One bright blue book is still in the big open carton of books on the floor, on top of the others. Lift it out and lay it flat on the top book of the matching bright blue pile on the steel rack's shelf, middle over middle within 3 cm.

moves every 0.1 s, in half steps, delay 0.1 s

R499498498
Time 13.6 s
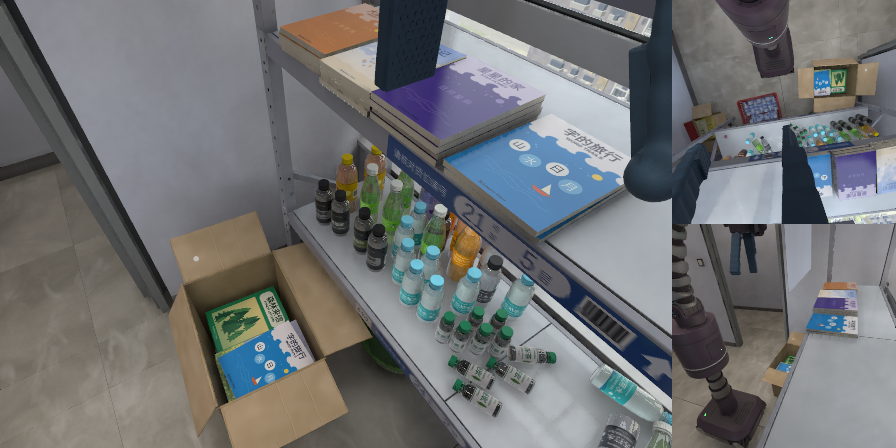C546 R506525301499600499447500585116e459450269

R499498498
R499506498e500510500
R499516498e500522500
R499526498e500532500
R497536500e500538500
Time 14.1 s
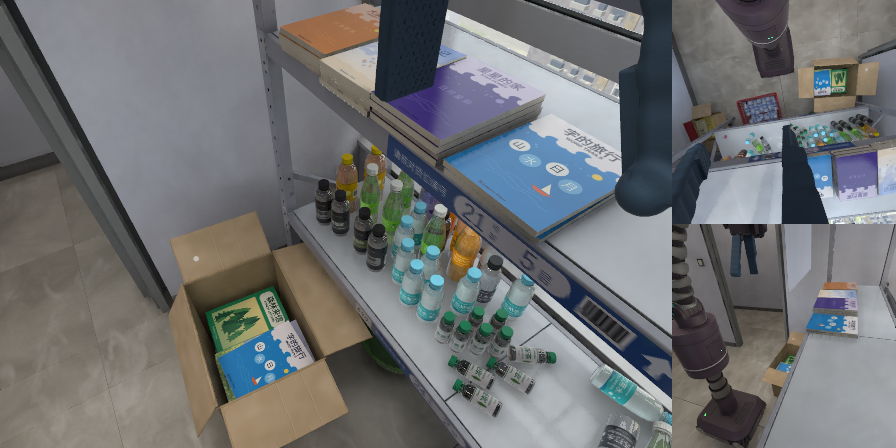C546 R506528301499600499447500585116e460452269

R497544500e500542500
R499546498e498542501
R498540497e498540501
R498536497e500538500
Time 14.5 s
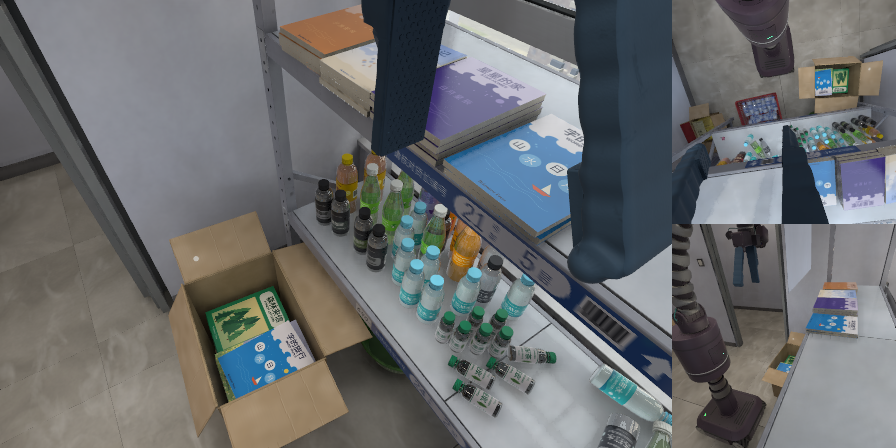C546 R506538301499600499447500585116e459460269

R496536498e500540500
R496538498e500540500
R498536497e500540500
R499534498e503540500
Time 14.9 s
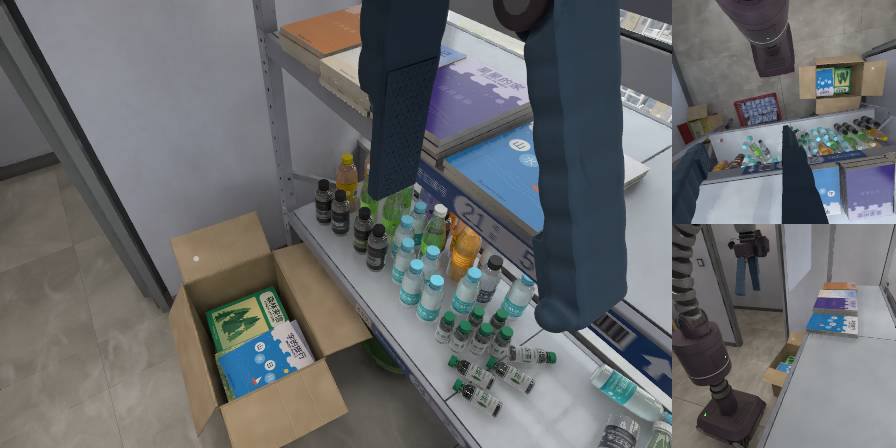C546 R506546301499600499447500585116e459469269

R499536498e503540500
R499538498e500540500
R499534498e500538500
R496532498e500538500
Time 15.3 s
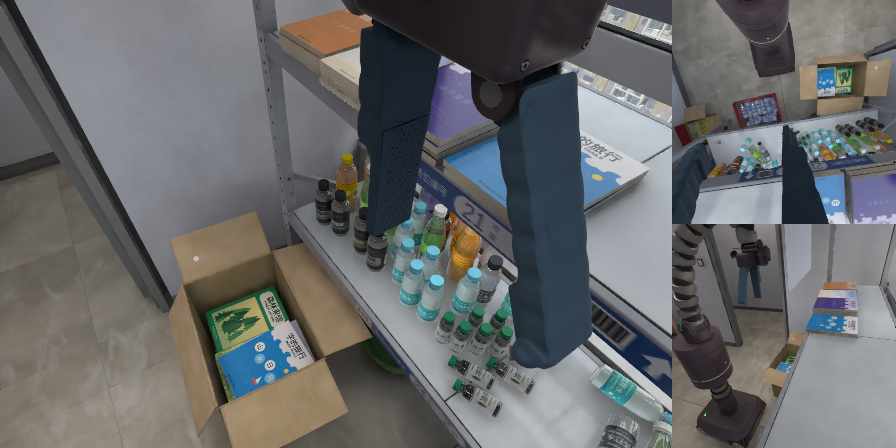C546 R506555301499600499447500585116e459478269

R496536498e500540500
R499540498e500542500
R499536498e501542502
R499538498e501542502
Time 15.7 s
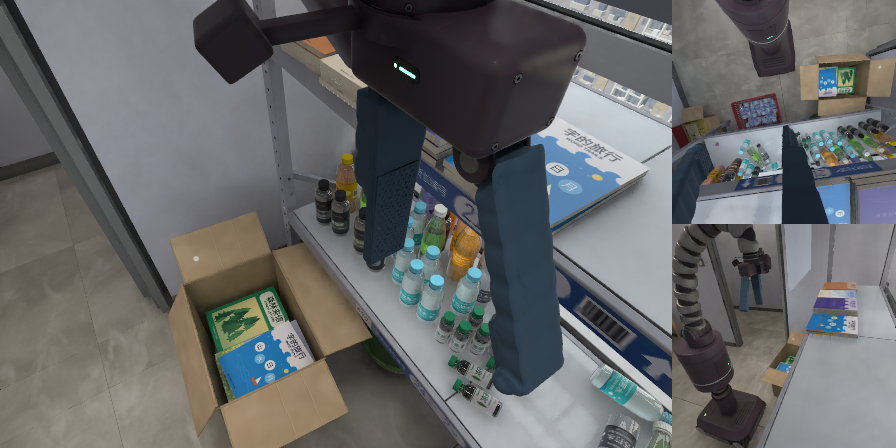C546 R506564301499600499447500585116e459486269

R499538498e500542500
R499536498e502540499
R497534500e502540499
R497536500e500540500
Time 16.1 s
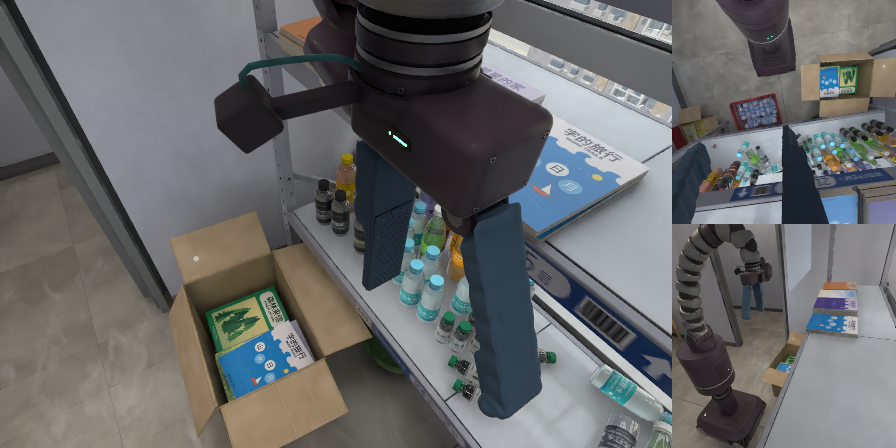C546 R506572301499600499447500585116e459495269

R499538498e500540500
R499534498e501540502
R499524498e503538500
R499512498e503526500
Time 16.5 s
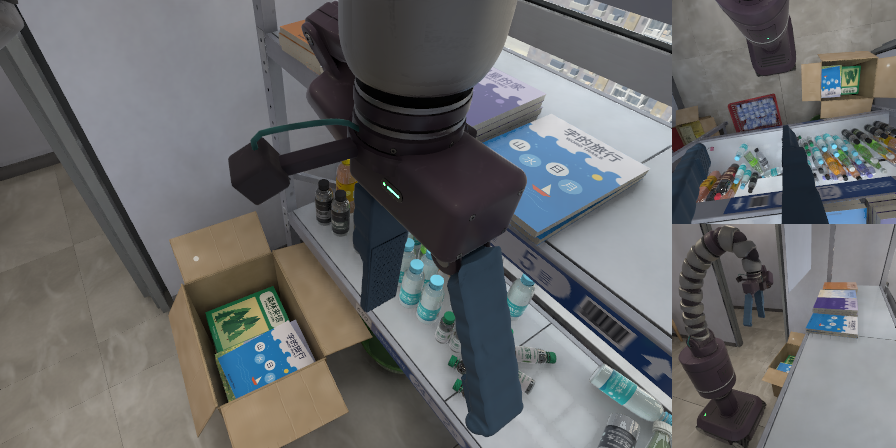C546 R506581301499600499447500585116e459504269

hold
hold
hold
hold
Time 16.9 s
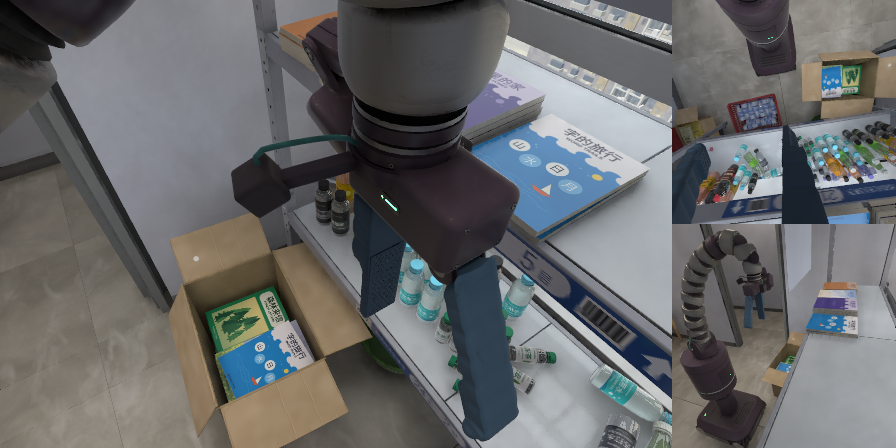C546 R506582301499600499447500585116e460507269

hold
R494512512506496495500
R489528525513492488500
R480542537518488484500
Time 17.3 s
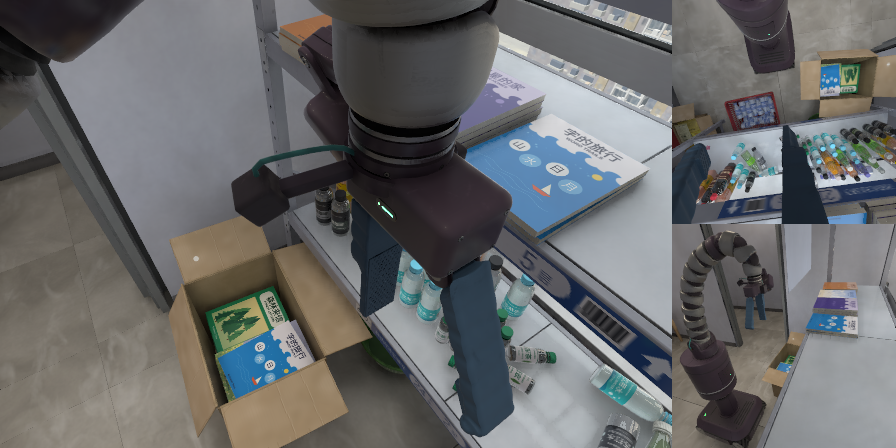C546 R506585303501600502445499584116e458507268

R478554548523486481500
R478560555525484477500
R475566560526484474500
R471568563524482475500
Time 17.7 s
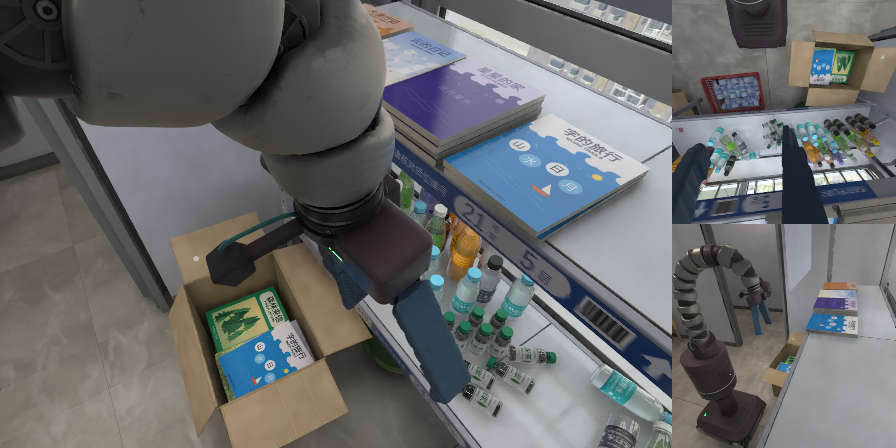C546 R501598315514597519436494576116e446508265

R468574562521482478500
R468576565519482479500
R467576563515482479500
R468578562512482482500
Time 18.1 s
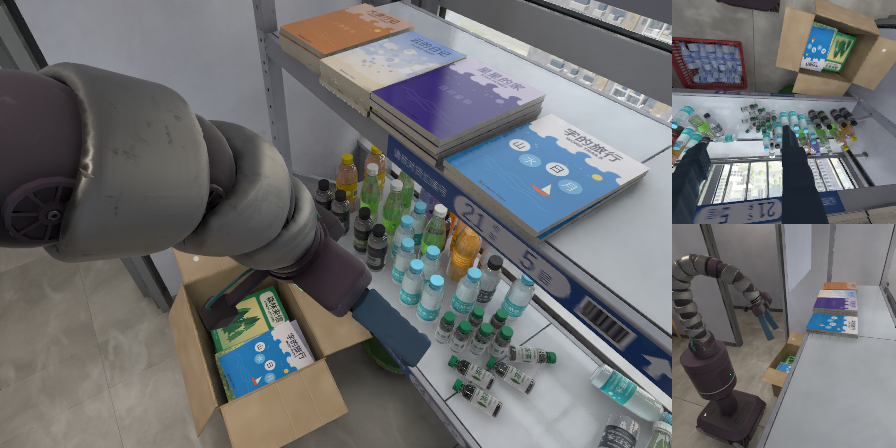C546 R495615329524590535425495566116e439514264

R467580563509480486500
R466580562506480488500
R465580560503482490500
R464582556501482492500
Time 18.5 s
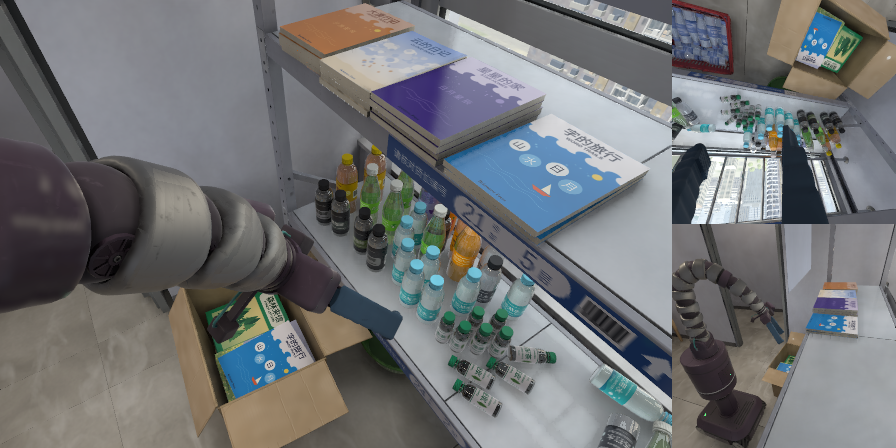C546 R489633343527586542416500554116e441523273

R463582554501480494500
R460584551499480496500
R458588548499480496500
R457588543499480496500
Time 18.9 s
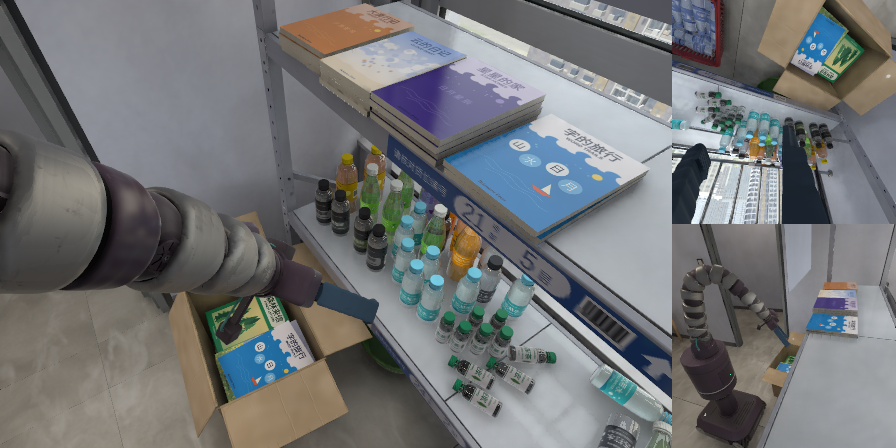C546 R481652355525586544409505541116e444534288

R454590538499480498500
R453590537499478498500
R451590531500478497500
R452590525502478496500e511576553
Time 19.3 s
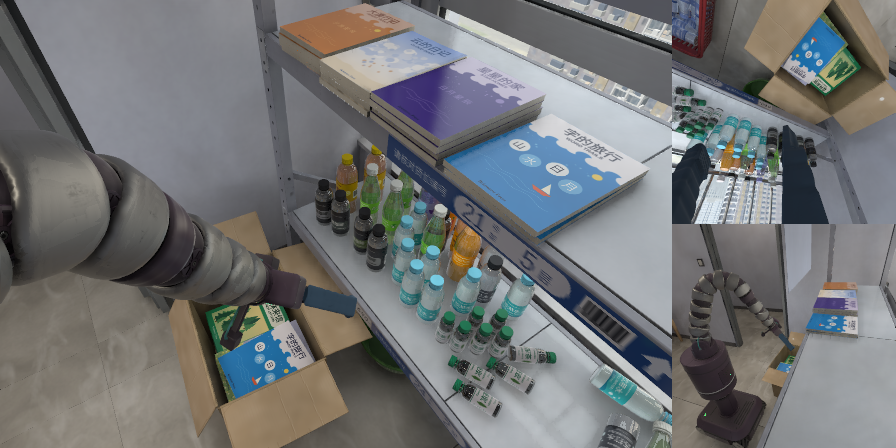C546 R472672365520587546404508527116e446547303

R448590520502480496500e509580550
R446596514499480496500e505584551
R447594511501478494500e498586548
R445594505501478494500e491588546
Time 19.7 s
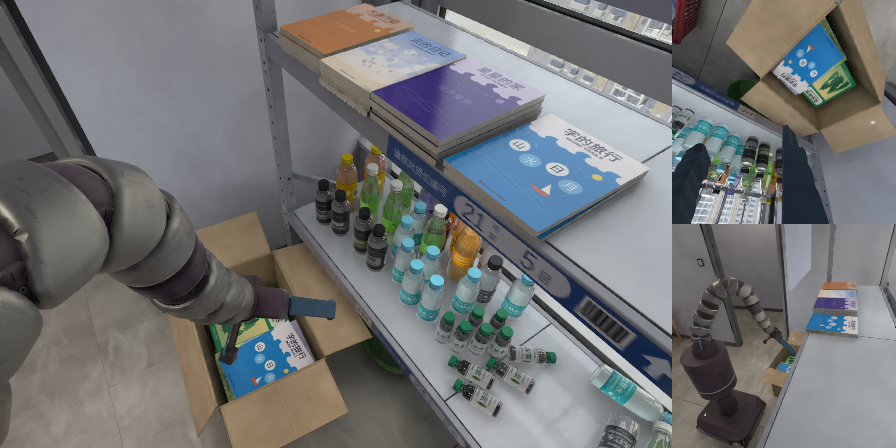C546 R461693370516587547401512512116e446564316

R445592503499480496500
R443592499498480497500
R442594495498478497500
R443592492495478496500
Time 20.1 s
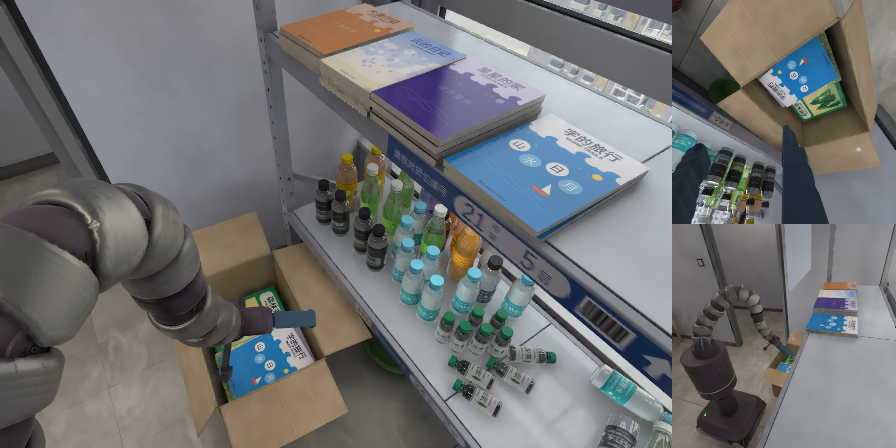C546 R449713371512587548401515497116e442583326

R443594492489478495500
R443592489483480497500
R442594485480478500500
R447590484476478500500
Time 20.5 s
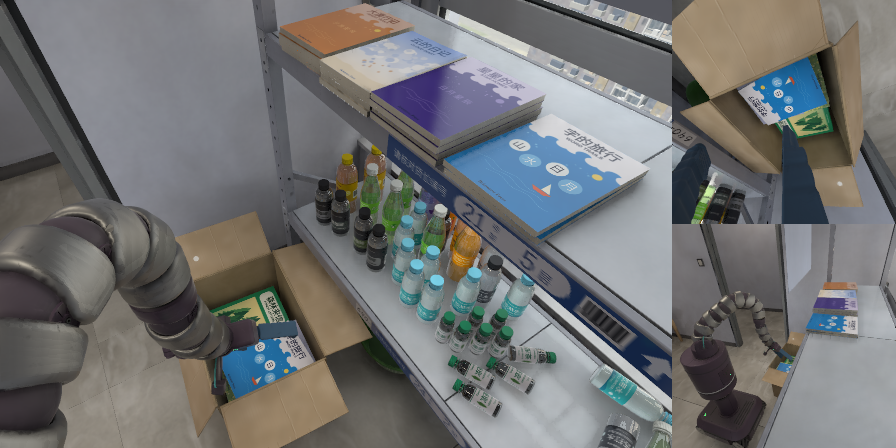C546 R437735370507591540403516480116e432601335

R452582485471480501500
R459570488471482504500
R469552488476484505500
R476544488478486504500
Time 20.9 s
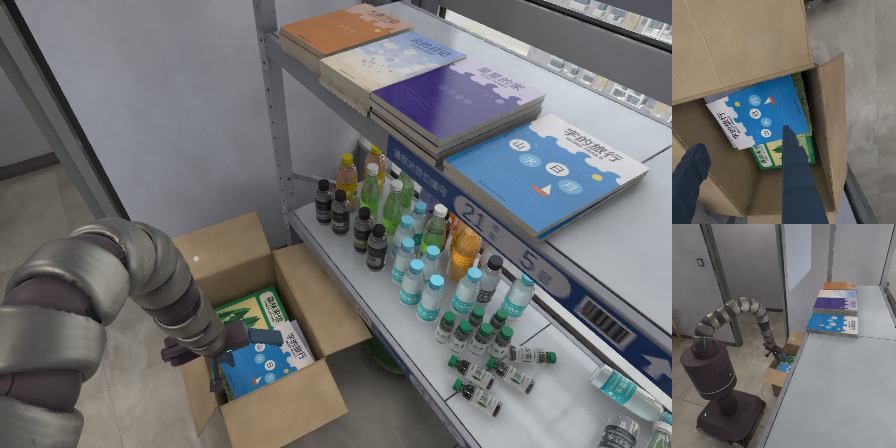C546 R427752367501598521407509463116e426614342

R483540490478488504500
R487538489477488502500
R491536491478488501500
R496526495486492501500
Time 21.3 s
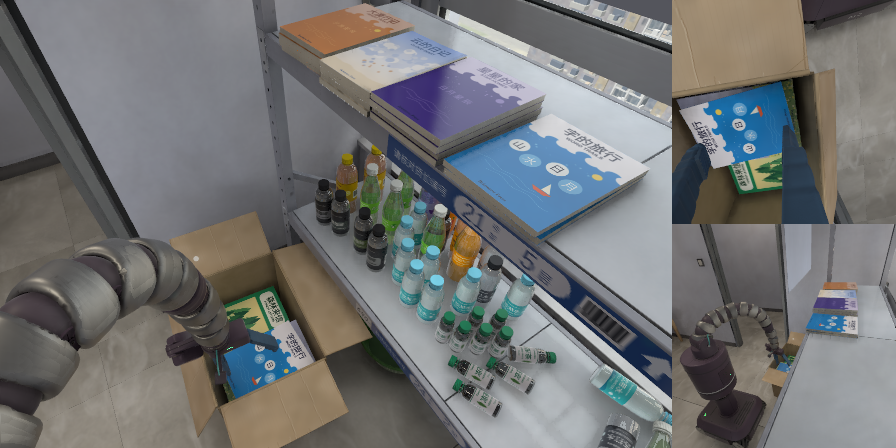C546 R424761365496600504411498454116e426623344

R494512495491496501500
R494502499496498501500
R497500500
Re502502506
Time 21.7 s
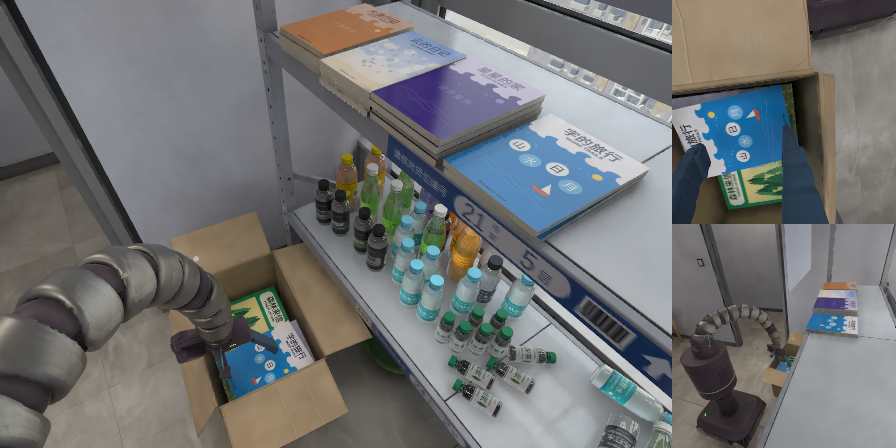C546 R424764365495600497412494452116e424628347

R498498497
R499496498500500500500
hold
R498498497
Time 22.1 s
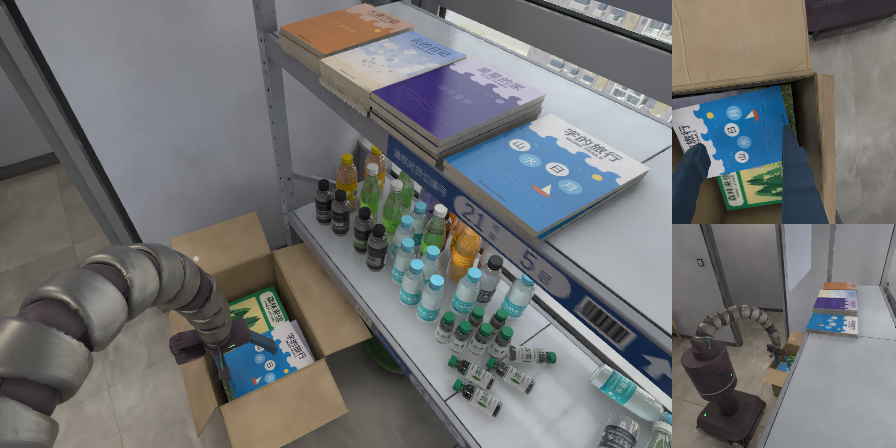C546 R423764365496600497413495452116e424628347

R485508483499498506500
R475520472497498510500
R482538478496498508500
R493550490
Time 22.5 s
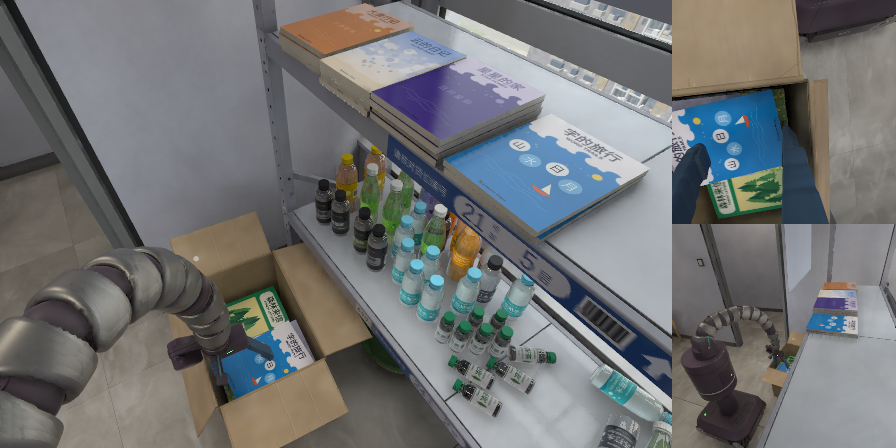C546 R420767361492600496413490451116e424631347

R499548496502500496500
R499534496505502494500
R498522497507500493500
R502514499507500490500
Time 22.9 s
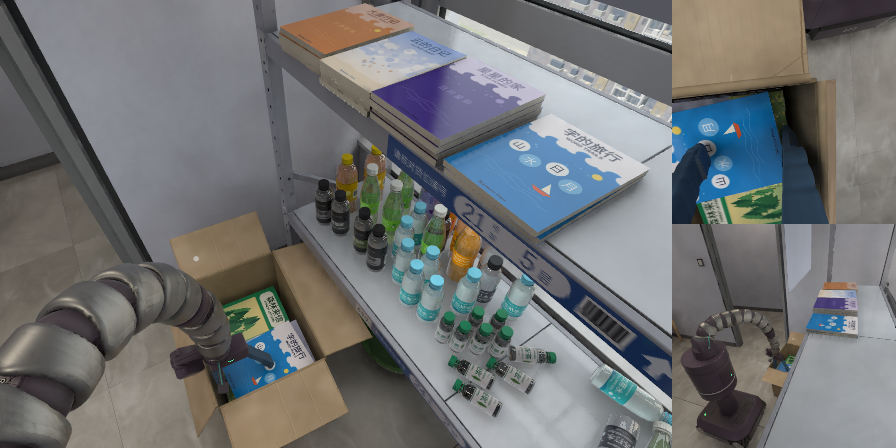C546 R420777360494600496413493451116e421641347

R507506503507498490500
R516502505506496491500
R527502513506496491500
R528502519506496491500
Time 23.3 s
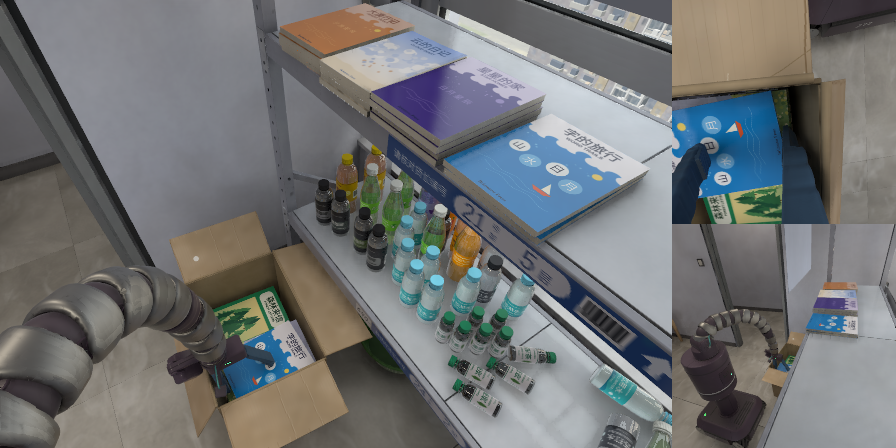C546 R421778362501600500414501449116e417642346

R520502525504498495500
R514502529503502498500
R509502533503506500500
R508502531503506500500
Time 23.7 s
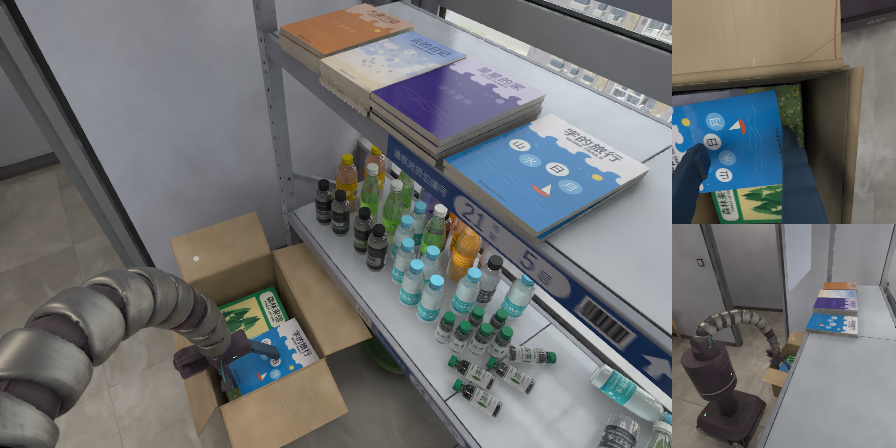C546 R425778366502600501414502449116e417643346

R509502523
hold
hold
R513496511496498498500
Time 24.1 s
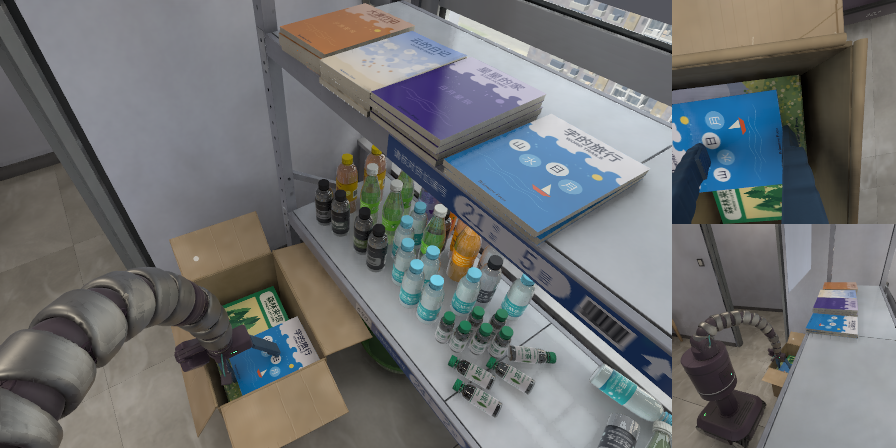C546 R424778369501600500413501451116e417644347

R515490514487498499500
R515486511485498496500e489520508
R518482504485498493500e480520502
R518480504489498491500e480514502
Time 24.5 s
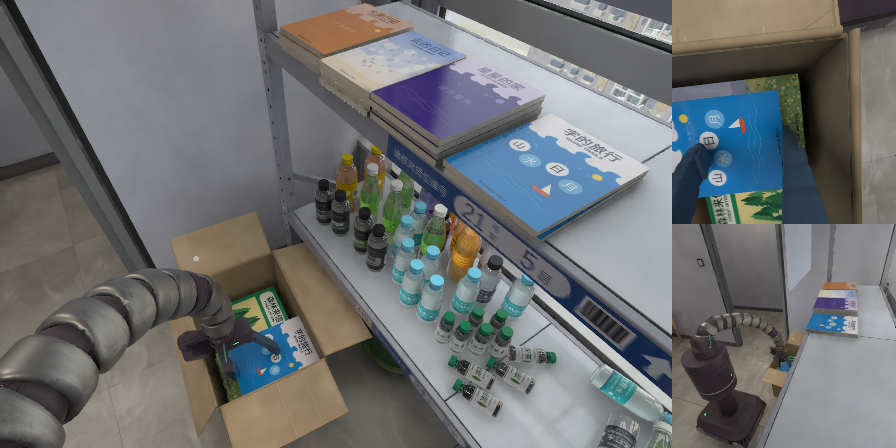C546 R424777369500599488413494451116e416647349

R518482504492498486500e483502507
R519480506502500482500
R520474508509502479500
R520470508518506474500
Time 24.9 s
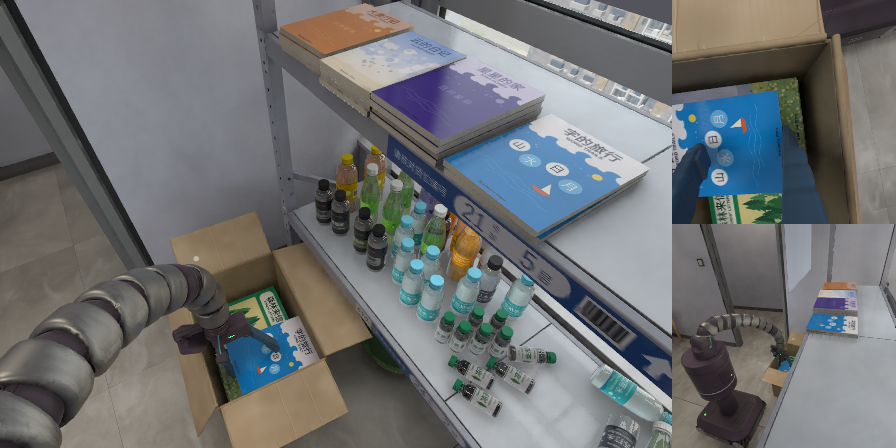C546 R424774369508598483412499453116e412647350

R519464509523506471500
R520458508526502471500
R520456508527500473500
R520456508524498475500
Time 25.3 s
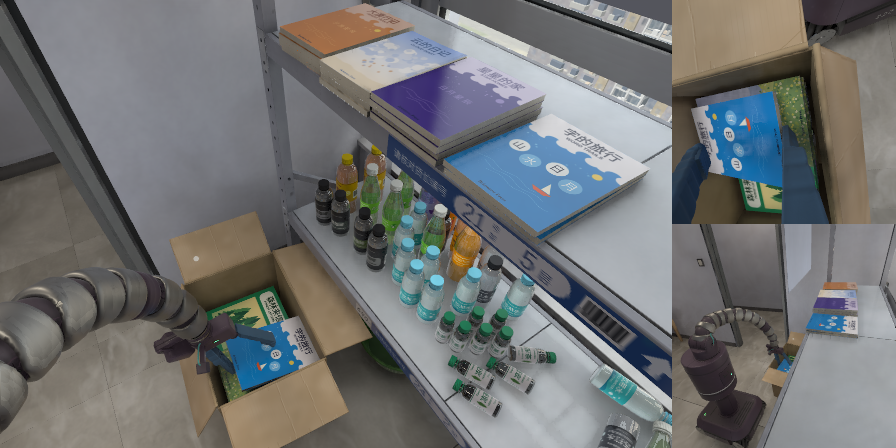C546 R425766370526597501413524458116e398638344

R520458508520498476500
R523460508520498476484e455496461
R523460508520494473500e453504455
R524462510519494472465e442520451
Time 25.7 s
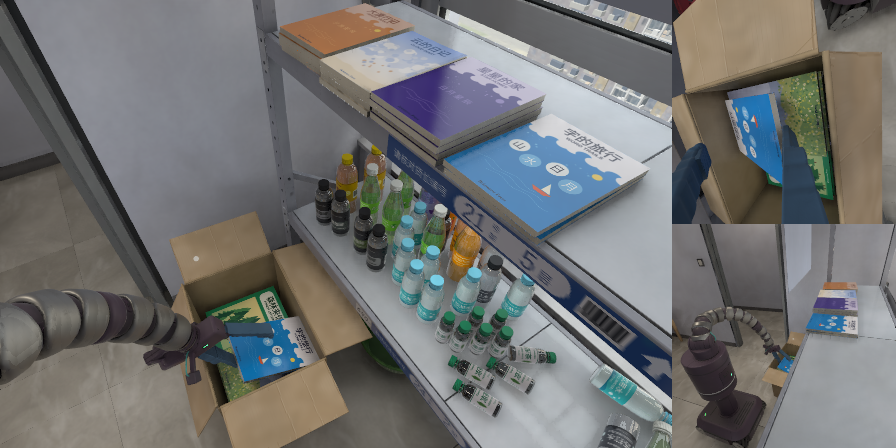C546 R429758372541589518419545462110e387636331

R528464512516498471500e441532459
R537468517514500472477e454536474
R545474522512500476500
R548478519509500481470
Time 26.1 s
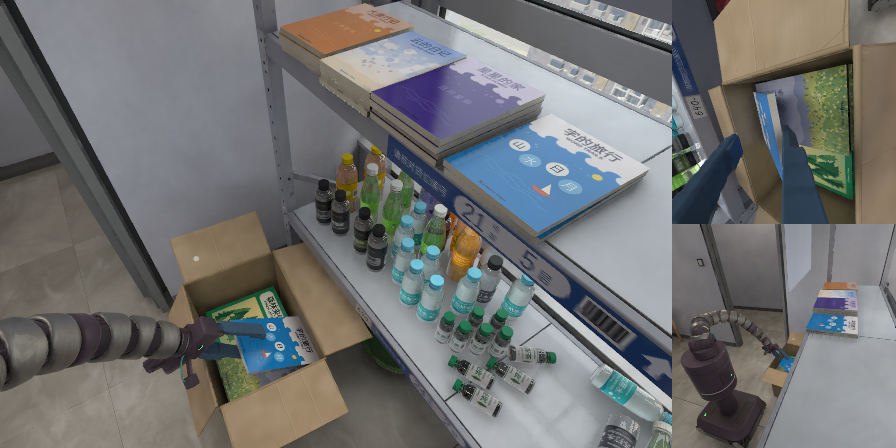C546 R436751376557577529431564466062e377641323

R544482520506500488500
R536488516504500492500
R520492508
R507496503502500496500
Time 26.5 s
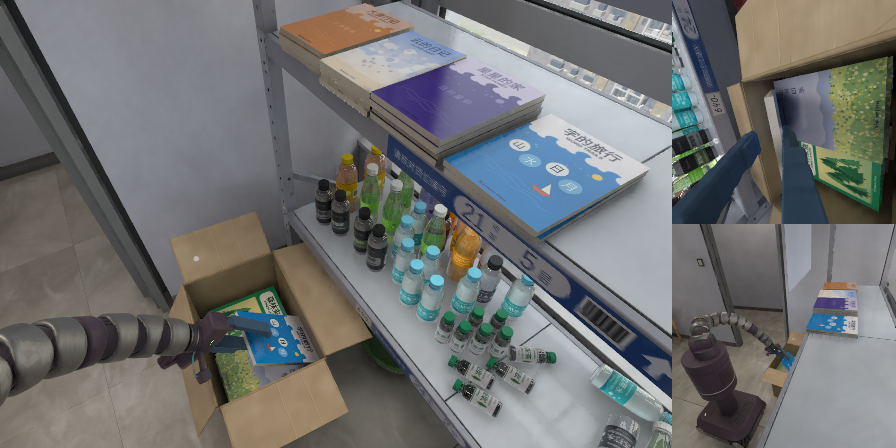C546 R444748379563571531436570468040e378645322

R498496501502500499460
Re502492513
hold
hold
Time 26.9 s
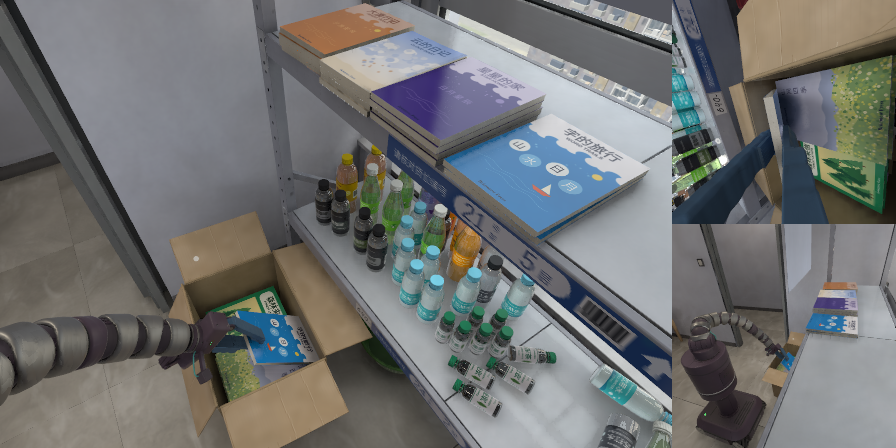C546 R445748380563570532437571469012e378645323

hold
R498500497
hold
hold
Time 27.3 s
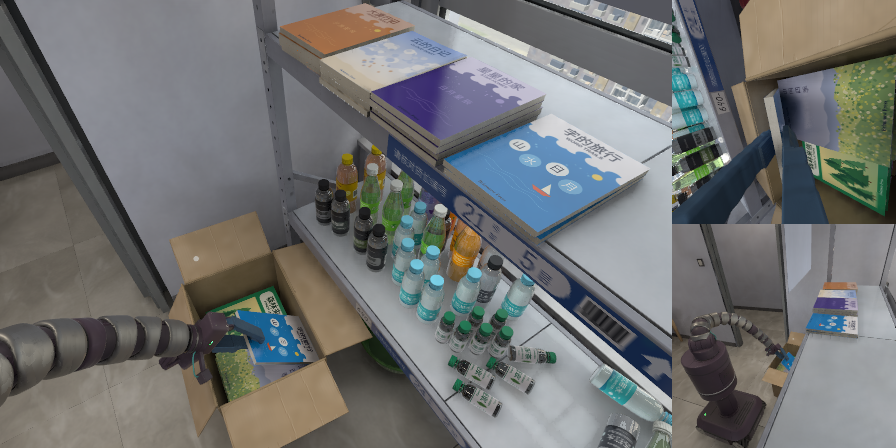C546 R445748380565569533438573469011e377646323

R493482493
R486466488e519442509
R487460485e532426521
R490460490501502504500e539432526
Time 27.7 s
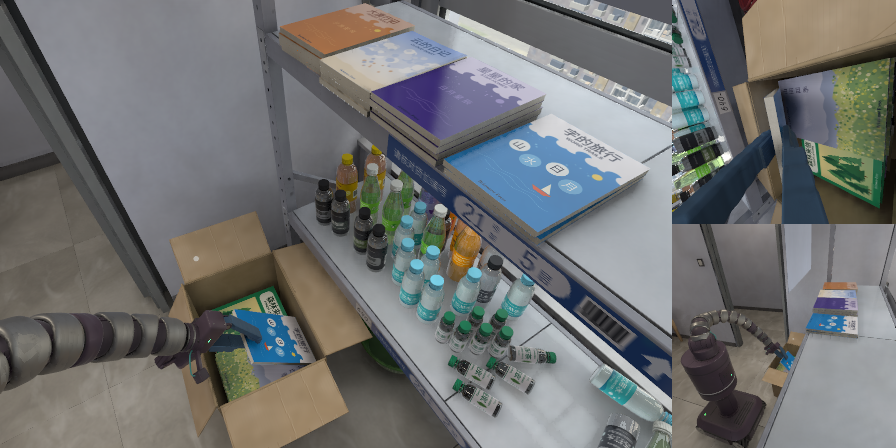C546 R443744378563571532437571468010e378640323

R495458496e546434526
R495458494e546438523
R495452494501500502500e550440518
R497444490502500503500e564432513
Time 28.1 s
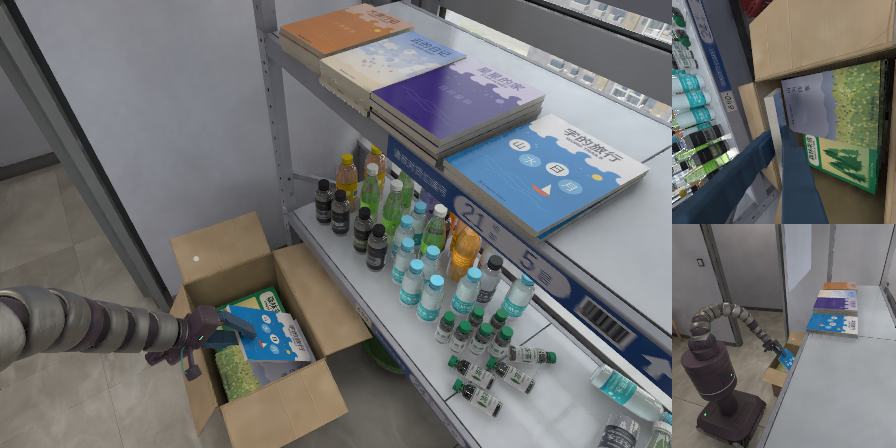C546 R441736377562571533436570469010e387627326

R497436490501502504500e567428514
R497430490501502504500e565428512
R501416484501502504500e567422511
R505402479e557406511
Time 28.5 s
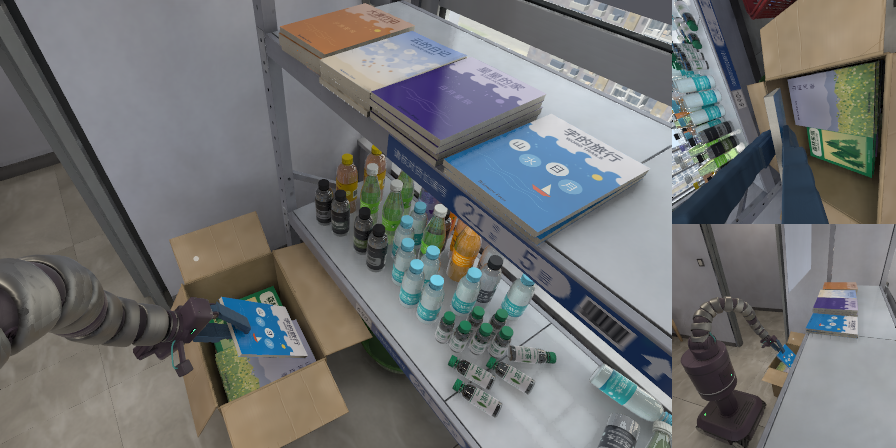C546 R440723374560573534434569470010e401612328

R514394475500504500500e546402502
R521394470
R522390472500506497500
R523394471499506496500
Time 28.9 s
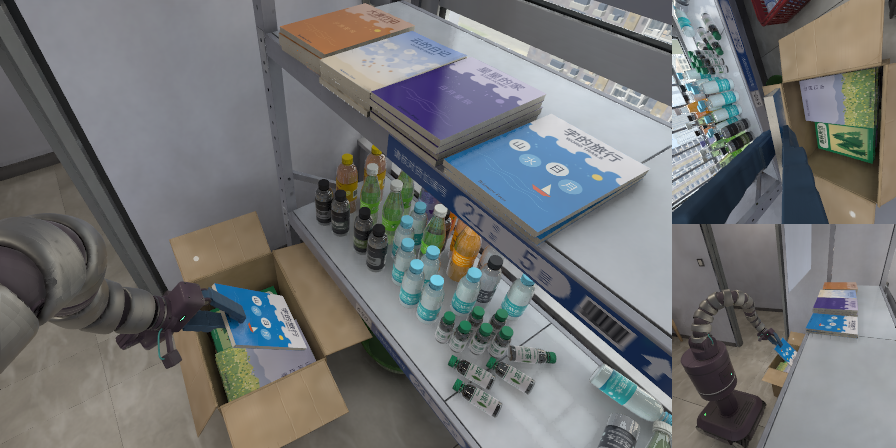C546 R441701368559573534432568471010e414592326

R525392470498504494500e538428460
R524394468498504494500e539432455
R528394467e537434456
R529396465498504494500e533436454
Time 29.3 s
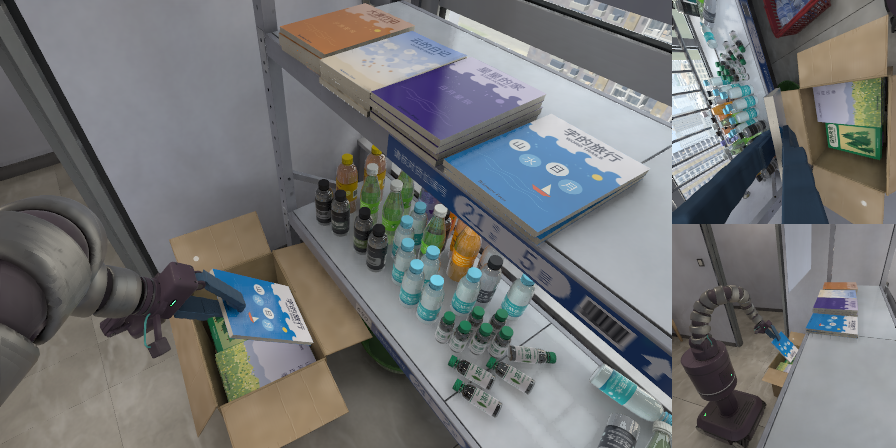C546 R446678362561573532433569472010e424575317

R532396462500506493500e531440451
R531396465500506493500e530442449
R533396464500504493500e529444447
R533396461500504493500e519434444
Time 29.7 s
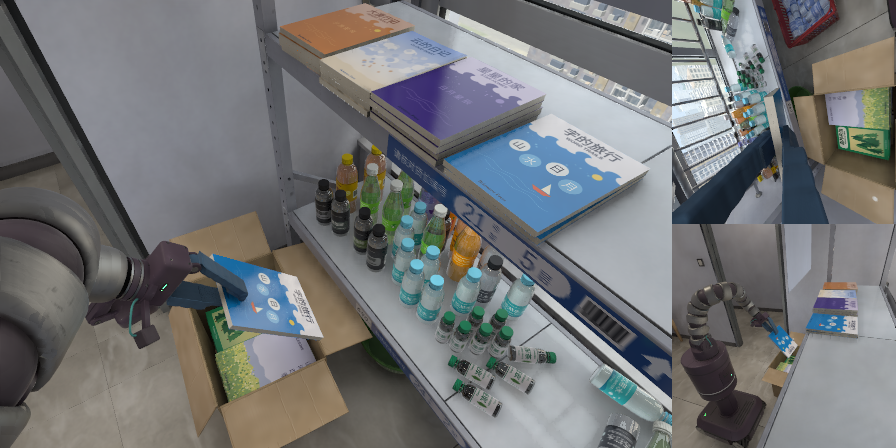C546 R452657354564571529434570473010e432561305

R533396461503504493500e506426444
R532394459501506492500e509434441
R531394461501506492500e517448441
R531396461e513446439
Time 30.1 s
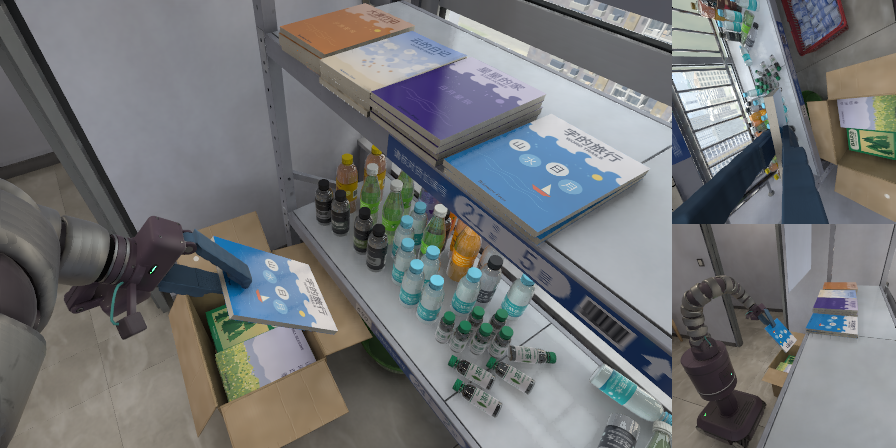C546 R459635346567569527435572475010e437546292

R532396462503504493500e499436437
R533392461505506489500e488434435
R532396462505506489500e485440439
R533394464505504489500e485442435
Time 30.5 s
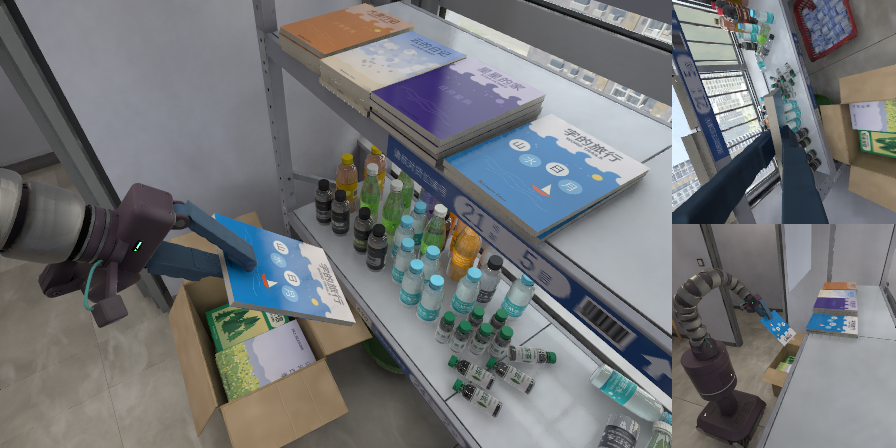C546 R465614339570567527437575477010e439533278

R536394464505504489500e482446434
R535394467506504488500e487456438
R537394469506504488500e480456438
R541396471505504486500e476460443
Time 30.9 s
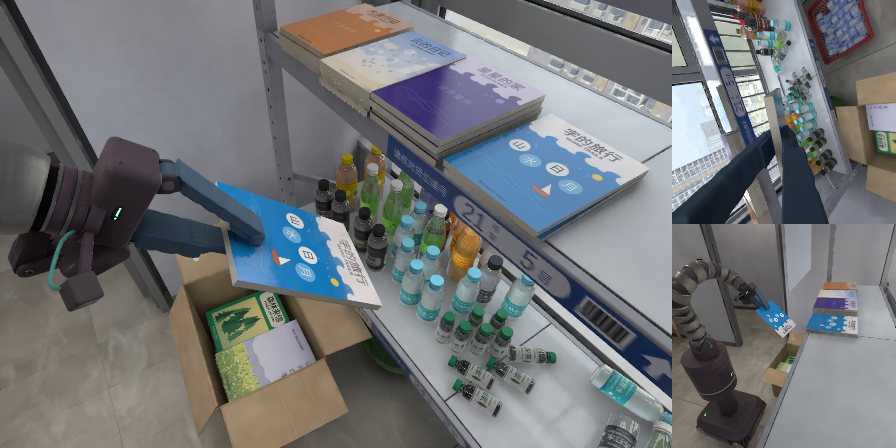C546 R472592332574562527441578481010e437522263

R546400474507502485500e491474447
R552404477507500483500e504484450
R564406479507500483500e509488454
R571416486507498483500e512492459
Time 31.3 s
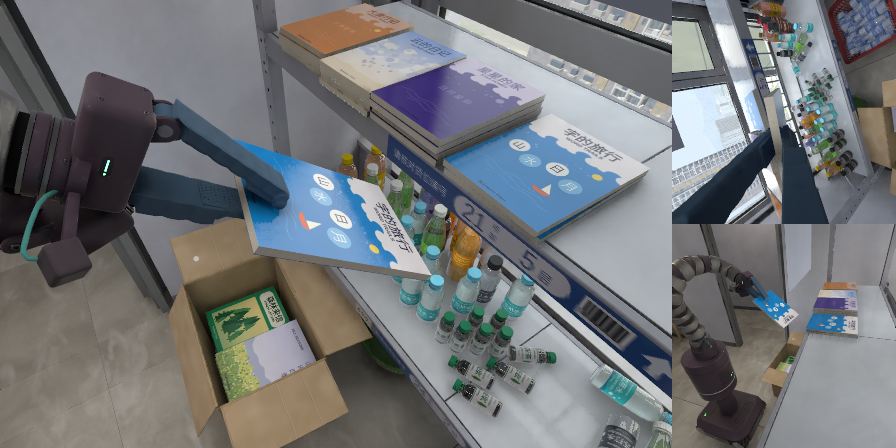C546 R483571327579554529448584485010e436516251

R583432495506496481500e519502462
R593446499506492481500e527508466
R596468510505488484500e534516468
R597486514505486486500e536520474
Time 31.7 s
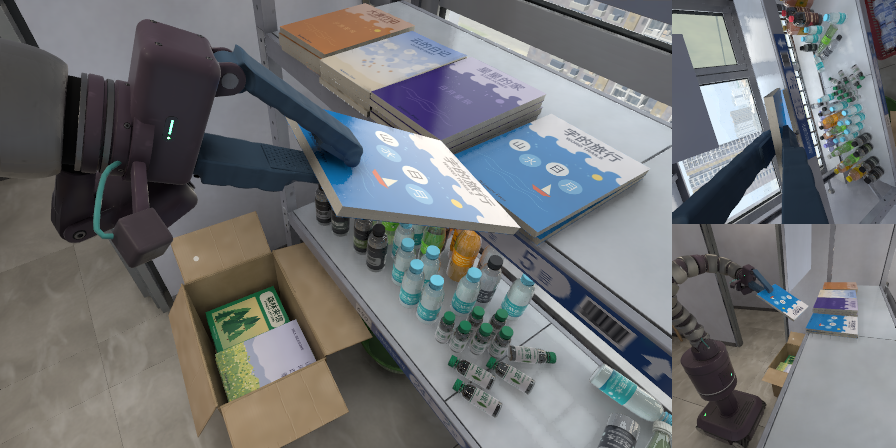C546 R502558327583544534459590485010e441516243

R587502518503484488500e535524480
R574508521503484490500e529522486
R556510519503486493500e523516494
R537506517504490492500e515512497
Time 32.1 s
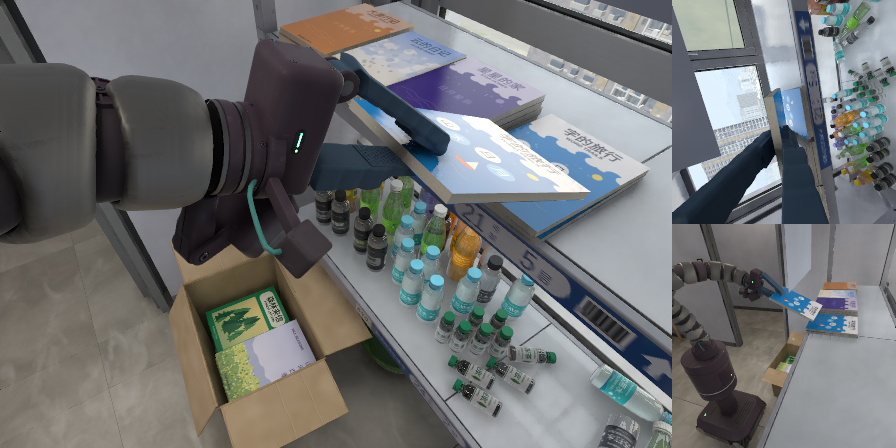C546 R521560331581537544467593482010e449520238

R517502510504494495500e506506501
Re502502499
R497494500502500499500
hold
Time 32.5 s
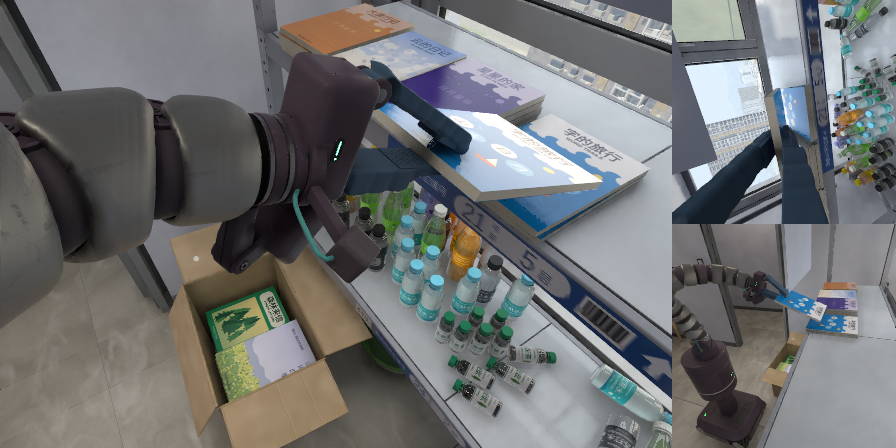C546 R525561333580535548470594482010e452522238

hold
R513500508
R532504521503498498500
R553510536e529510536
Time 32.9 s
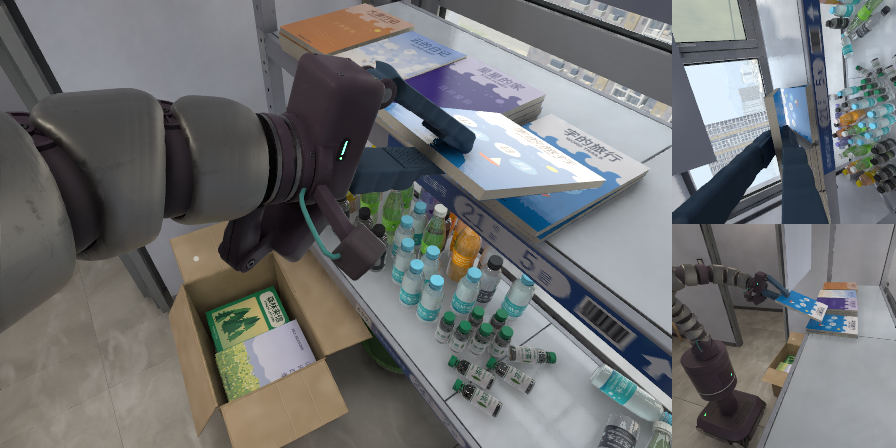C546 R528562335580535548470594482010e452522239

R566514544502498496500e541514550
R573520546e543516556
R572520544e541518557
R565520539e538520549
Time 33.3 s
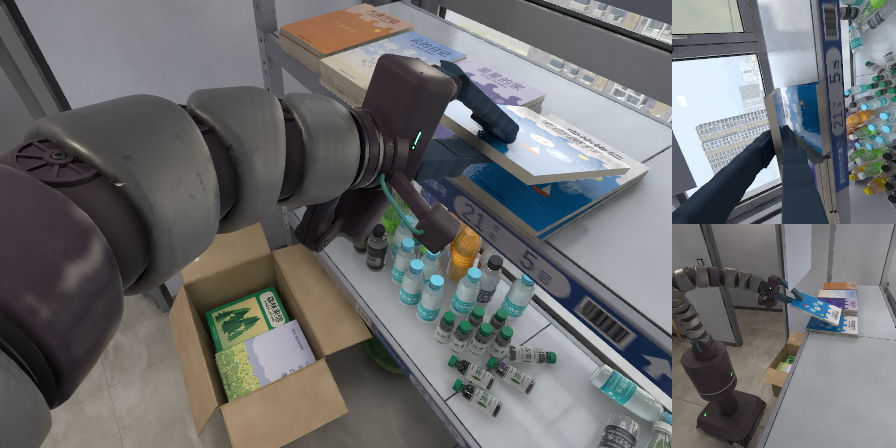C546 R543566345580535549470594482010e460524249

R552520534502498496500
R540514525
R529512516
R515508511
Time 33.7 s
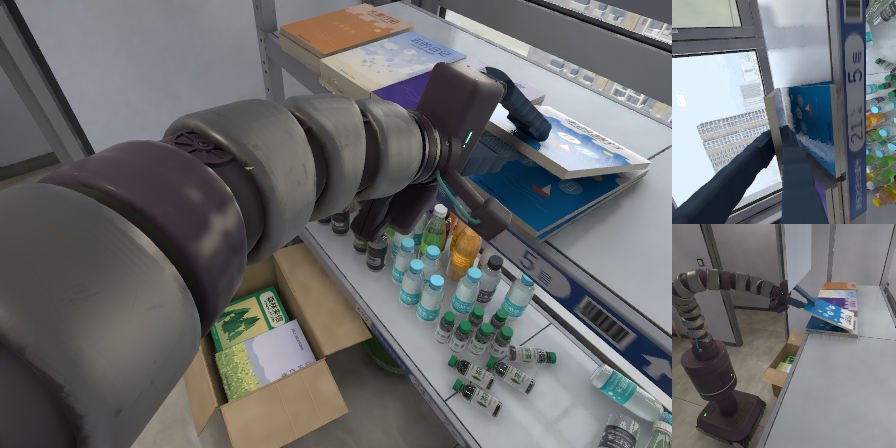C546 R554571352580534550471594482010e467527259

R506504505
R501500502
R500498500502500499500
R499496498
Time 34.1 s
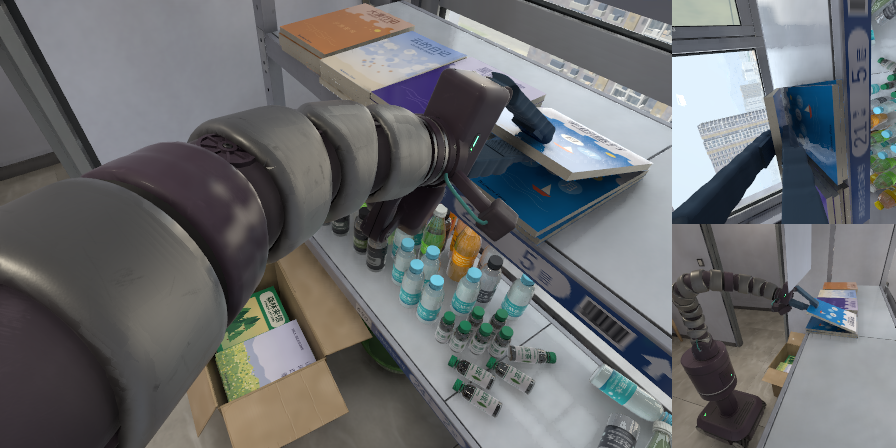C546 R556573353580533550471594483010e469529261

hold
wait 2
R499492498
R498490497
hold
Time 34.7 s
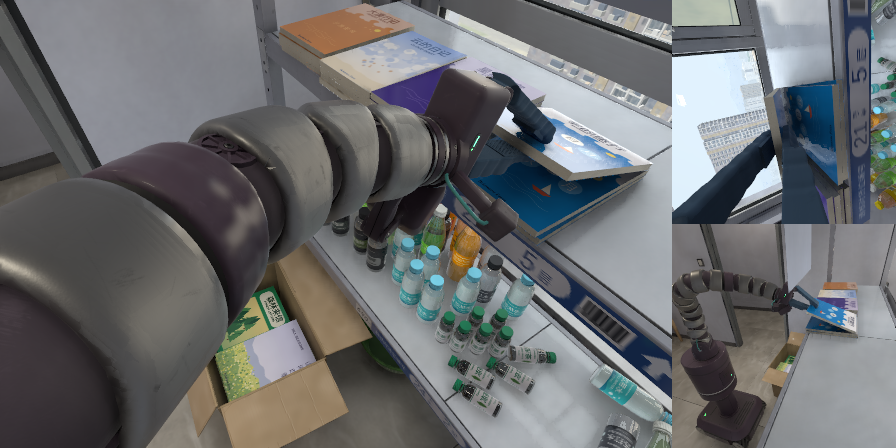C546 R556572353580534550471594483010e469529261

hold
R498496497500500500538
R496506495494502509500
R494516495488502518500
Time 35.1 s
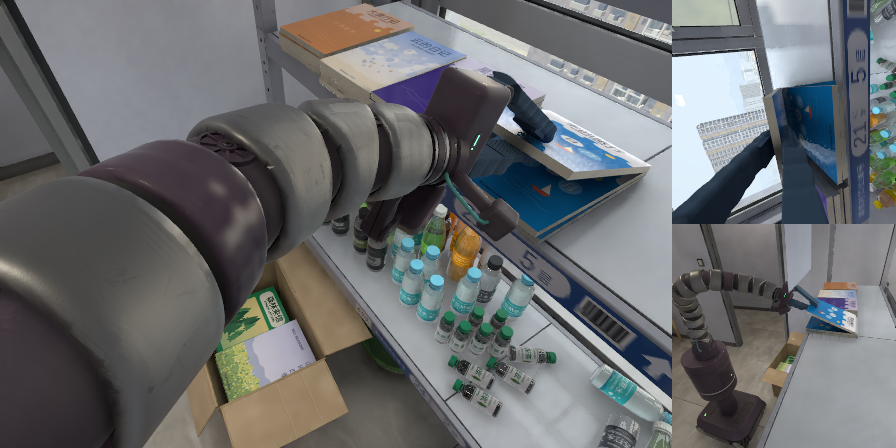C546 R556573352579535550470594482017e469528261

R491522494484502526500
R484528492482502530500
R479524488481502528500
R469518485483502525500
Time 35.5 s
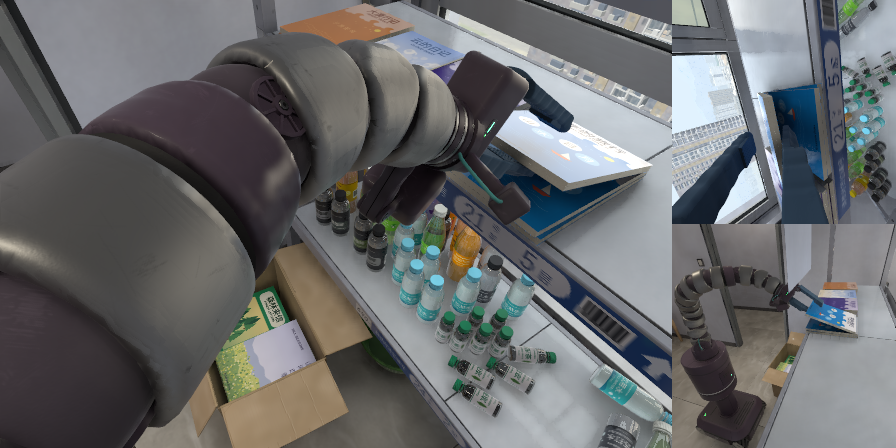C546 R554578351570557544451582471048e472527263

R464510481487502517500
R463504480493502507500
R473502483497502502500
R482506488
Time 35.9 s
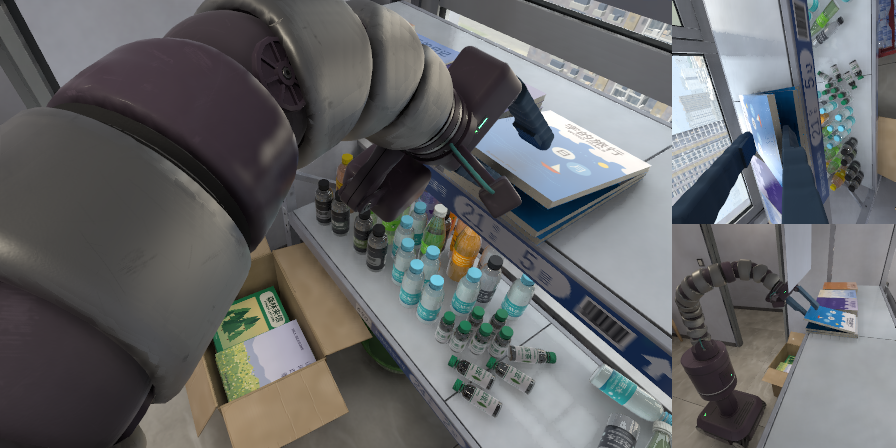C546 R547581347563567539442574466048e471526263

R490516493
R493522493e508514494
R494522495
R494518495500500500540
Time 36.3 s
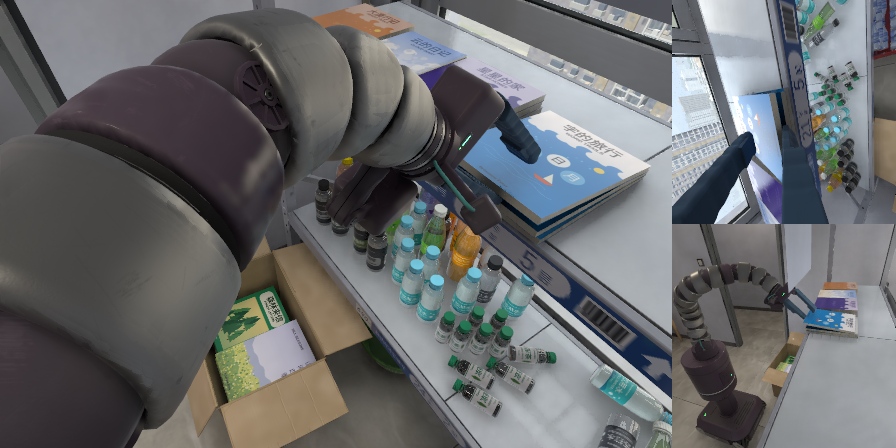C546 R545586346564567538442574466048e471527262

R491508494500500500540
R483494490501500502540
R468476479500500503540
R449468467498500501533
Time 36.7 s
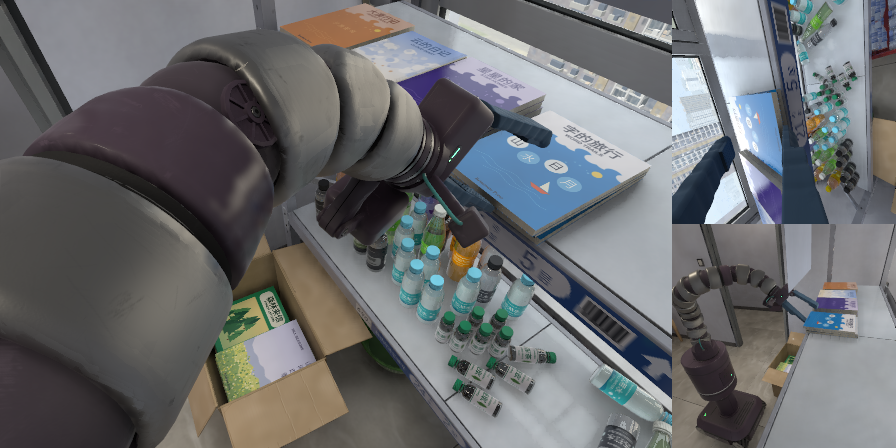C546 R542587344564567538442574466093e471527260

R430464457
R416462449
R423466452e469482446
R434474459
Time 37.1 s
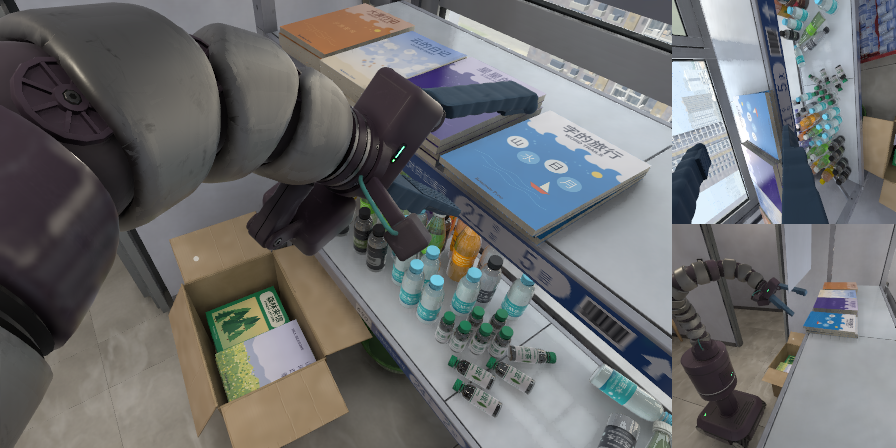C546 R527579335565566538444575466116e462522249

R462486478
R485494493
hold
hold
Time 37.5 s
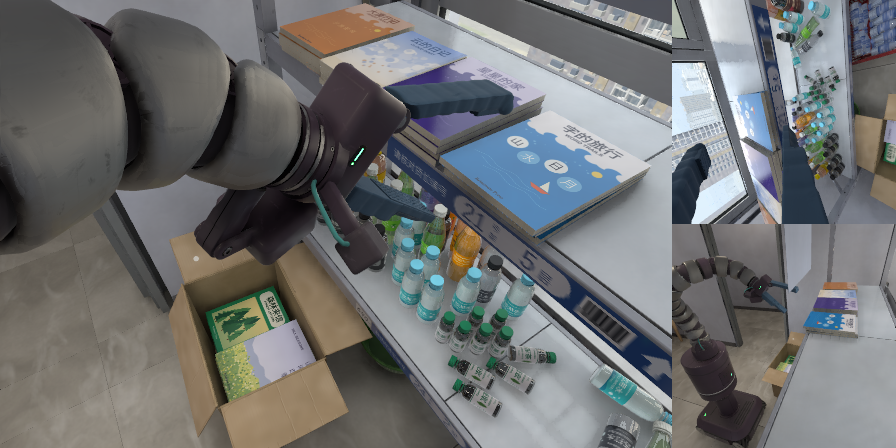C546 R520577331564567538443574466116e458520243

hold
hold
hold
hold
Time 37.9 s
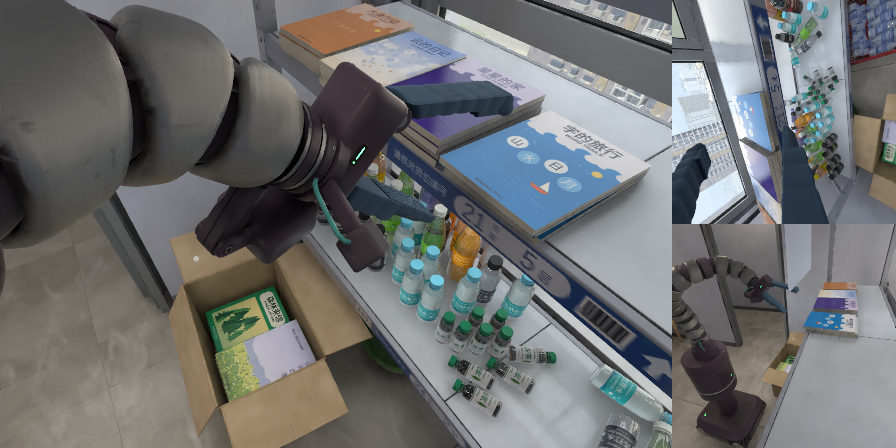C546 R520577331563567538442574465116e459520243

hold
hold
hold
hold
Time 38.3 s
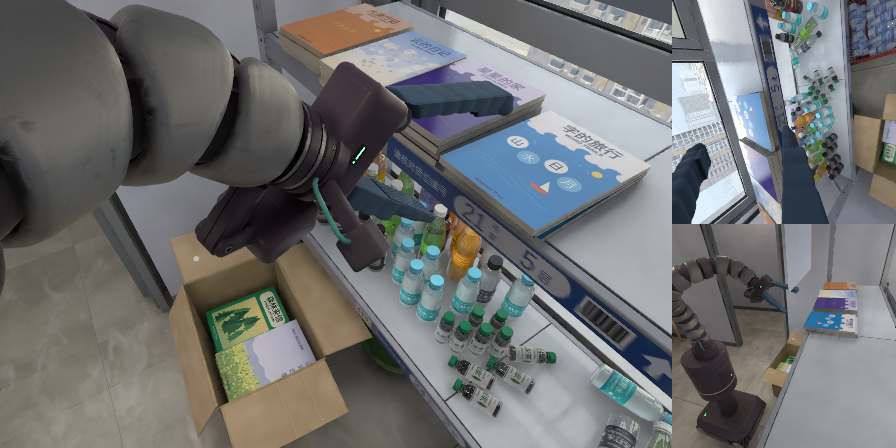C546 R520577331563567538442574465116e459520243

done
